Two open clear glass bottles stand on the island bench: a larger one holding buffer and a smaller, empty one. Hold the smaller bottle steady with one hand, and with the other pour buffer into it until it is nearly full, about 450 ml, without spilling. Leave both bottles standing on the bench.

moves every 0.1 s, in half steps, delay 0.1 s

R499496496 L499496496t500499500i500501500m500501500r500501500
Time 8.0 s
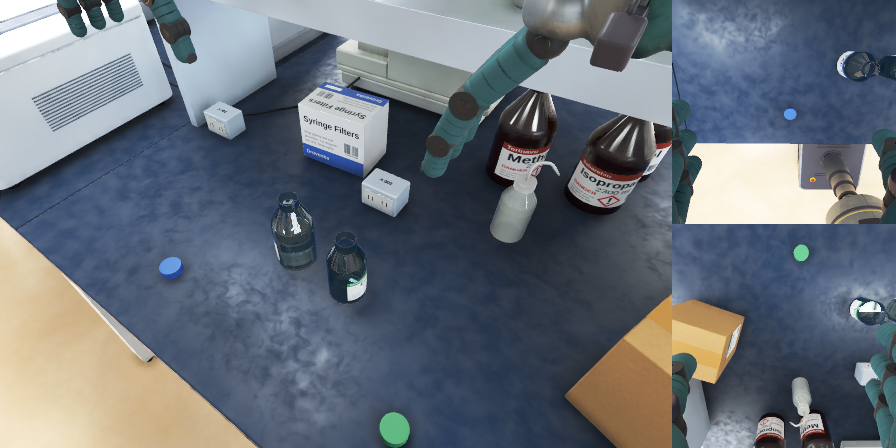C547 R552568328500600500419500559202t500381732i537616735m500616735r463616735e500459230 L416566421500600500581500441202t500620732i537383734m500383734r463383734e365457322

R495502497500502502500t500506500i500494500m500494500r500494500 L499500494t500494500i500506500m500506500r500506500
R489508498501506506500t500511500i500489500m500489500r500489500 L500504492501502498500t500488500i500512500m500512500r500512500
R482522500502512510500t500511500i500489500m500489500r500489500 L503512487505502495500t500489500i500512500m500512500r500512500
R471532501504518516500t500509499i500489499m500489499r500489499 L504520483506504492500t500491500i500511500m500511500r500511500
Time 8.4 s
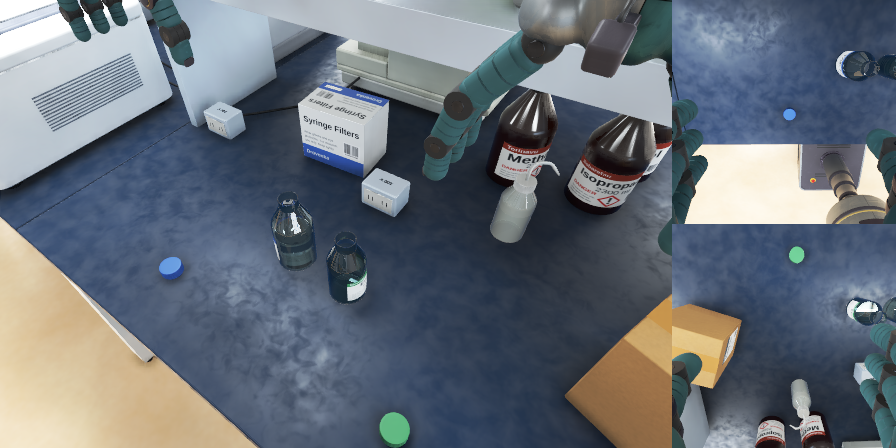C547 R551570328497600501421497561189t500389732i537607735m500607735r463607735e500460230 L416567420501600501580499441189t500610732i537393735m500393735r463393735e364457322

R463542501507522519500t500507499i500489499m500489499r500489499 L505528478506506490500t500493500i500511500m500511500r500511500
R459546501507526521500t500506500i500489500m500489500r500489500 L506536474509506486500t500494500i500511500m500511500r500511500
R457550502507526523500t500507500i500488500m500488500r500488500 L507544470510506483500t500494500i500511500m500511500r500511500
R456550504508526525500t500508500i500487500m500487500r500487500 L508548465510508483500t500493500i500511500m500511500r500511500
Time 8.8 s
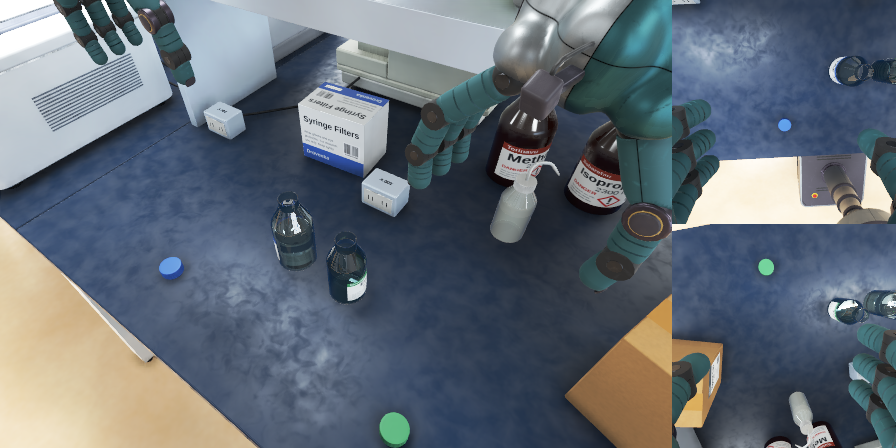C547 R542580329484599506435485574166t500398732i537593735m500593735r463593735e503462229 L418575416509599506578497437166t500602733i537407735m500407735r463407735e359453318

R460550503508528525500t500508500i500488500m500488500r500488500 L510550465512510481500t500492500i500510500m500510500r500510500
R462548503508528525500t500509499i500490500m500490500r500490500 L511552467512510481500t500491499i500504500m500504500r500504500
R462546503508526525500t500509499i500495500m500495500r500495500 L509550469512508481500t500490499i500503500m500503500r500503500
R464546502508528525500t500510500i500496500m500496500r500496500 L509550469511508479500t500490499
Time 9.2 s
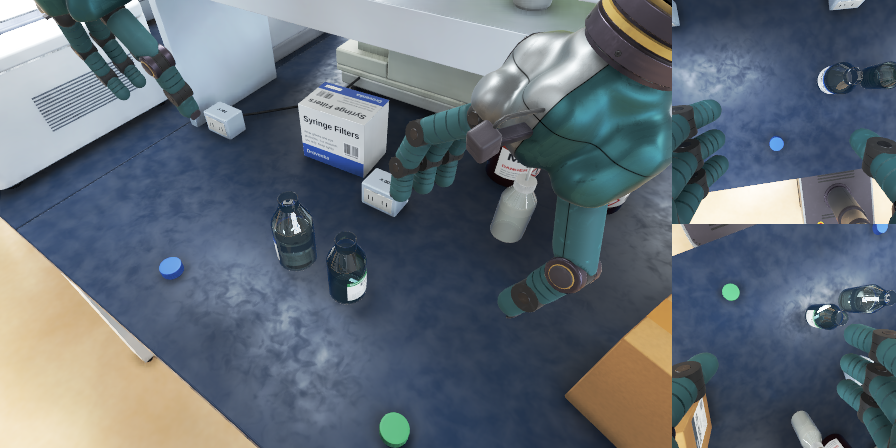C547 R533591331469594515455471585141t500409732i537578734m500578734r463578734e508466227 L421587410523596514572493431146t500592732i537417735m500417735r463417735e350449314

R464546502508528525500t500511500i500498500 L510548471511508479500t500499500i500503500m500503500r500503500
R466546502508528525500t500502500i500497500m500497500r500497500 L508550471510510481500t500492501i500507500m500507500r500507500
R466546502508528525500t500509500i500493500m500493500r500493500 L508548473510510481500t500497500i500501500m500501500r500501500
R467546502508528525500t500504500i500500501m500500501r500500501 L509548475511508479500t500491500i500503500m500503500r500503500
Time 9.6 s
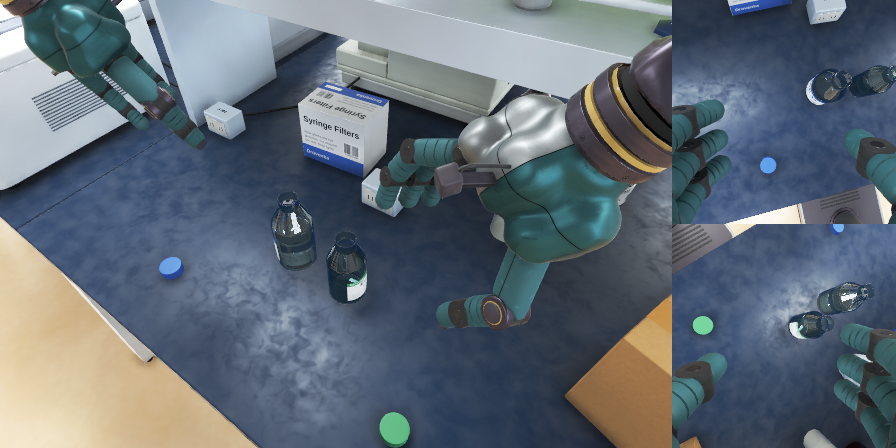C547 R526600333458587526477463590130t500417732i537576734m500576734r463576734e514471224 L424597405535592519566490426137t500586732i537421735m500421735r463421735e342449314

R470540503507526523500t500508500i500498500m500498500r500498500 L509544477509508479500t500500499i500497500m500497500r500497500
R472536503507524521500t500501500i500503500m500503500r500503500 L507540478508508482500
R474534502507522521500 L506538480508508484500t500503500
R478532501507522519500 L507534484508508484500e432558541
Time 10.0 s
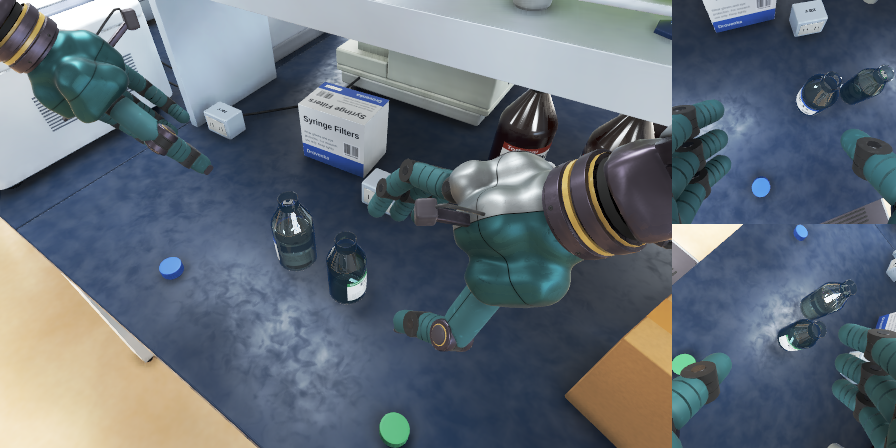C547 R519610334450577540504457590123t500423732i537574735m500574735r463574735e521476219 L426608400549584524559488420134t500582732i537420735m500420735r463420735e331455320

R480530501506522517500t500499500 L507532486508508484500e426568542
R480530501506520517500 L507532486508508484500e418578544
R480530503507520519500 L507532486508508482500e408592544
R480530503507522519500 L507532486508508482500
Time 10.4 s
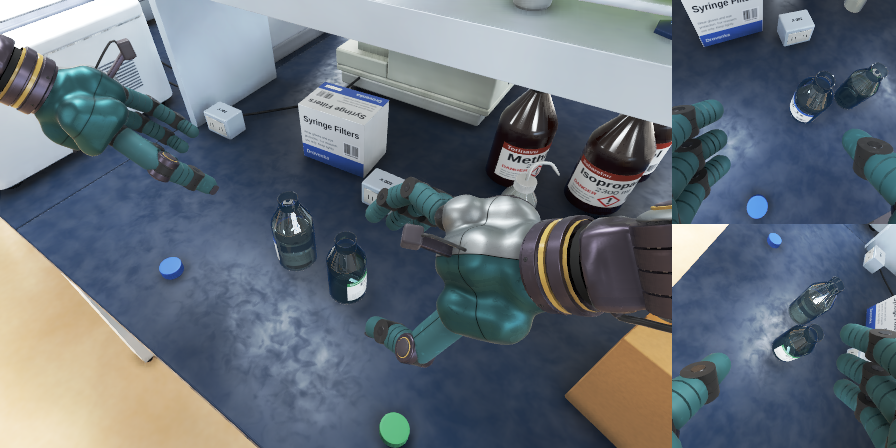C547 R514617336447568550524455586125t500422732i537575735m500575735r463575735e527483215 L429616397558577526553488416135t500584732i537420735m500420735r463420735e317466327

R478532503507524521500 L507536486510508481500
R476536504507528523500 L509538486511508479500
R478536503507528523500 L510538489511508477500
R478536503507528523500 L510538491511510477500
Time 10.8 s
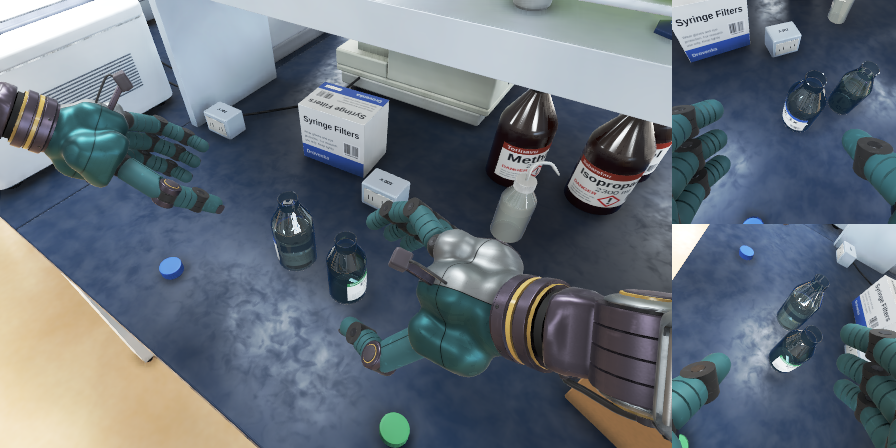C547 R509625338448558563547458578125t500422732i537575735m500575735r463575735e534493209 L431624394568567528546489412135t500584732i537420735m500420735r463420735e297489334

R480536503508528525500 L512538489511510477500
R482534504508528525500 L510536489511508477500
R482534504510530524500 L510534491513508476500
R481532505509530522500 L511536493513508476500
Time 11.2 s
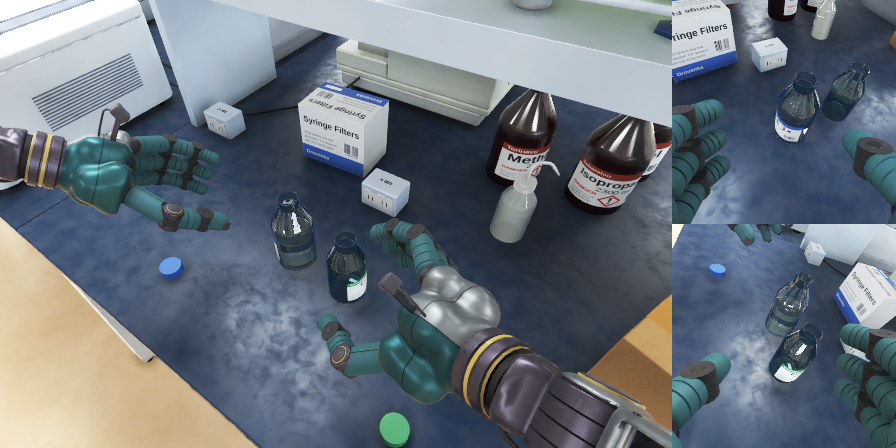C547 R506633340453546575569465564125t500422732i537575735m500575735r463575735e542510198 L434632393579555527538490408135t500584732i537420735m500420735r463420735e279520335

R484532504507528523500e526636428 L511536493511508479500
R487530505508528525500 L509534496511508479500
R487528505509526522500e506652429 L510530498512508481500
R489524505509526520500e493654428 L509526496510506481500
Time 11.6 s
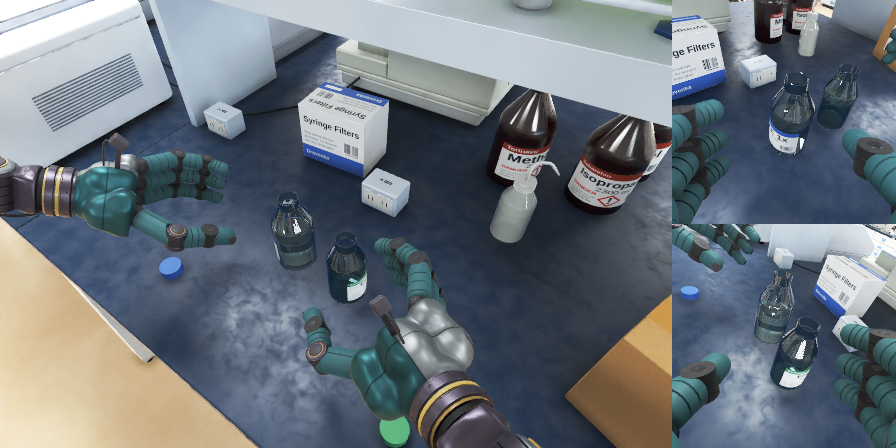C547 R503640342463536586585477546125t500422732i537575735m500575735r463575735e548537182 L436640392588540525529494405135t500584732i537420735m500420735r463420735e269552329

R491520504507522519500e481656427 L507522496509504486500
R493516504506518515500e471650431 L506518499507504488500e501592469
R497512503505516513500e461644437 L504514499504502491500e504574474
R495510503505516511500e447648441 L503512497504502493500e505562478
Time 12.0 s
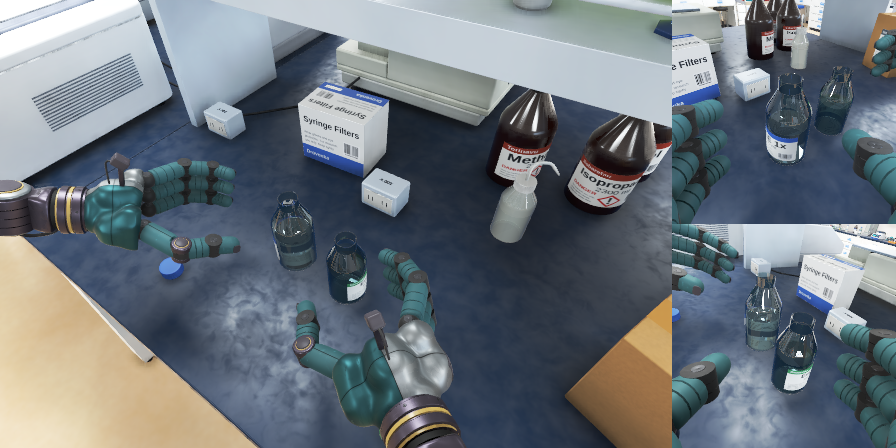C547 R501645344472528592594487533125t500422732i537575735m500575735r463575735e545567167 L438644391593530522524497403135t500584732i537420735m500420735r463420735e267575322

R495510503507516511500 L504508499504502493500e508554482
R492510502505514511500e419656451 L506508499504502493500e511546485
R497510503505516513500e411646462 L504508499503502493500
R497508503505516511500e416622475 L504506499503502493500
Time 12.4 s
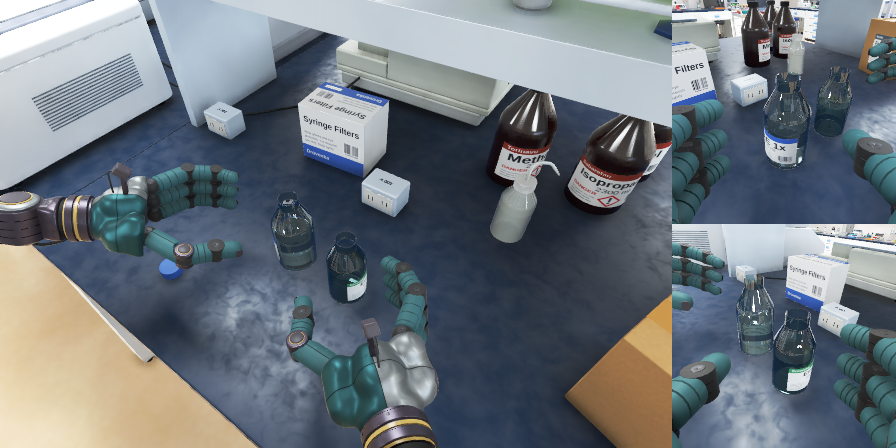C547 R500648345480524595597494522125t500422732i537575735m500575735r463575735e532598155 L439647391595524521522499402135t500584732i537420735m500420735r463420735e268587318

R499508502504514509500e428596484 L502504500503502495500
R500504502504510507500e449564492 L501502498503500497500
hold
hold
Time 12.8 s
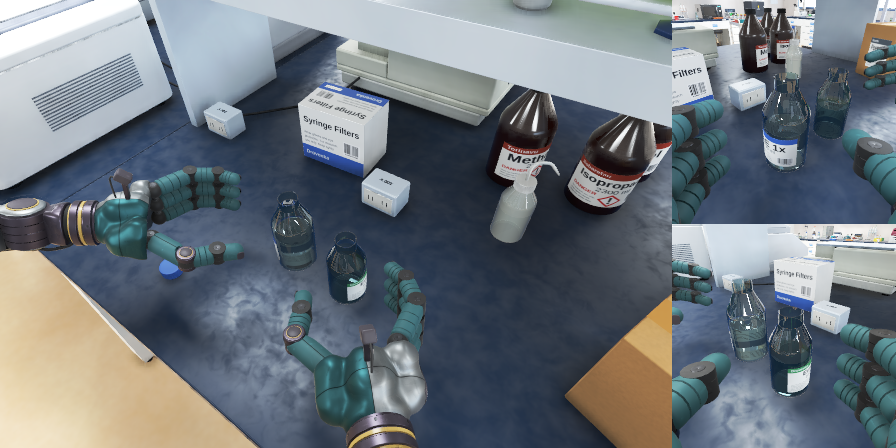C547 R500650346486521597599500514125t500422732i537575735m500575735r463575735e517617151 L440648392596521520521500402135t500584732i537420735m500420735r463420735e269593315

hold
hold
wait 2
R497494497 L499492496
R497492497e498502500
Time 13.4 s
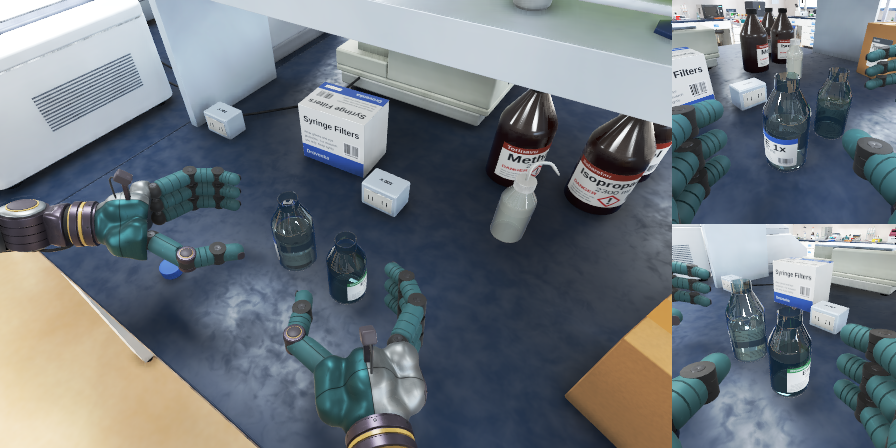C547 R500650346486521597599500514125t500422732i537575735m500575735r463575735e516619151 L440648392596521521521500402135t500584732i537420735m500420735r463420735e269593315

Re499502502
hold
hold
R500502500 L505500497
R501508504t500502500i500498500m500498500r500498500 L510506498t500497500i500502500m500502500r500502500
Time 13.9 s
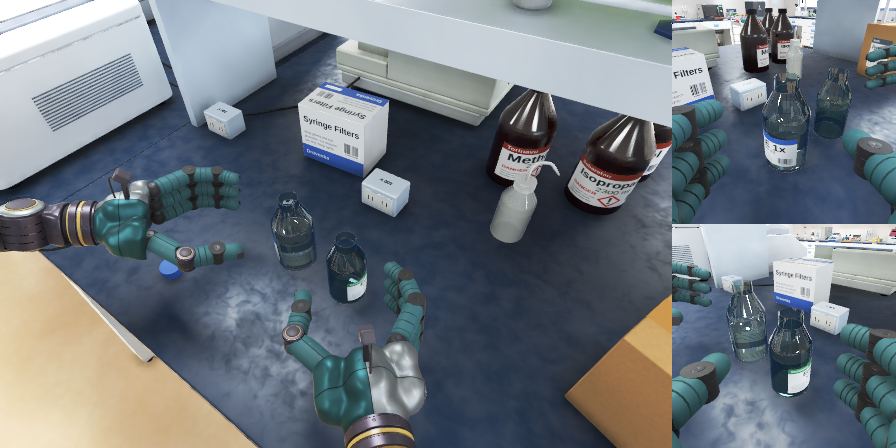C547 R500649346486521597599500514125t500422732i537575735m500575735r463575735e516619151 L440648391596521521521500402135t500584732i537420735m500420735r463420735e269593315

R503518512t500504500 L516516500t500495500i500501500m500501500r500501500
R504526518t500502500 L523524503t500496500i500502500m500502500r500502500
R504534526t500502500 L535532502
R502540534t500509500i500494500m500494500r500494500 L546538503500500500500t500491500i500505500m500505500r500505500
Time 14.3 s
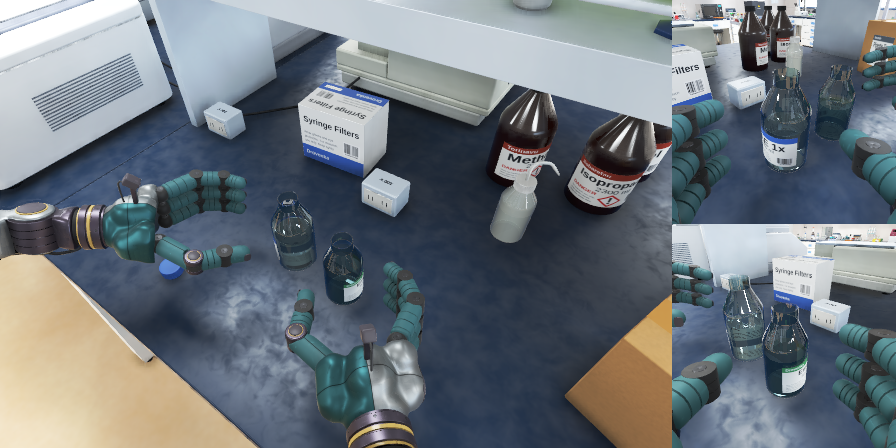C547 R501653349486521597599500514121t500424732i537574735m500574735r463574735e517618154 L443652392596521520521500402131t500580732i537421735m500421735r463421735e272596316

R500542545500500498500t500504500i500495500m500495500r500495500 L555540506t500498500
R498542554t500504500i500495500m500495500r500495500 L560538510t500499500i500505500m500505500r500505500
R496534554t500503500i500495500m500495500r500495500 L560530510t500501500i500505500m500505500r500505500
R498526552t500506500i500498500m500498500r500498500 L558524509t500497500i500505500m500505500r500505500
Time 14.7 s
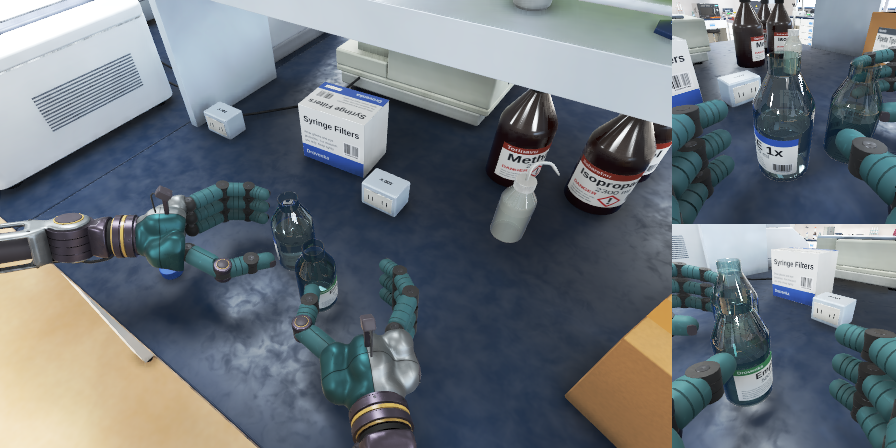C547 R501663359485520597599500515113t500428732i537569735m500569735r463569735e521618167 L455661394596520519520500402122t500576732i537425735m500425735r463425735e283605319

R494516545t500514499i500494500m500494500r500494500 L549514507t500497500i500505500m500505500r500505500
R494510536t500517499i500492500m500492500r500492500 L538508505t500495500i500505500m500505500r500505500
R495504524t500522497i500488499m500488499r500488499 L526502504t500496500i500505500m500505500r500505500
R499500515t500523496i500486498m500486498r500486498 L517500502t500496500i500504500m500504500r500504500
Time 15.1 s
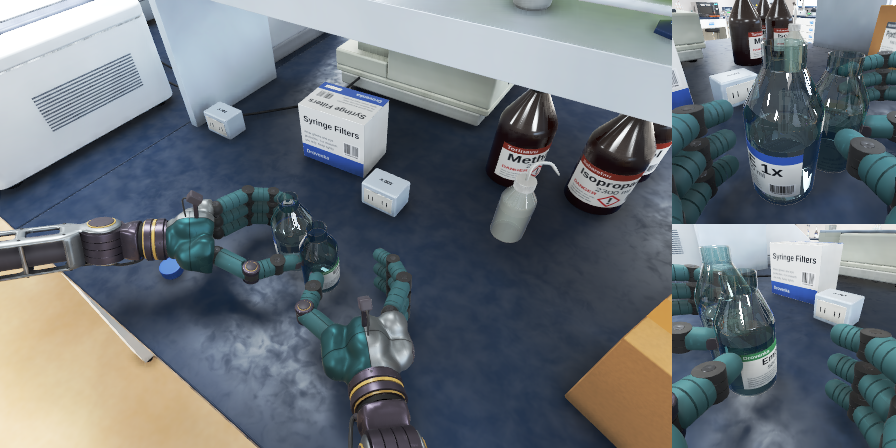C547 R500668369485520597599500515095t500439731i537563735m500563735r463563735e521619178 L466666396596520519520500402114t500574732i537431735m500431735r463431735e293610323

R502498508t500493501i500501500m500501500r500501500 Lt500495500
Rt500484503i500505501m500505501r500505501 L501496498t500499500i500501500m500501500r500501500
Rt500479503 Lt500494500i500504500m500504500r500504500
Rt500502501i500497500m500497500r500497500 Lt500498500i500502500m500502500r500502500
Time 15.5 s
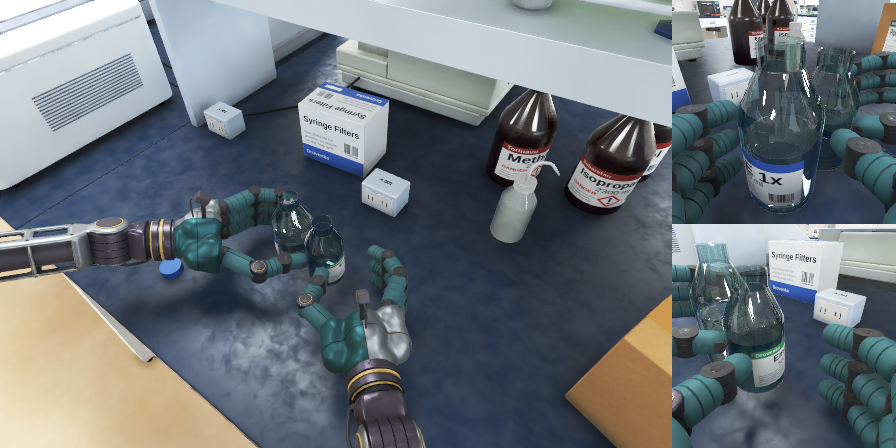C547 R500668371486521597599500515085t500444731i537557734m500557734r463557734e519621179 L468666396596521520521500402106t500570732i537435735m500435735r463435735e295610324

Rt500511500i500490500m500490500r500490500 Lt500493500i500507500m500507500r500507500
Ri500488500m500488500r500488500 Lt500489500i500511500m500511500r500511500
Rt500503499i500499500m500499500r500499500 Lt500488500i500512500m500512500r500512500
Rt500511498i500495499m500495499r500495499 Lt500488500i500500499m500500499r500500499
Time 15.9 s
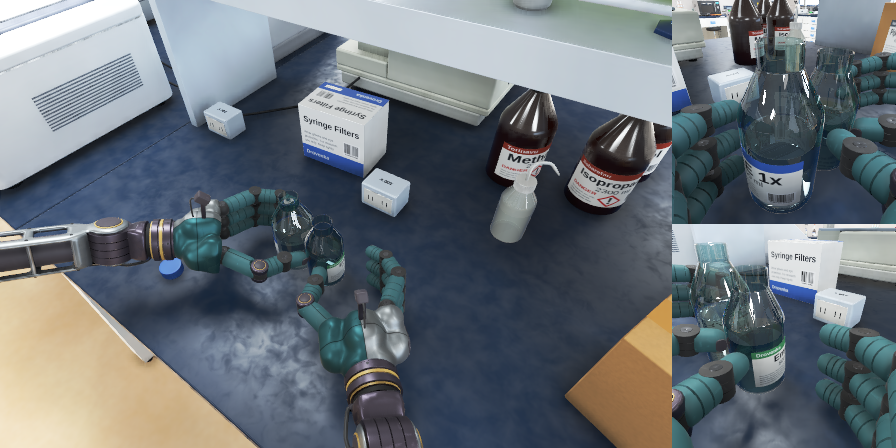C547 R500668371486521597599500514076t500445732i537550735m500550735r463550735e518623179 L468666396596521520521500402093t500563732i537442735m500442735r463442735e295610324

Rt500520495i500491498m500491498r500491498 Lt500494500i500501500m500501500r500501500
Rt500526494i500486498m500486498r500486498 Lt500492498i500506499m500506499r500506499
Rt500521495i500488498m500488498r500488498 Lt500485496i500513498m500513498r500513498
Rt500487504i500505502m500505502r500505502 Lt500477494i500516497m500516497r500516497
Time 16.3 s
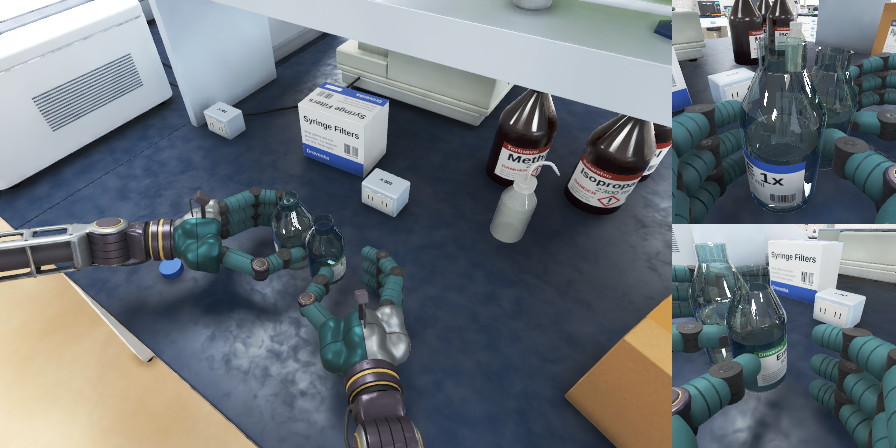C547 R500668371486521597599500514050t500463728i537541733m500541733r463541733e518622179 L468666396596521520521500402083t500555732i537444735m500444735r463444735e295610324

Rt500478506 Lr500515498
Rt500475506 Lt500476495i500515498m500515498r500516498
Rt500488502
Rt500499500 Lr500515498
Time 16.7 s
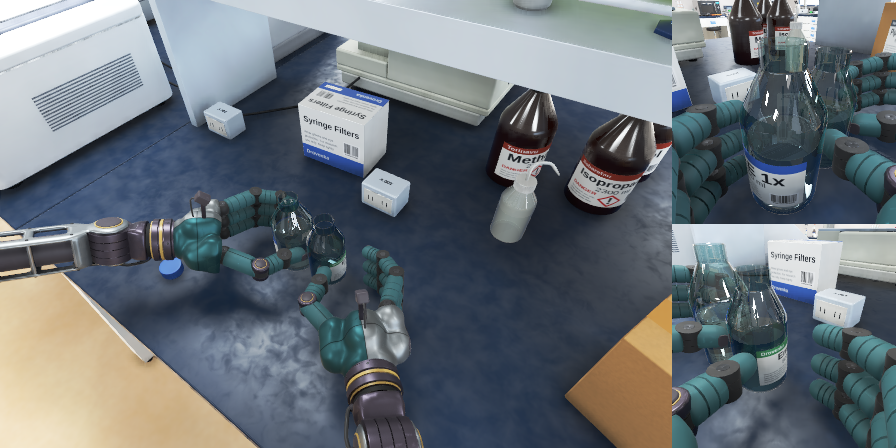C547 R500668371486521597599500514066t500450733i537545735m500545735r463545735e518623179 L468666396596521520521500402080t500555731i537446734m500446734r463446734e295610324

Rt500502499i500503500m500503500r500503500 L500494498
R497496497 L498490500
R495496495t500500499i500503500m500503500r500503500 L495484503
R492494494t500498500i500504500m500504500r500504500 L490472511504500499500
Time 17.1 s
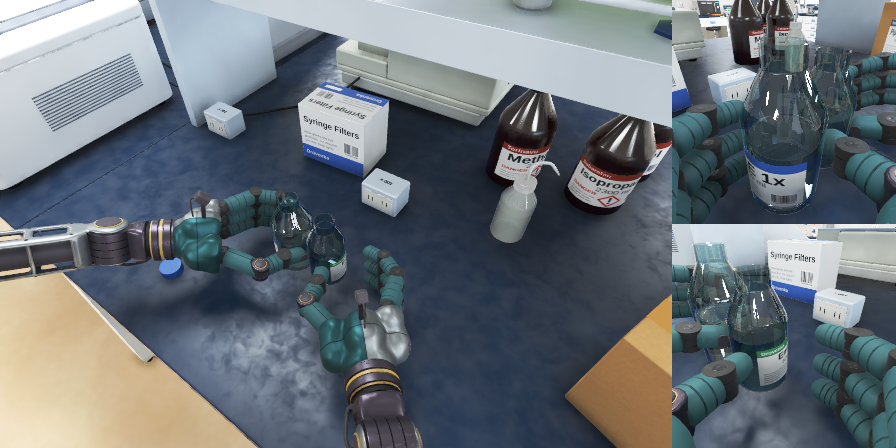C547 R500668371486521597599500514071t500448732i537548735m500547735r463547735e518623179 L468666396596521520521500402080t500555732i537447734m500446734r463446734e295610324

R490494492i500502500m500503500r500503500 L489462515508498500500
R486496491t500495500i500505500m500505500r500505500 L491458521513496503500
R482496492t500498500i500502500m500502500r500502500 L495460524520496506500
R479496497t500494500i500506500m500506500r500506500e479520499 L497462530524496505500
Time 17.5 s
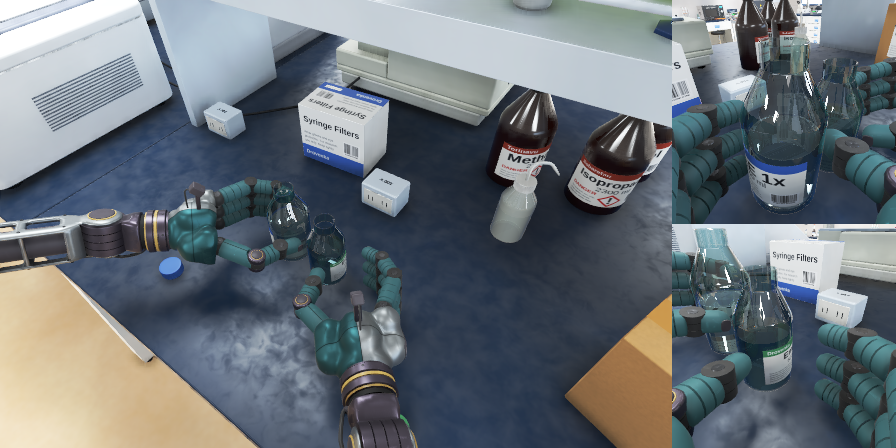C547 R498668370486521597599500514077t500446732i537551735m500551735r463551735e515626177 L466661400595521523522506403080t500555732i537447734m500446734r463446734e293607325

R476496502t500498500i500502500m500502500r500502500e476524504 L499464531526496504500
R476496512t500493500i500507500m500506500r500506500e477522514 L501466529528496506500
R480494521t500498500i500502500m500502500r500502500e483516525 L502466526528496506500
R486494526t500493500i500507500m500507500r500507500 L502466524528496506500
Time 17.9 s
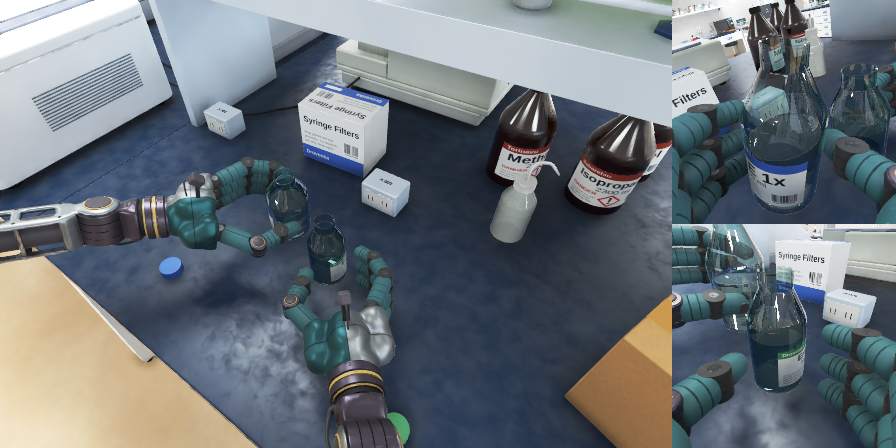C547 R493668370486521597599500514084t500443732i537555735m500555735r463555735e510631177 L466655407594520529524523406080t500555732i537447734m500447734r463447734e293605326

R488496528t500498500i500502500m500502500r500502500e504498536 L504468524527494508500
R492496527t500493500i500507500m500507500r500507500 L505468521527494508500
R493494524t500497500i500502500m500502500r500502500 L509470519526496506500
R496496517t500496500i500504500m500504500r500504500e505494528 L508472515524496505500
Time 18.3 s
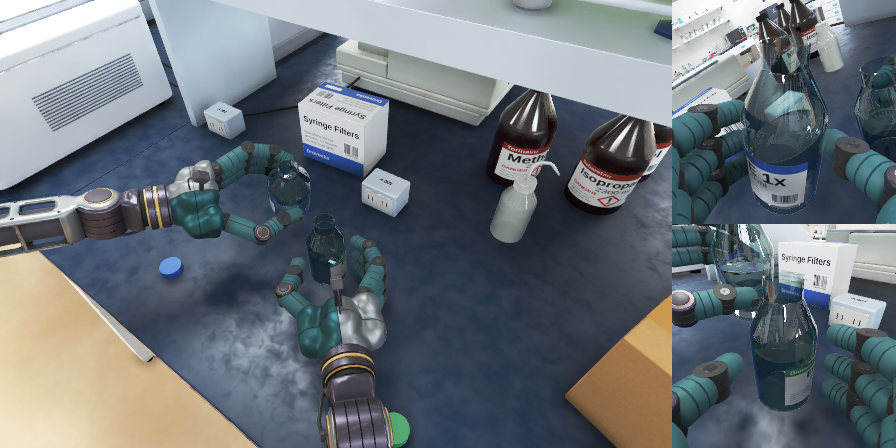C547 R490668378486521597599500514095t500437732i537561735m500561735r463561735e510631184 L466649414591520537525546415080t500556732i537447734m500447734r463447734e293604328

R495494515t500499500i500501500m500501500r500501500e506492525 L508474508522496505500
R499496513e503496522 L509478504519498504500
R498496509e500498518 L510482500515498503500
R499496504t500503500i500498500m500498500r500498500e499500513 L506488501509498502500
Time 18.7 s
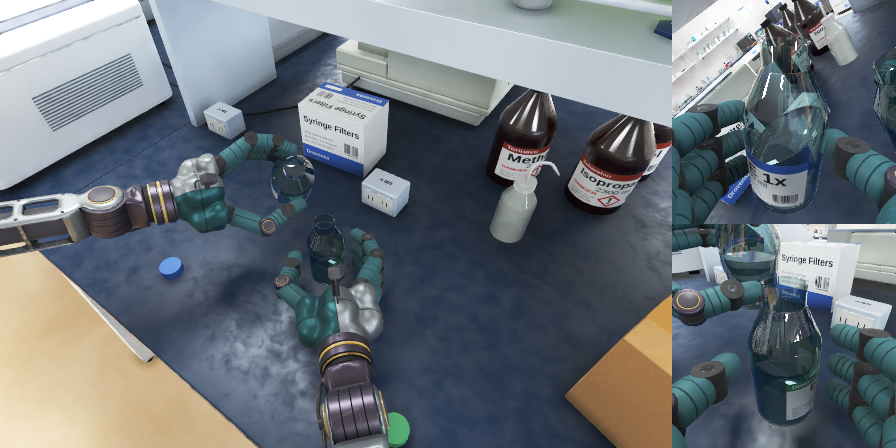C547 R489668382486521597599500514101t500434732i537564735m500564735r463564735e511630188 L468645417590517541524560424080t500556732i537447734m500447734r463447734e295605328

R499496502t500501500e500500510 L505488497506500501500
R500496500t500504500e500500508
Rt500500499e501498506
hold
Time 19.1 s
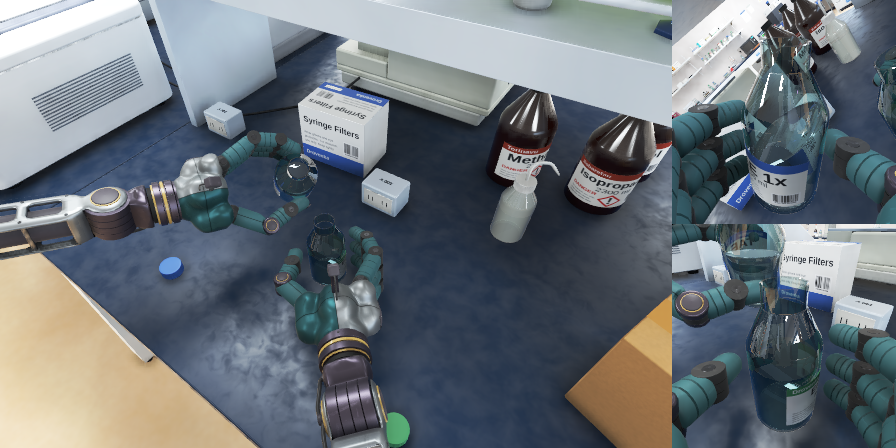C547 R489668384486521597599500514098t500436732i537562735m500562735r463562735e511630190 L470644417589516542523564427080t500556732i537448734m500448734r463448734e296606328

Rt500503500i500497500m500497500r500497500
Rt500509500i500492500m500492500r500492500
Rt500512501i500488500m500488500r500488500
Rt500512500i500488500m500488500r500488500
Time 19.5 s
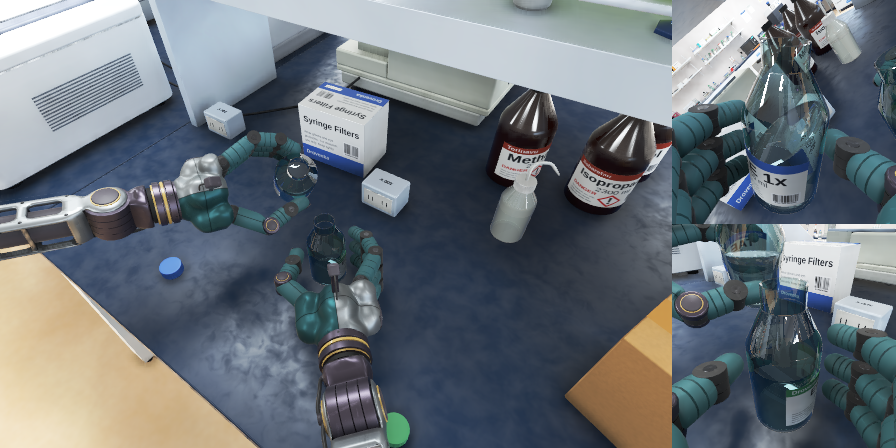C547 R489668384486521597599500514094t500438732i537560735m500560735r463560735e511630190 L470644417589516542523564427080t500556732i537448734m500448734r463448734e296606328

Rt500503500i500498500m500498500r500498500
Rt500509498i500496499m500496499r500496499
Rt500518496i500493498m500493498r500493498
Rt500524494i500489498m500489498r500489498
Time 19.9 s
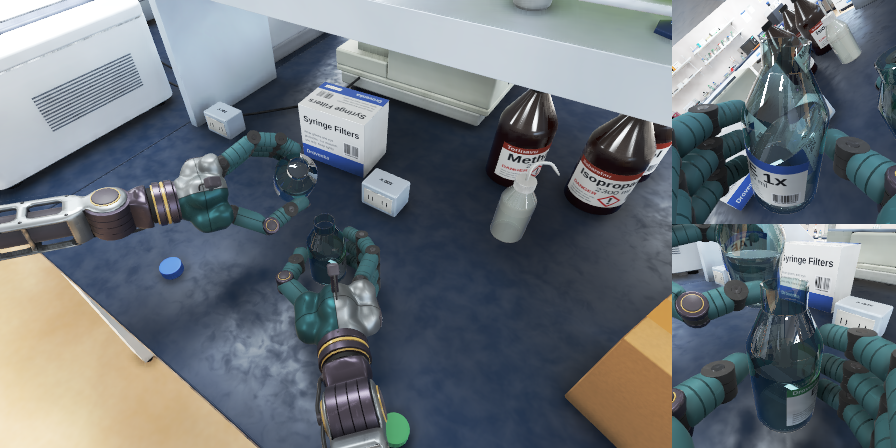C547 R489668384486521597599500514074t500448732i537550735m500550735r463550735e510630190 L470644417589516542524564427080t500556732i537448734m500448734r463448734e296606328

Ri500489498m500489498r500489498
Rt500522495i500486498m500486498r500486498
Rt500520496i500487498m500487498
Rt500519496i500488498m500488498r500487498
Rt500518496i500490498m500489498r500489498
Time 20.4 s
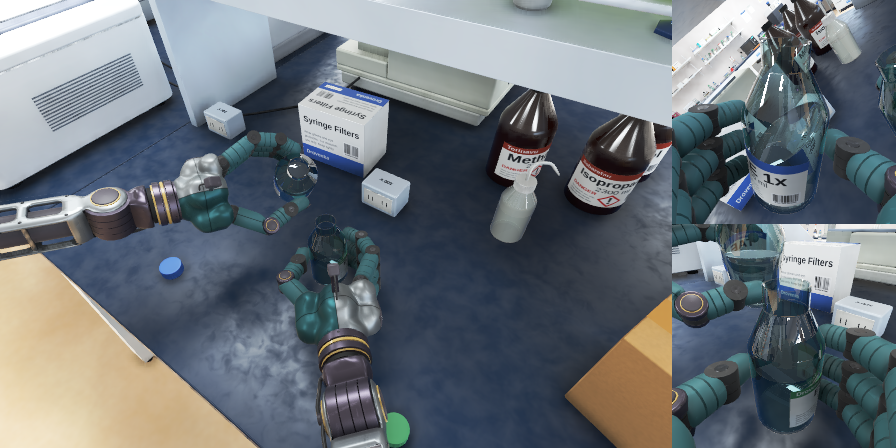C547 R489668384486521597599500514068t500451731i537548734m500548734r463548734e510630190 L470644417589516542523564427080t500556732i537448734m500448734r463448734e296606328

Rt500517496i500491498m500490498r500490498
Rt500515497m500491499
Ri500492498r500491498
hold
Rt500514497
R501496496m500492498
Ri500492499
hold
L503492495502500501500
R503496493 L505492495505498503500
R506496490 L510492491509498502500
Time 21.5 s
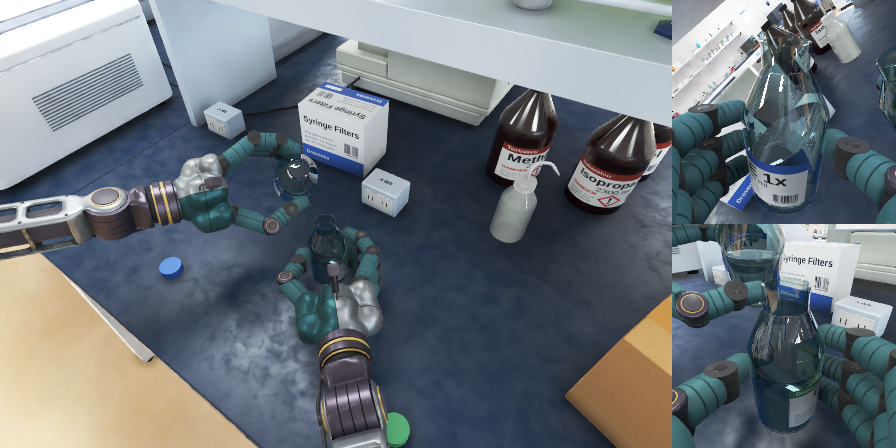C547 R489668383486521597599500514069t500451731i537548734m500548734r463548734e511630190 L470644417589516543523564427080t500556732i537448734m500448734r463448734e296606328

R509496488 L518494488511498504500
R514496482 L524498482515500505500
R518496479 L530496479520498506500
R517496477 L531498474522498507500
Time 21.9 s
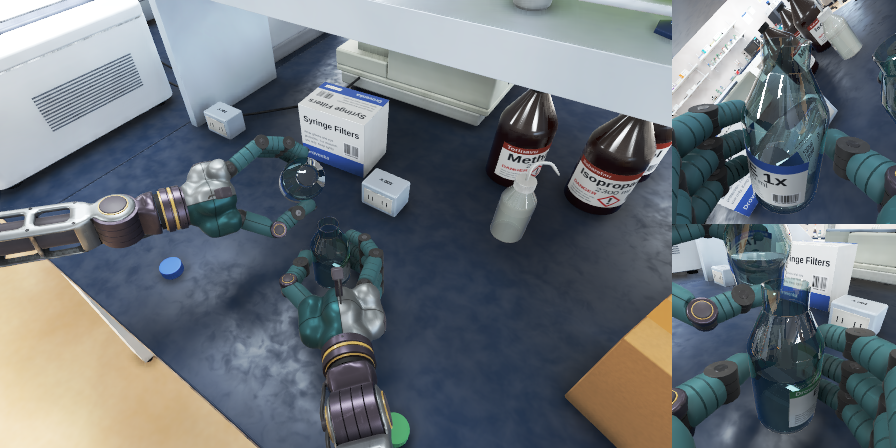C547 R491668381486521597599500514069t500451731i537548734m500548734r463548734e512629188 L474645415588515545522572434080t500557732i537448734m500448734r463448734e299608328

R516496480 L530494470525498509500
R511496485 L526494471525498509500
R508496490 L522492472522498507500
L516490474520498506500
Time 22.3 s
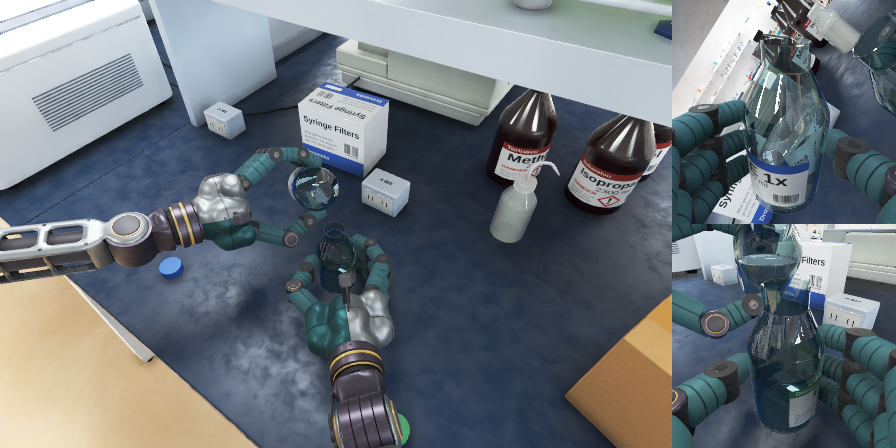C547 R494668378486521597599500514069t500451731i537548734m500548734r463548734e514627185 L480645410586512549518584449080t500557732i537448734m500448734r463448734e303611328

R503496495 L509488477515500505500
L505490485511500504500
L502492489507500503500
L502492491504502501500
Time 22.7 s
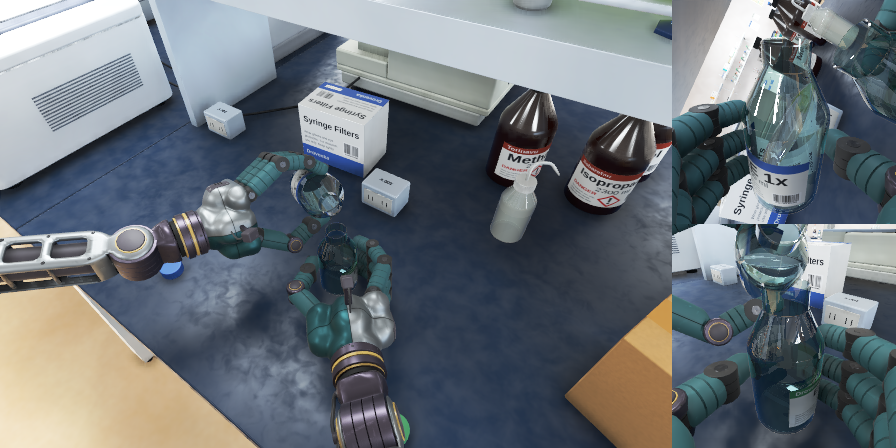C547 R494668378486521597599500514069t500451731i537548734m500548734r463548734e515626185 L482645406585510552515589458080t500557732i537448734m500448734r463448734e304612327

hold
L500492498
L500492498500500500500t500473494
hold
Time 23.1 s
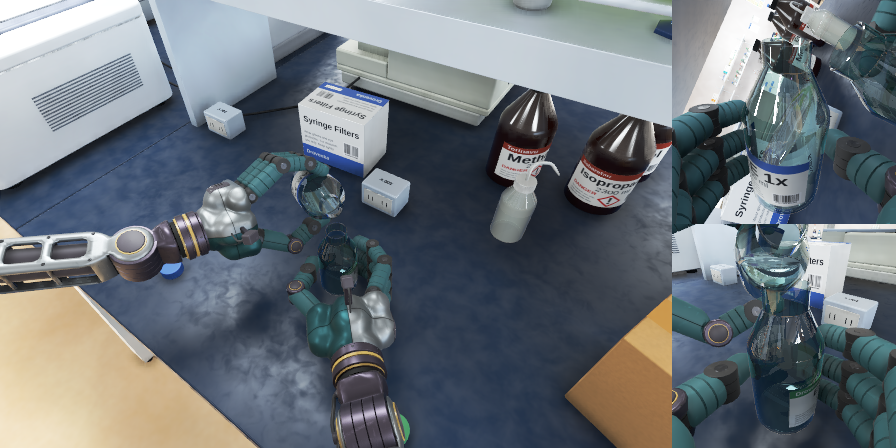C547 R494668378486521597599500514069t500451731i537548734m500548734r463548734e515626185 L482645406586509551515590459080t500557732i537448734m500448734r463448734e304613327

hold
hold
hold
hold
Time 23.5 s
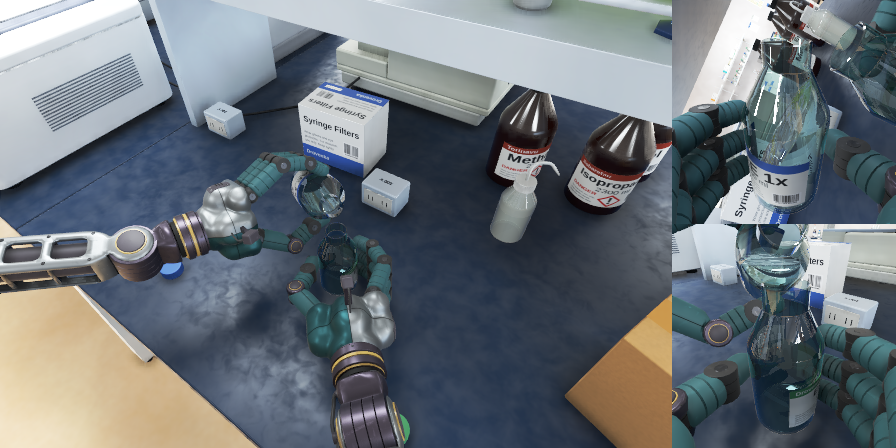C547 R494668378486521597599500514069t500451731i537548734m500548734r463548734e515626185 L482645406585510551515590459080t500557732i537448734m500448734r463448734e304612328

hold
hold
hold
L500488498509500502500
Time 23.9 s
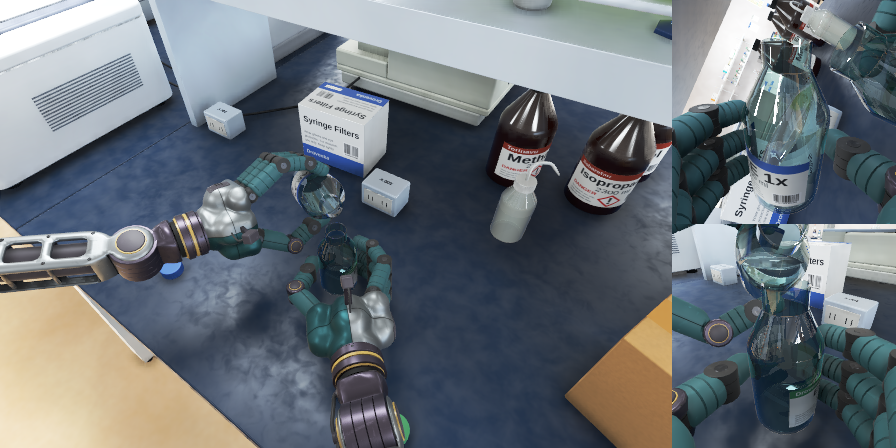C547 R494668378486521597599500514069t500451731i537548734m500548734r463548734e515626185 L482645406585510551515590459080t500557732i537448734m500448734r463448734e304612328

L498486499515500505500
L496486499520500506500
L496488499520500508500
L498488499520500508500
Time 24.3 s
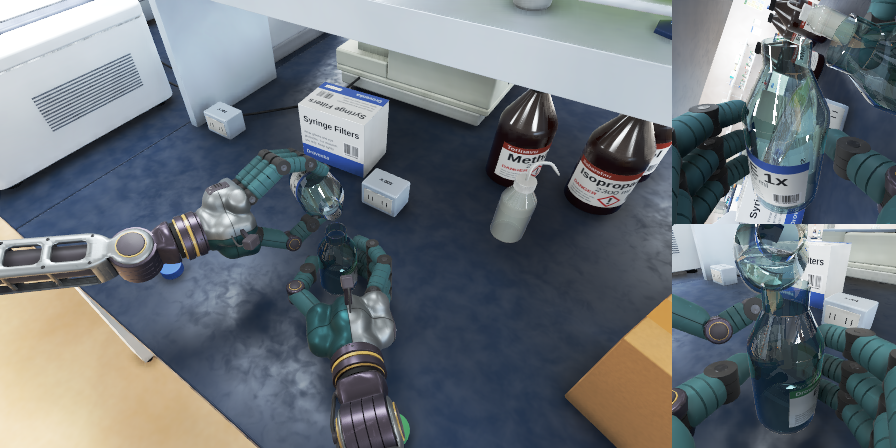C547 R494668378486521597599500514069t500451731i537548734m500548734r463548734e515626185 L482643406585507552511594469080t500557732i537448734m500448734r463448734e304613327

L500486500520500506500
L498484500520498506500
L498480500518498506500
L498480500515500505500
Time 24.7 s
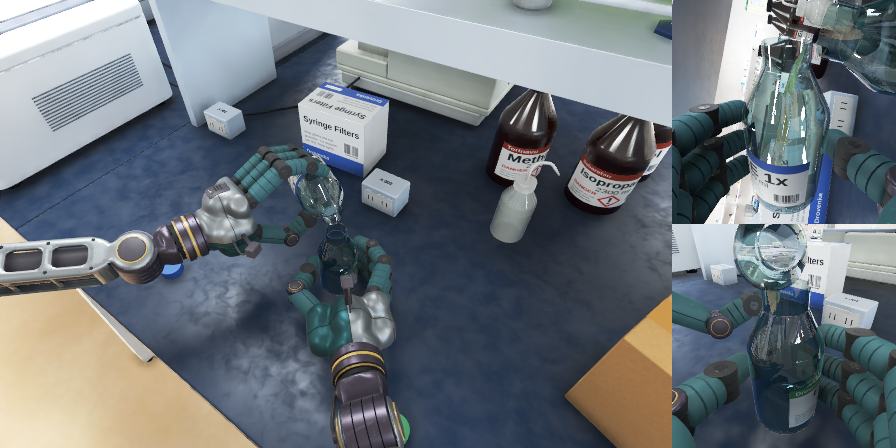C547 R494668378486521597599500514069t500451731i537548734m500548734r463548734e515626185 L481642407585504553506598483080t500557732i537448734m500448734r463448734e304614326

L498482500514500505500
L498486500509500504500
L500486500506500501500
L500488498504500501500
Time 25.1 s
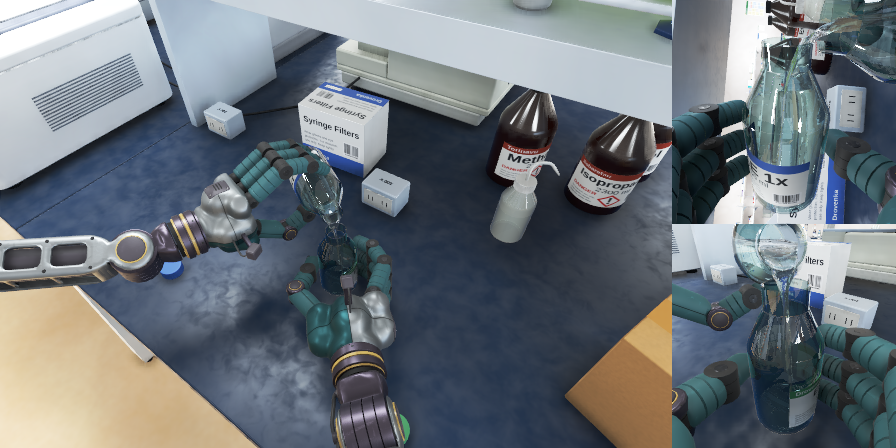C547 R494668378486521597599500514069t500451731i537548734m500548734r463548734e515626185 L481639407585502553503600492080t500557732i537449734m500448734r463448734e304612328

L500488498504500501500
L500488498504500501500
L499492496504500501500
L499490496
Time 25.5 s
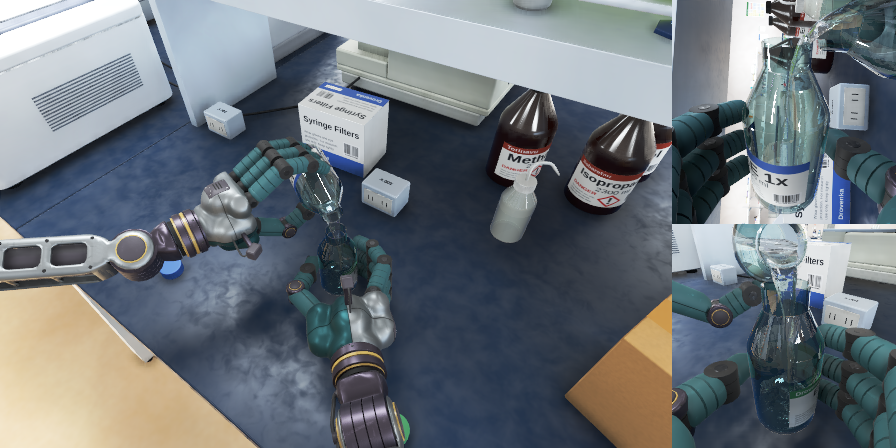C547 R494668378486521597599500514069t500451731i537548734m500548734r463548734e515626185 L481639407585501553502600495080t500557732i537449734m500449734r463448734e304611328

L499490496502500501500
hold
L501490496504500501500
hold
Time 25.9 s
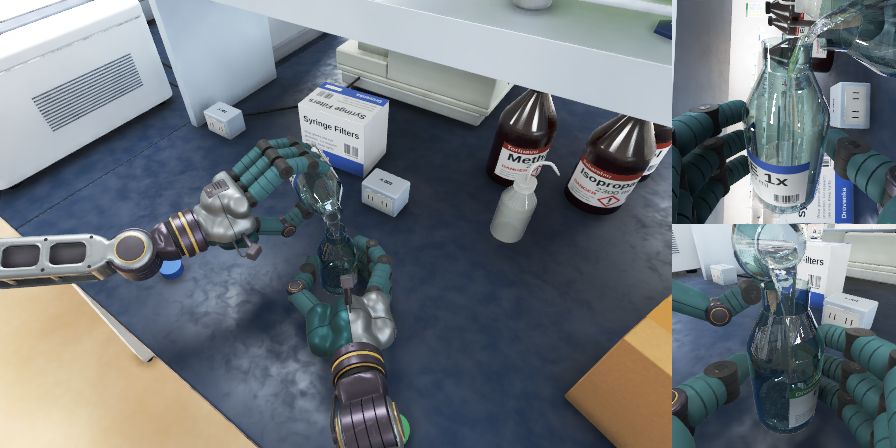C547 R494668378486521597599500514069t500451731i537548734m500548734r463548734e515626185 L481638407584501554501600496080t500557732i537449734m500449734r463448734e304610329

L500490498
L500490498502500501500
L499490496504500501500
hold
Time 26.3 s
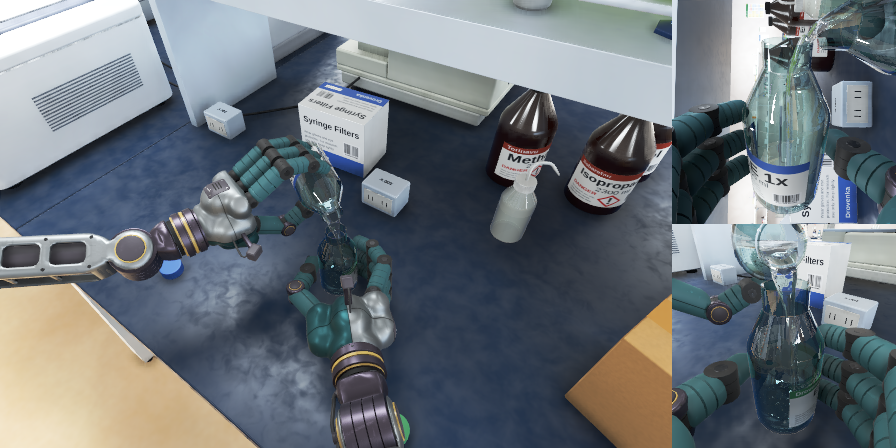C547 R494668378486521597599500514069t500451731i537548734m500548734r463548734e515626185 L481637407584501554500600498080t500557732i537449734m500449734r463448734e304610329

L500492498504500499500
L500490498
L499490496502500501500
L499490496502500501500
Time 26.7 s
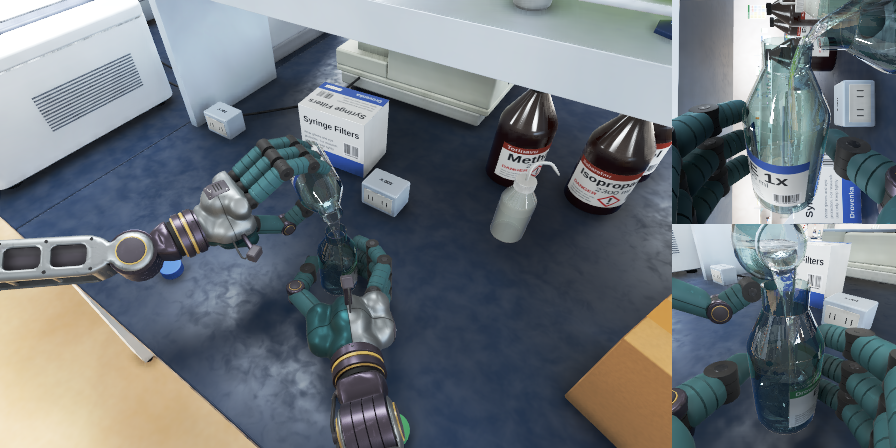C547 R494668378486521597599500514069t500451731i537548734m500548734r463548734e515626185 L481637407584500554500600500080t500557732i537449734m500448734r463448734e304611328

L501490498504500501500
hold
L501490496502500501500
L499490496502500501500
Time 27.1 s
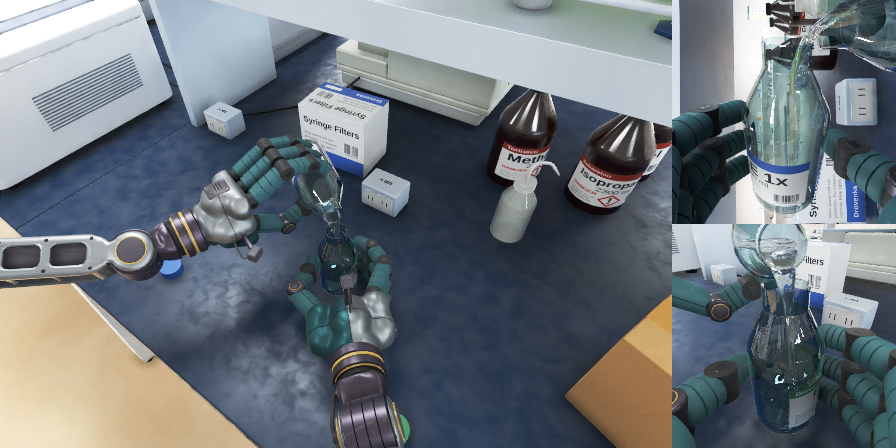C547 R494668378486521597599500514069t500451731i537548734m500548734r463548734e515626185 L481637407584500554499600502080t500557732i537449734m500448734r463448734e304610329

L499490496504500501500
L500490498
L500490498504500501500
hold
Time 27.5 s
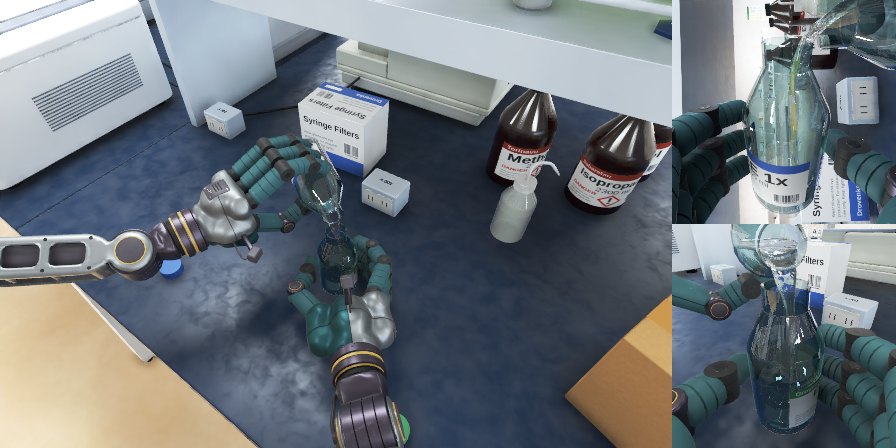C547 R494668378486521597599500514069t500451731i537548734m500548734r463548734e515626185 L481636407584499554498600505080t500557732i537449734m500448734r463448734e304609330

L501492496
L501490496502500500500
L501490496504500501500
L500490498
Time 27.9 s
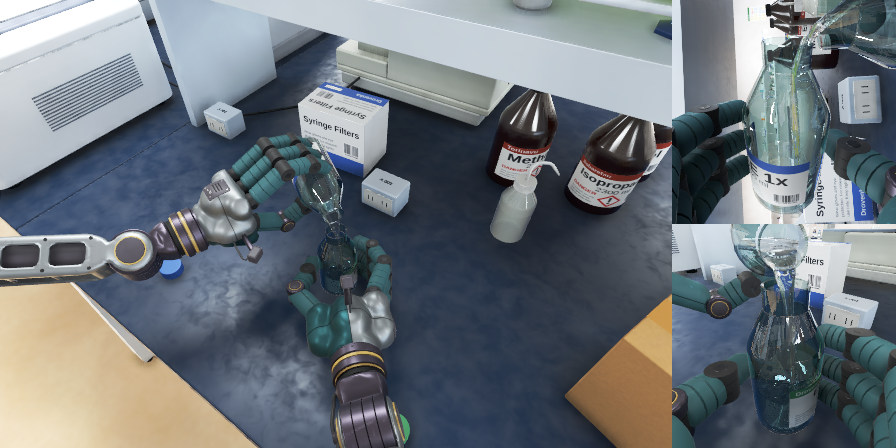C547 R494668378486521597599500514069t500451731i537548734m500548734r463548734e515626185 L482635407584499554497600507080t500557732i537449734m500448734r463448734e304609330

L500490498504500501500
L499490496
L499490496
L499490496502500501500
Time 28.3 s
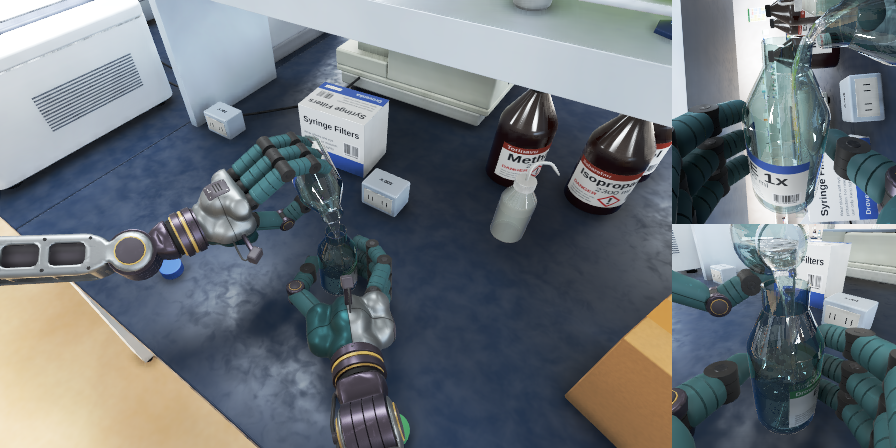C547 R494668378486521597599500514069t500451731i537548734m500548734r463548734e515626185 L481635407584498554496600509080t500557732i537449734m500448734r463448734e304608330

L501490498504500501500
L501492496504500501500
L501492496
L499490496504500501500
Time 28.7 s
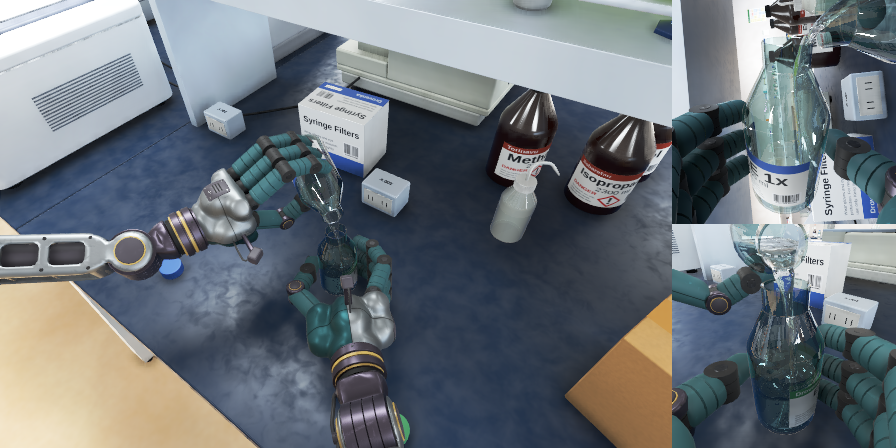C547 R494668378486521597599500514068t500451731i537548734m500548734r463548734e515626185 L482634406584498554495599511080t500557732i537449734m500448734r463448734e304608331

hold
L501492496
L501490496502500501500
L501490496504500501500
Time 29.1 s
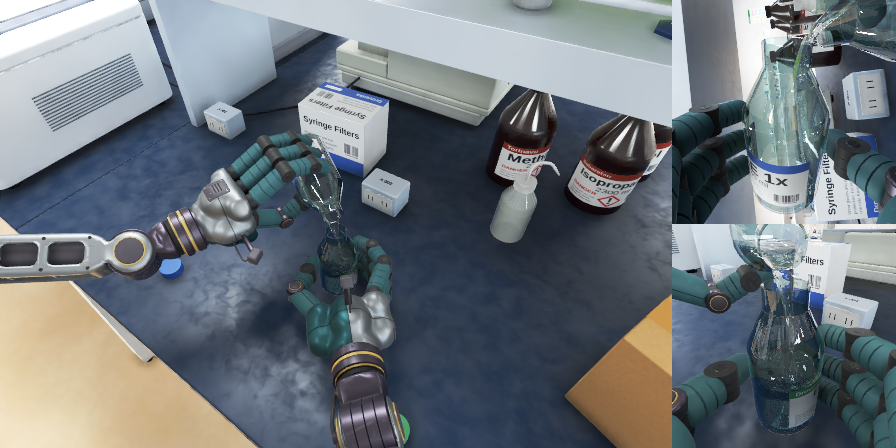C547 R494668378486521597599500514068t500451731i537548734m500548734r463548734e515626185 L482633406584497553495599513080t500557732i537449734m500448734r463448734e304607331

L499492496504500501500
L499492496504500501500e505512495
L501490498e505510495
L501490496502502500500e506504499
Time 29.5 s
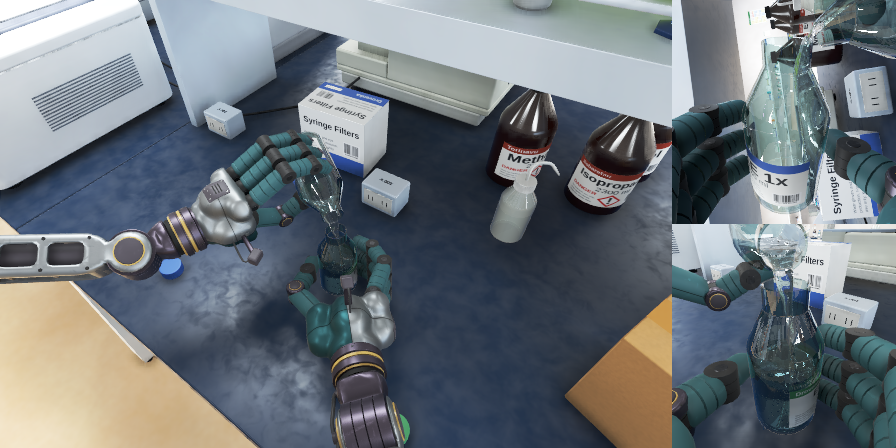C547 R494668378486521597599500514068t500451731i537548734m500548734r463548734e515626185 L482633406584497553494599516080t500557732i537449734m500448734r463448734e304607331

L499488496504500501500
L499492496504500501500
L501490496504500501500
L501492496504500501500
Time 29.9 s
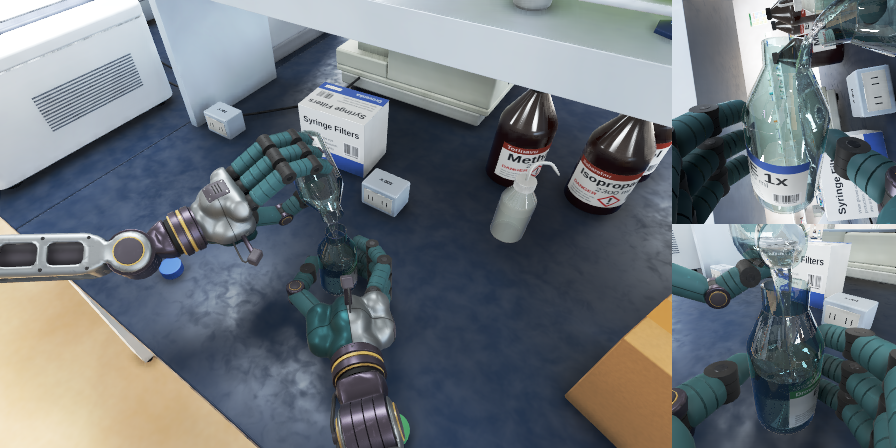C547 R494668378486521597599500514068t500451731i537547734m500548734r463548734e515626185 L482632406585496553493598518080t500557732i537449734m500448734r463448734e304607331

L501490496504500501500
L501490496504500501500
L501490496504500501500
L499490496504500501500
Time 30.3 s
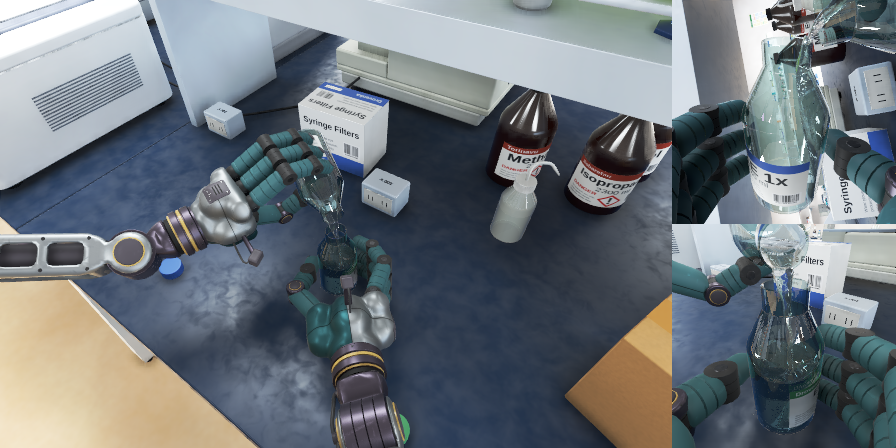C547 R494668378486521597599500514068t500451731i537547734m500548734r463548734e515626185 L482631405585495553492597522080t500557732i537449734m500448734r463448734e304607331

L499490496504500501500
hold
hold
L501492496
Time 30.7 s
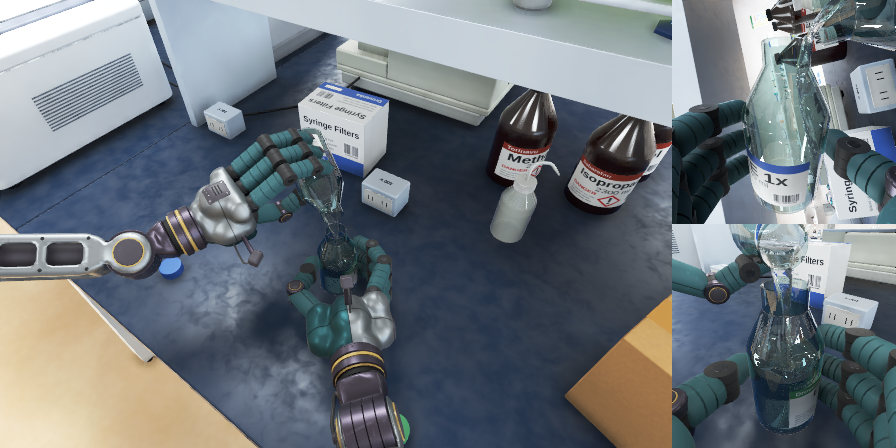C547 R494668378486521597599500514068t500451731i537547734m500548734r463548734e515626185 L482630405585495553491597524080t500557732i537449734m500448734r463448734e304606332

hold
L501496496498500500500
L499504496493500497500
L500510498482500492500
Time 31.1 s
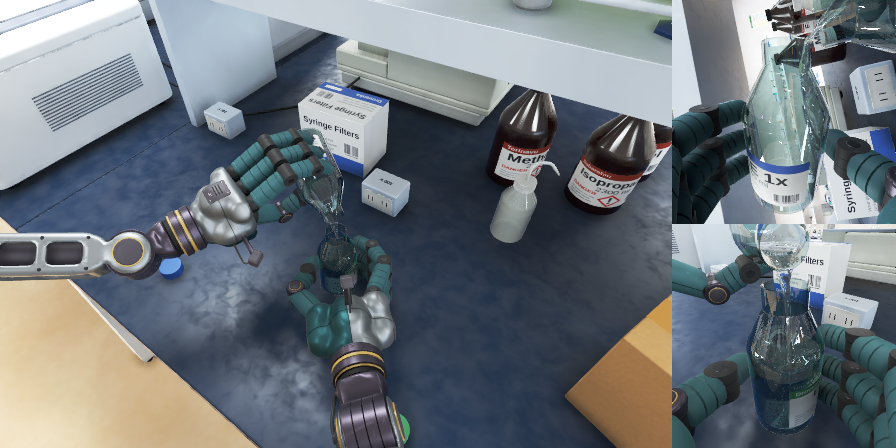C547 R494668378486521597599500514068t500451731i537547734m500548734r463548734e515626185 L482631405585495553491597522080t500557732i537449734m500448734r463448734e304606332

L499518502473500490500
L497520505471500488500
L497520503471500488500
L496516501471500490500e504518489
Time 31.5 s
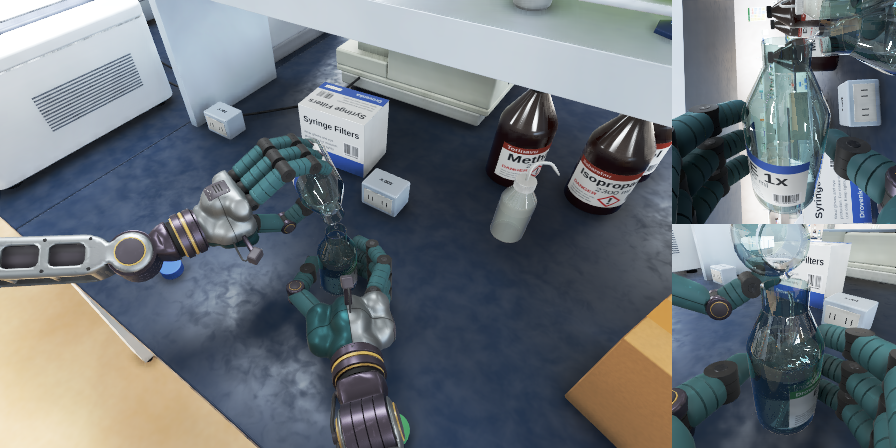C547 R494668378486521597599500514068t500451731i537547734m500548734r463548734e515626185 L482636406585500553499600502080t500557732i537449734m500448734r463448734e304609330

L498510500475500491500e504514493
L500504498484500493500e506506499
L500500498491500496500
hold
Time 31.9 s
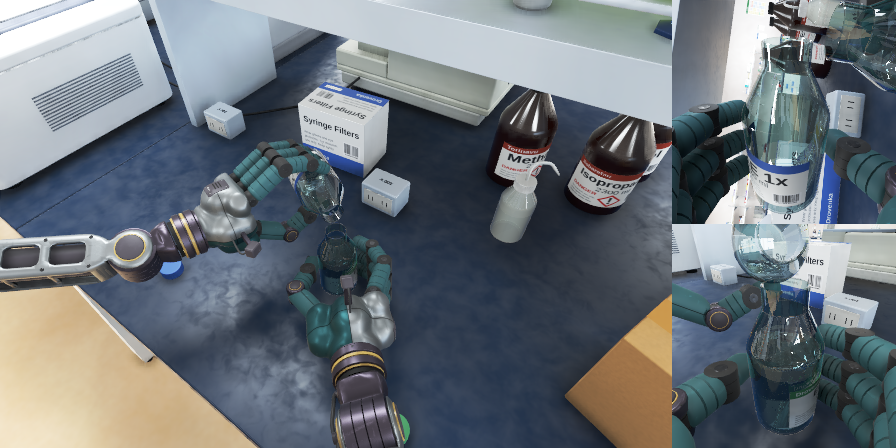C547 R494668378486521597599500514068t500451731i537547734m500548734r463548734e515626185 L482639406585503553505599486080t500557732i537449734m500448734r463448734e304612328

hold
hold
hold
hold
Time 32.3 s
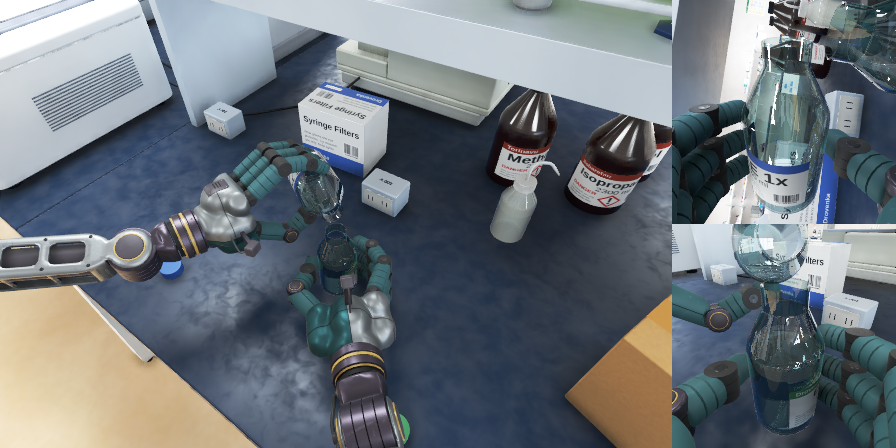C547 R494668378486521597599500514068t500451731i537547734m500548734r463548734e515626185 L482639406585503553506599485080t500557732i537449734m500448734r463448734e304611328

hold
hold
hold
hold
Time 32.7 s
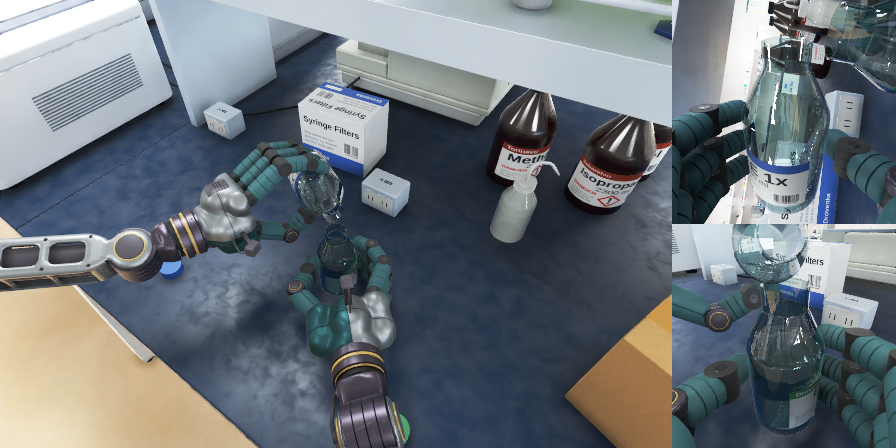C547 R494668378486521597599500514068t500451731i537547734m500548734r463548734e515626185 L482639406585503553506599485080t500557732i537449734m500448734r463448734e304611328

hold
hold
Ri500493499m500493499r500492499
hold
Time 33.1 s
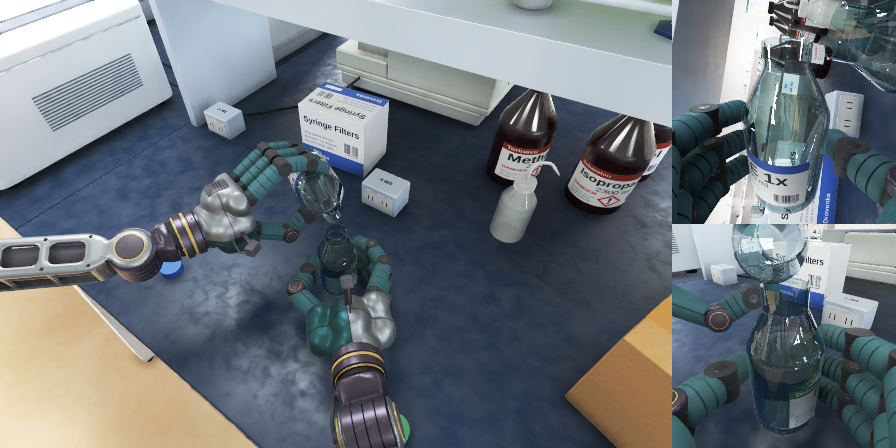C547 R494668378486521597599500514068t500451731i537547734m500548734r463548734e515626185 L482639406585503553505599485080t500557732i537449734m500448734r463448734e304611328

hold
hold
hold
hold
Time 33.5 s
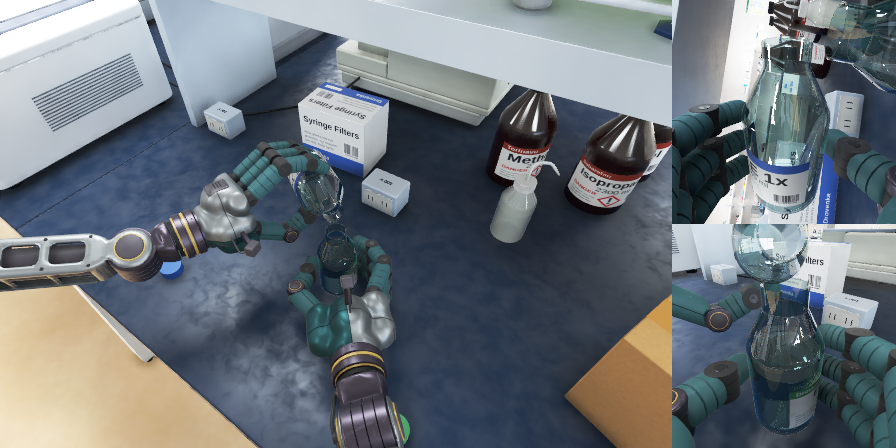C547 R494668378486521597599500514068t500451731i537547734m500548734r463548734e515626185 L482639406585503553505599485080t500557732i537449734m500448734r463448734e304611328

hold
L500494498498500500500
L499494502496500499500
Rt500513498i500494499r500493499 L495496505491500496500
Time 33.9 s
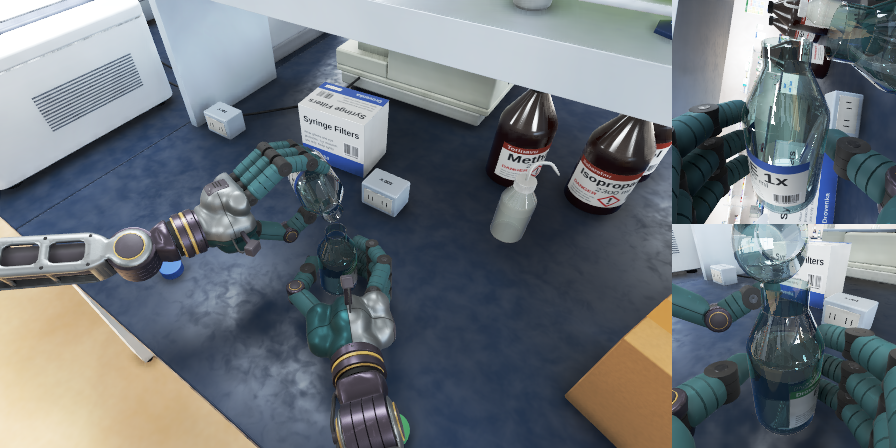C547 R494668378486521597599500514068t500451731i537547734m500548734r463548734e515626185 L482639406585504553505599484080t500557732i537449734m500448734r463448734e304611328

L494498508486500495500
L492496510482500492500
L492498510477502491500
L488500511473502490500
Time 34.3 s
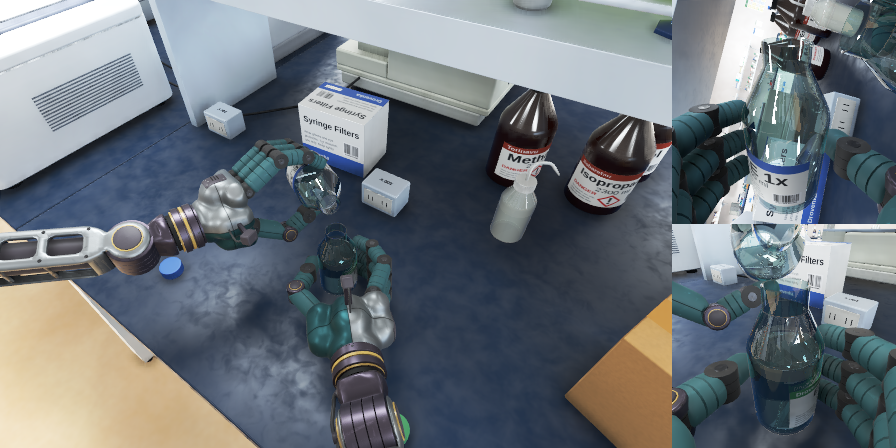C547 R494668378486521597599500514068t500451731i537547734m500548734r463548734e515626185 L480640409585506552510595471080t500557732i537449734m500448734r463448734e303610328

Rt500512498 L486502511471502490500
Rm500494499 L484502510469504489500
L483502506469504489500
L480504503469504489500
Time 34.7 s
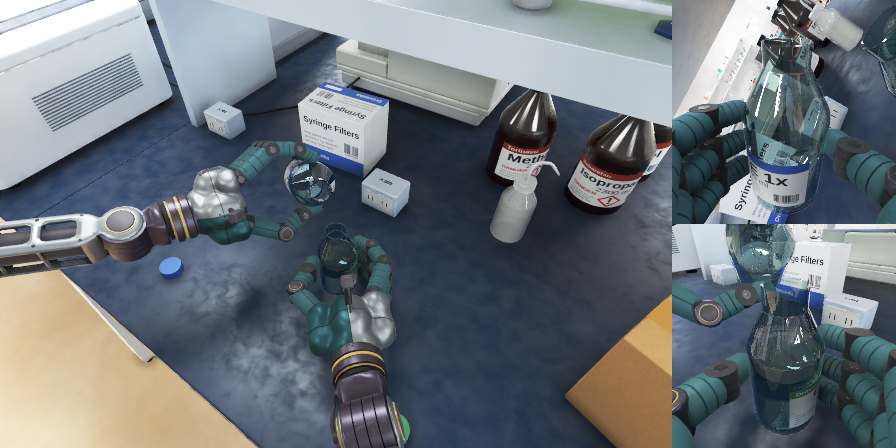C547 R494668378486521597599500514068t500451732i537547734m500548734r463548734e515626185 L477642412587511548517585449080t500557732i537448734m500448734r463448734e301609328

L482504500469504489500
L481504498469504491500
L482504494469504491500
L481506490467504491500
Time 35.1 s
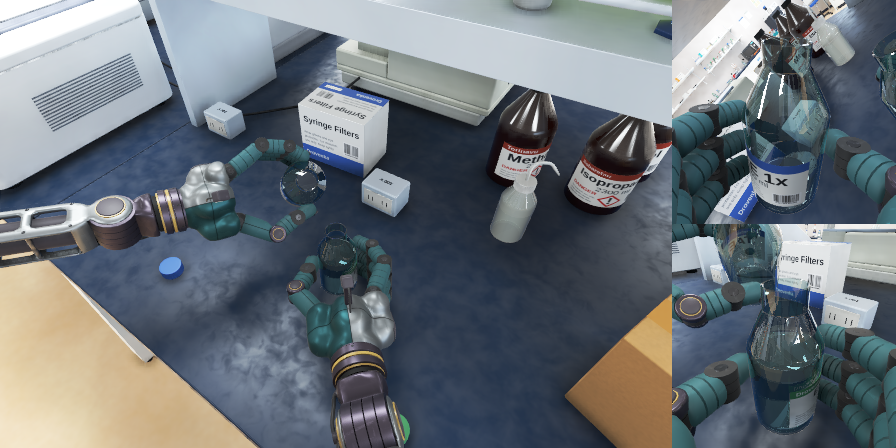C547 R494668378486521597599500514068t500451732i537547734m500548734r463548734e515626185 L473644412590516541521568429080t500557732i537448734m500448734r463448734e298607328

L481508488467504491500
L482508486469504491500
L484510483469506491500
L483512481467506491500
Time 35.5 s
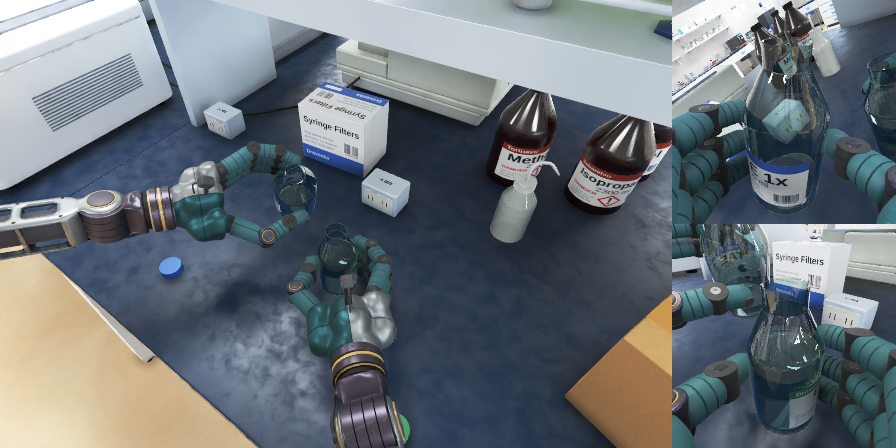C547 R494668378486521597599500514068t500451732i537547734m500548734r463548734e515626185 L470647409592519534523546414080t500557732i537448734m500448734r463448734e294604328

L483512481467504491500
L484514477468504493500
L486514475468504493500
Rt500511498i500495499r500494499 L488516474470504493500
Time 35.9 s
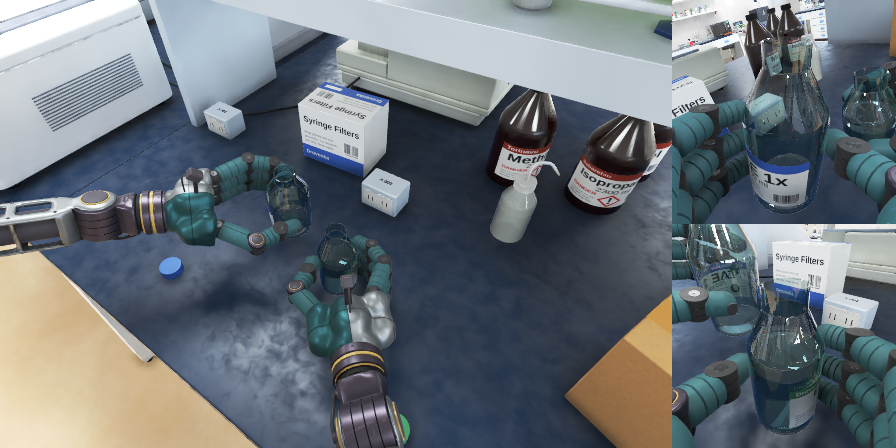C547 R494668378486521597599500514068t500451732i537547734m500548734r463548734e515626185 L466652405594520526522521405080t500557732i537448734m500448734r463448734e292603327

L490520474472502494500
L488526482481502496500
L486532491491502498500
L489536496
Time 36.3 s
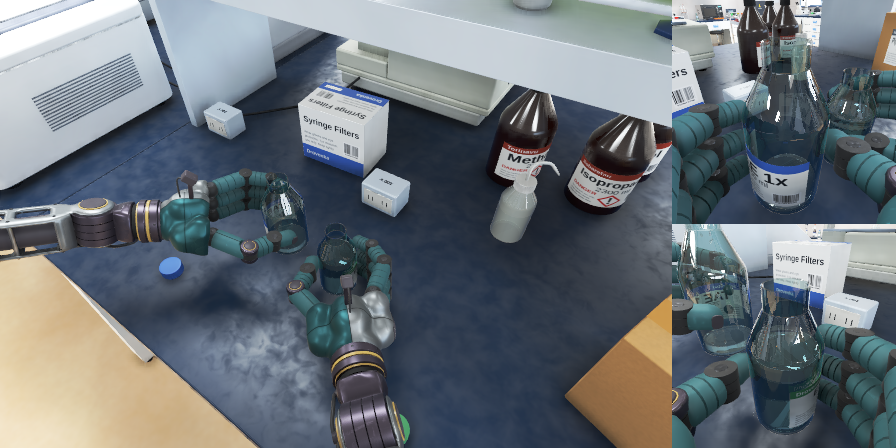C547 R494668378486521597599500514068t500451732i537547734m500548734r463548734e515626185 L463658401596521521521502402080t500557732i537448734m500448734r463448734e291603326

L495530497500500500500
L499520496
L500512498
L501508498
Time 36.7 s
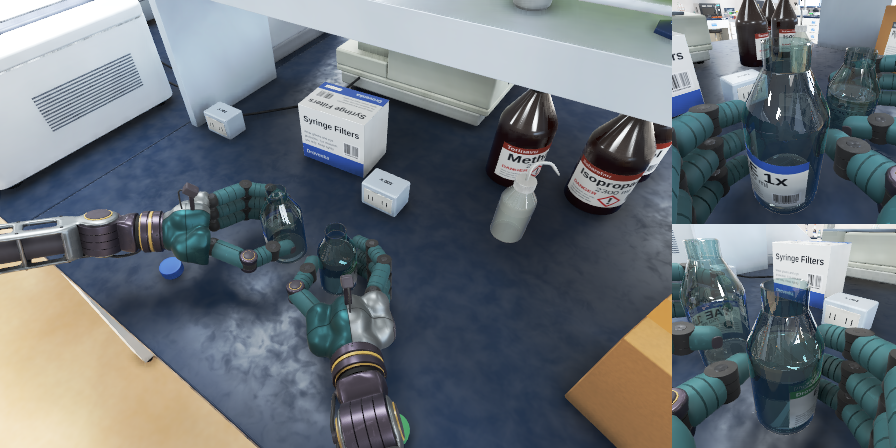C547 R494668378486521597599500514068t500451732i537547734m500548734r463548734e515626185 L462665401596520520520501402080t500557732i537448734m500448734r463448734e292608323

L501504498
L500500498
hold
hold
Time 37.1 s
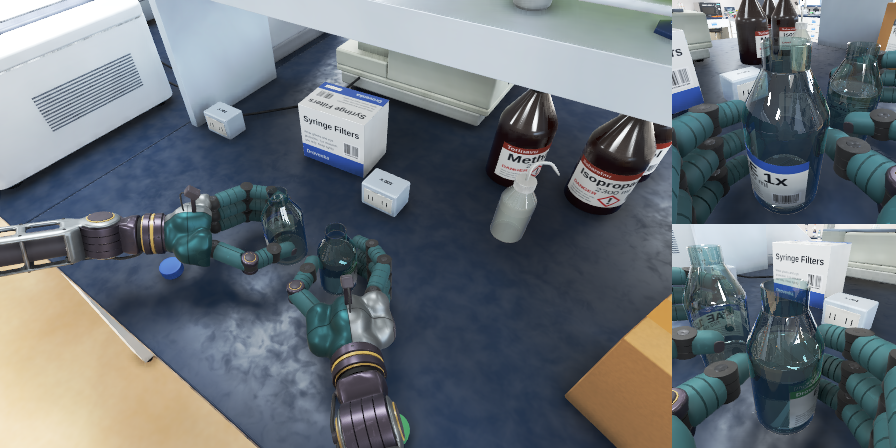C547 R494668378486521597599500514068t500451732i537547734m500548734r463548734e515626185 L462666401596520520521501402080t500557732i537448734m500448734r463448734e293609323

hold
L500492498
hold
hold
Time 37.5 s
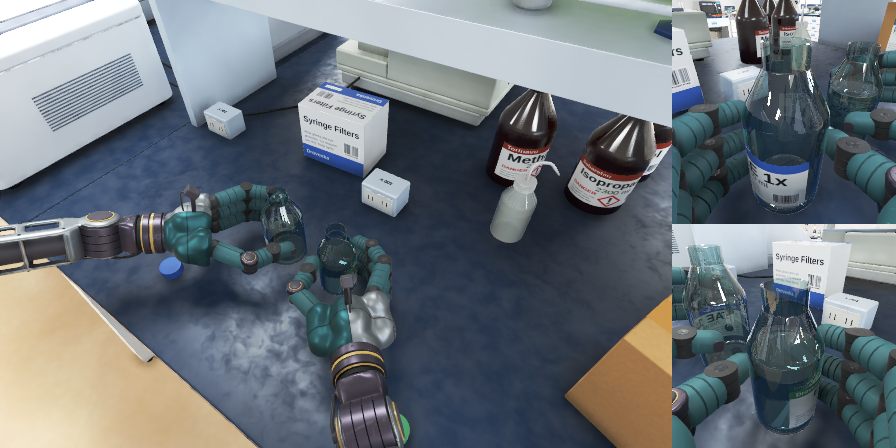C547 R494668378486521597599500514068t500451732i537547734m500548734r463548734e515626185 L462666401596521520521501402080t500557732i537448734m500448734r463448734e293609324

hold
hold
hold
hold
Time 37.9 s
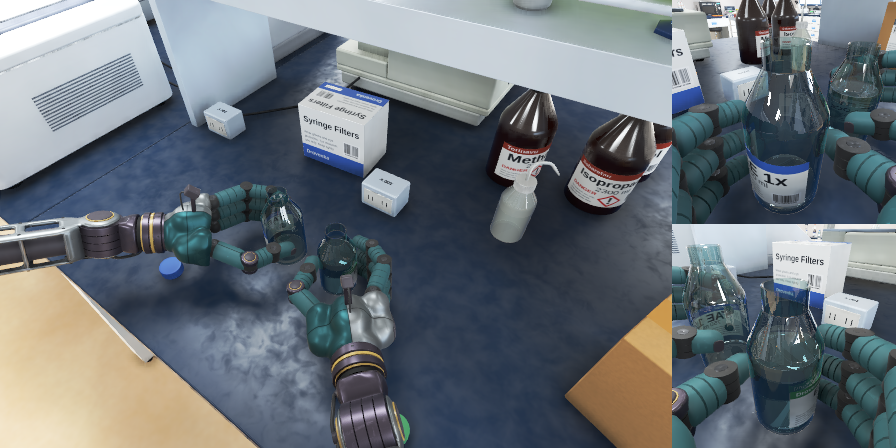C547 R494668378486521597599500514068t500451732i537547734m500548734r463548734e515626185 L462666401596521520521501402080t500557732i537448734m500448734r463448734e293609324

hold
Lt500474495
Rt500505499i500497500m500497500r500497500 L499496496t500488498i500506499m500506499r500506499
Rt500499500i500501500m500501500r500501500 Lt500501500i500500501m500500501r500500501
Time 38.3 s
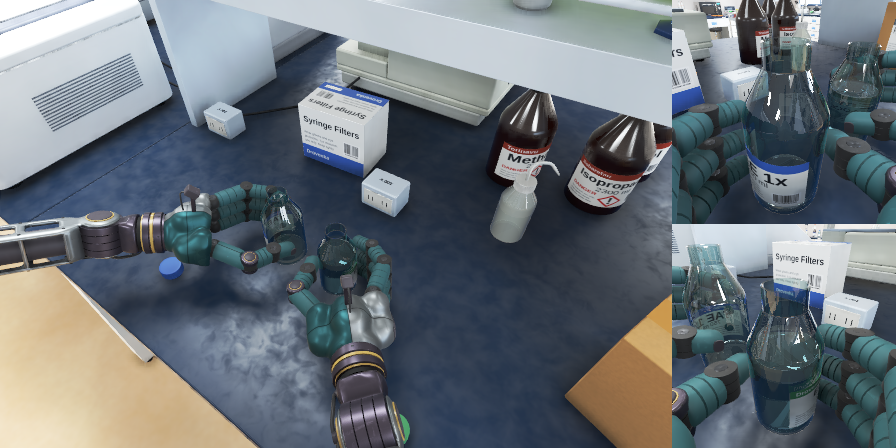C547 R494668378486521597599500514068t500451732i537547734m500548734r463548734e515626185 L462666401596521520521501402080t500557732i537448734m500448734r463448734e293609324

L500496498i500499500m500499500r500499500
Rt500499500i500502500m500502500r500502500 Lt500501500i500499500m500499500r500499500
Rt500498500i500502500m500502500r500502500 Lt500502500i500498500m500498500r500498500
Rt500497500i500503500m500503500r500503500 Lt500503500i500497500m500497500r500497500
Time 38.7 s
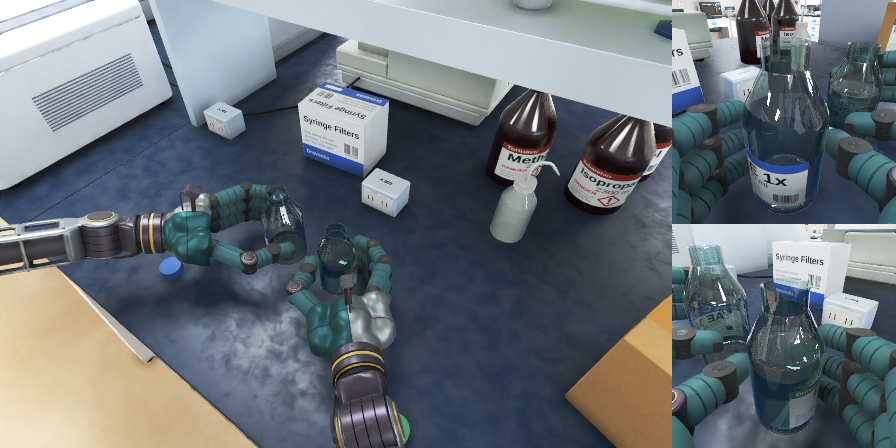C547 R494668378486521597599500514072t500449732i537549735m500550735r463550735e515626185 L462666401596521520521501402085t500559732i537446735m500446735r463446735e293609323

Rt500490500i500508500m500508500r500508500 Lt500508500i500491500m500491500r500491500
Rt500491500r500507500 Lt500506500
Rt500494500 Lt500503500i500495500m500495500
hold
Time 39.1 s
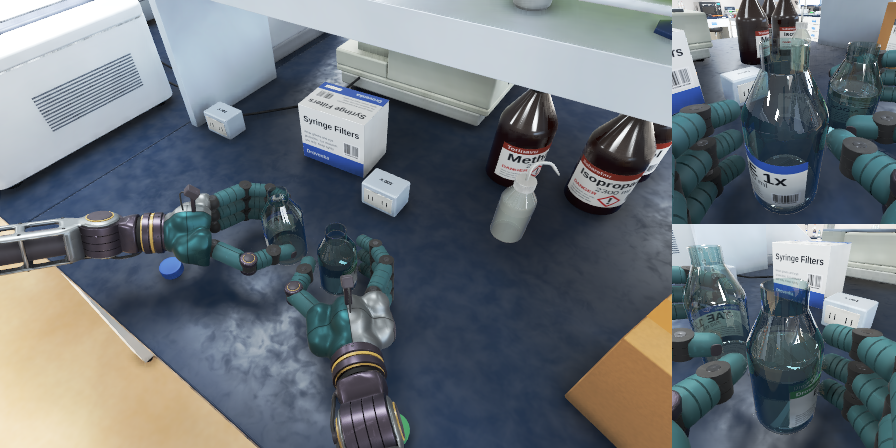C547 R494668378486521597599500514086t500442732i537555735m500556735r463556735e515626185 L462666401596521520521501402098t500565732i537439735m500439735r463439735e293609323

hold
Ri500501500
R501494494t500496500i500504500m500503500r500503500 L499496496t500503500i500496500m500496500r500497500
R502494489t500499500i500501500m500501500r500501500 L494498493t500501500i500499500m500499500r500500499
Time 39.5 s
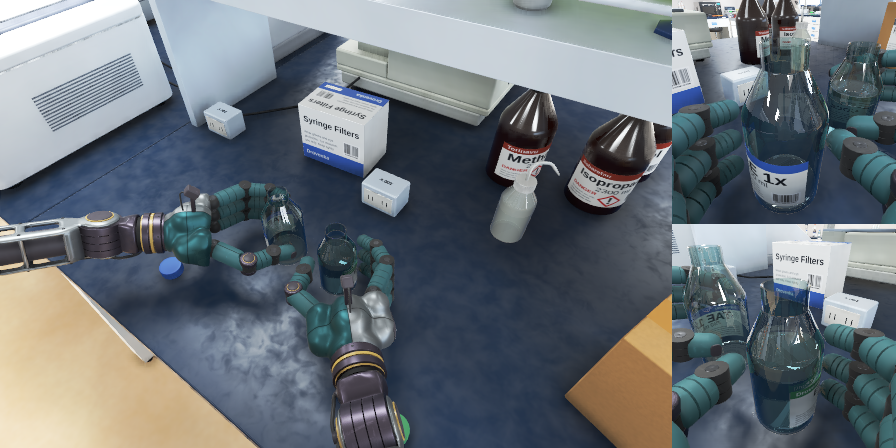C547 R494668378486521597599500514089t500440732i537557735m500558735r463558735e515626185 L462666401596521520521501402099t500565732i537438735m500438735r463437735e293609323

R502492481t500494500i500506500m500506500r500505500 L486496493t500506500i500495500m500495500r500495500
R502490473t500499500i500501500m500501500r500501500 L475492491t500501500i500500499m500499500r500499500
R504486464t500494500i500505500m500505500r500505500 L467486489t500505500i500495500m500495500r500494500
R506482457t500499500i500501500m500501500r500501500 L458482489t500501500i500499500m500499500r500499500
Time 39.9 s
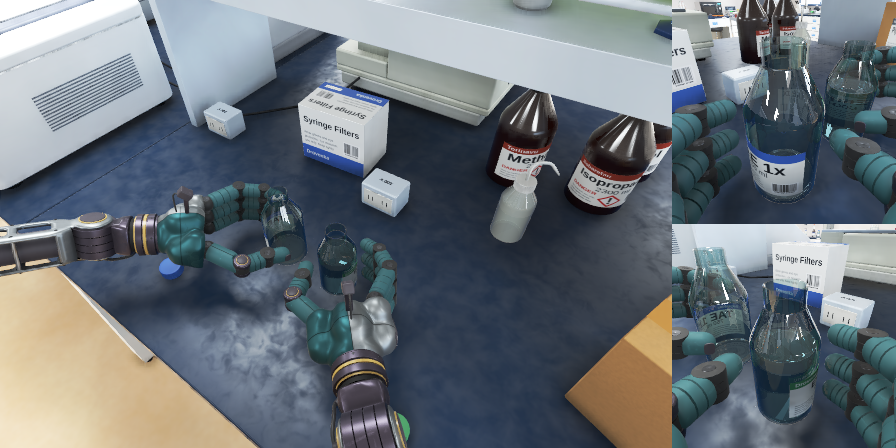C547 R495666373487521597599500514096t500436732i537561735m500561735r463561735e515626181 L458666400596521521521501402106t500569732i537435734m500434735r463434735e290608322

R508476449t500494500i500506500m500506500r500506500 L452476487t500506500i500494500m500494500r500494500
R507470441t500499500i500501500m500501500r500501500 L443470487t500501500i500499500m500499500r500499500
R508462438502498501500t500495500i500505500m500505500r500506500 L443462485500502500500t500506500i500494500m500495500r500495500
R509456442t500499500i500501500m500501500r500501500 L443456487t500502500i500499500m500499500r500499500
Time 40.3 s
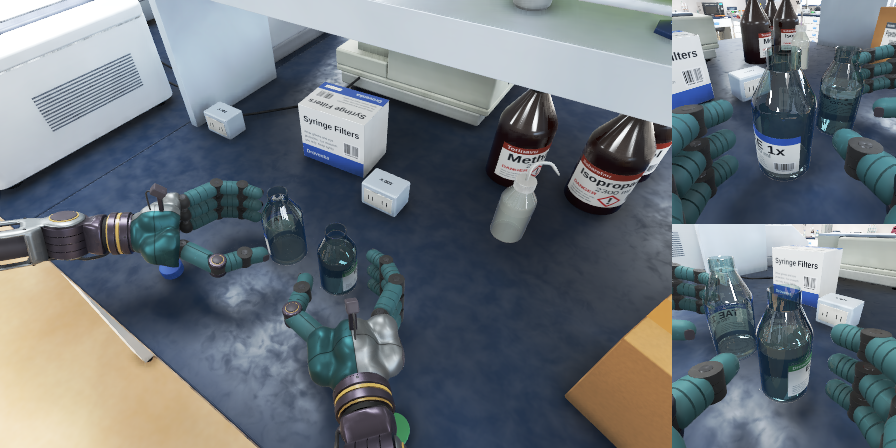C547 R496661362487521597599500513104t500433732i537565735m500565735r463565735e516624170 L447661397595521521521501402113t500572732i537431735m500430735r463430735e281604318

R507456451t500494500i500506500m500506500r500506500 L452456489t500506500i500494500m500494500r500495500
R505460460t500491500i500509500m500509500r500509500 L461458491t500509500i500491500m500491500r500491500
R503464469r500508500 L471462492
R504468474 L478468493
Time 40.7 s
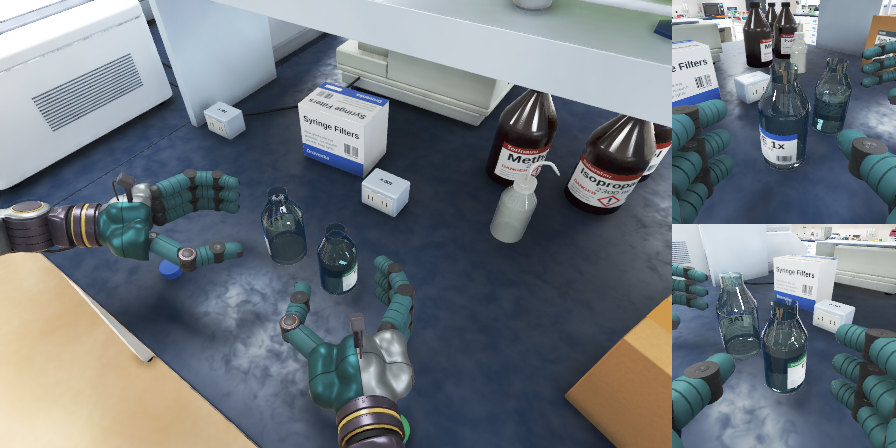C547 R498653352487521597599500513118t500426732i537573735m500573735r463573735e519619159 L437652395595521521521501402129t500580732i537422735m500423735r463423735e270596315

R502474483 L485474495
R502482489 L491482496
R501490494 L495490497
L500494498
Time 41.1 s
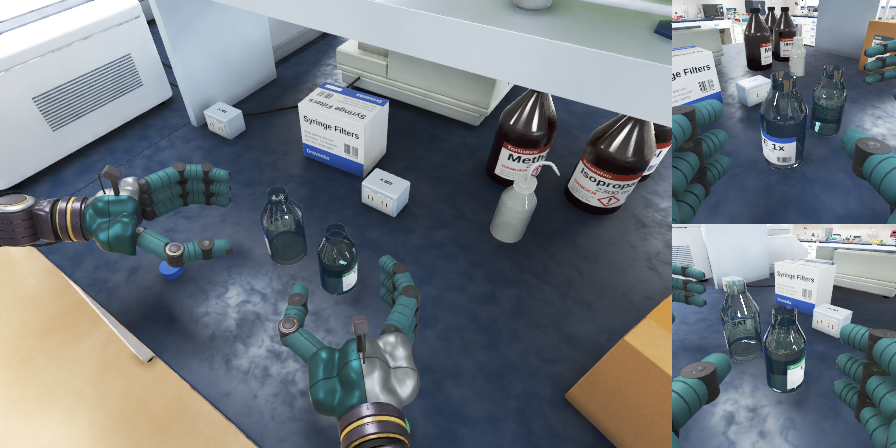C547 R498649349486521597599500514124t500423732i537575735m500575735r463575735e521615155 L434648394596521520521501402134t500583732i537420735m500420735r463420735e267591314

R500494498
hold
hold
hold
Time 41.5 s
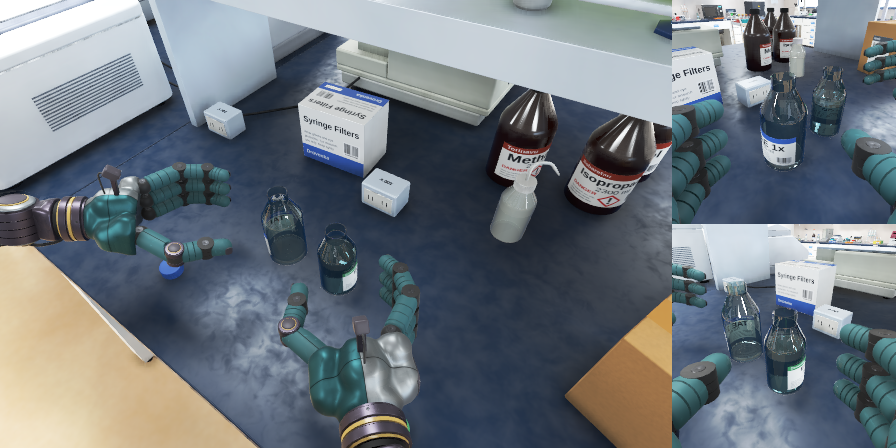C547 R498648349486520597599500514124t500423732i537575735m500575735r463575735e521614155 L434648394596521520520501402134t500583732i537420735m500420735r463420735e267592313

hold
hold
hold
hold
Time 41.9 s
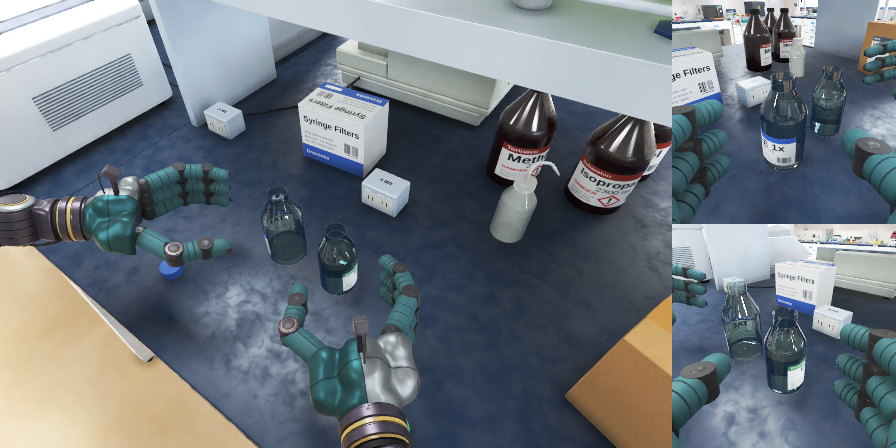C547 R498648349486520597599500514124t500423732i537575735m500575735r463575735e521614155 L434648394596521520520501402134t500583732i537420735m500420735r463420735e267592313

hold
hold
hold
hold
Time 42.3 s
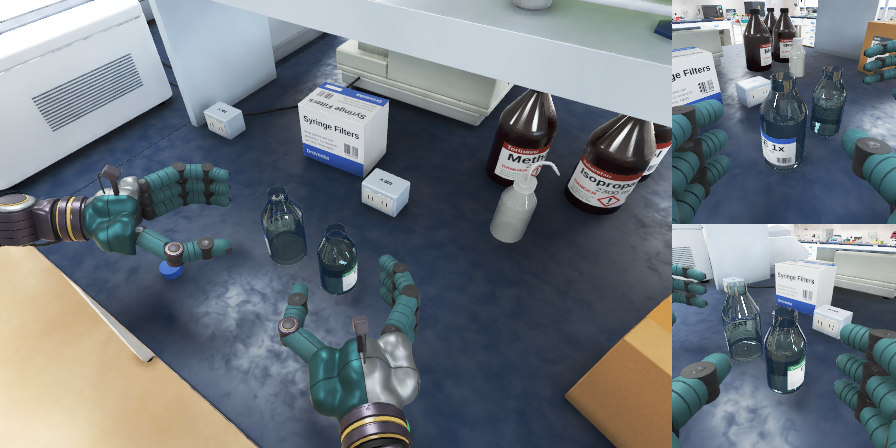C547 R498648349486520597599500514124t500423732i537575735m500575735r463575735e521614155 L434648394596521520520501402134t500583732i537420735m500420735r463420735e267592313

hold
hold
hold
hold
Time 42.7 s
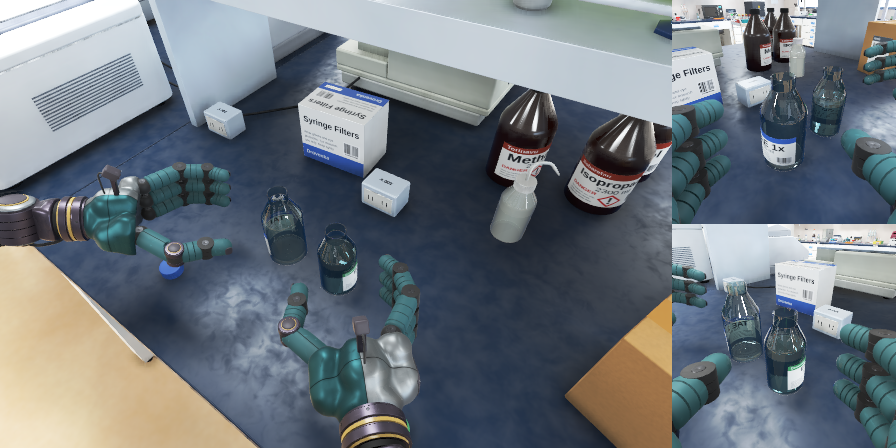C547 R498648349486520597599500514124t500423732i537575735m500575735r463575735e521614155 L434648394596521520520501402134t500583732i537420735m500420735r463420735e267592313

done
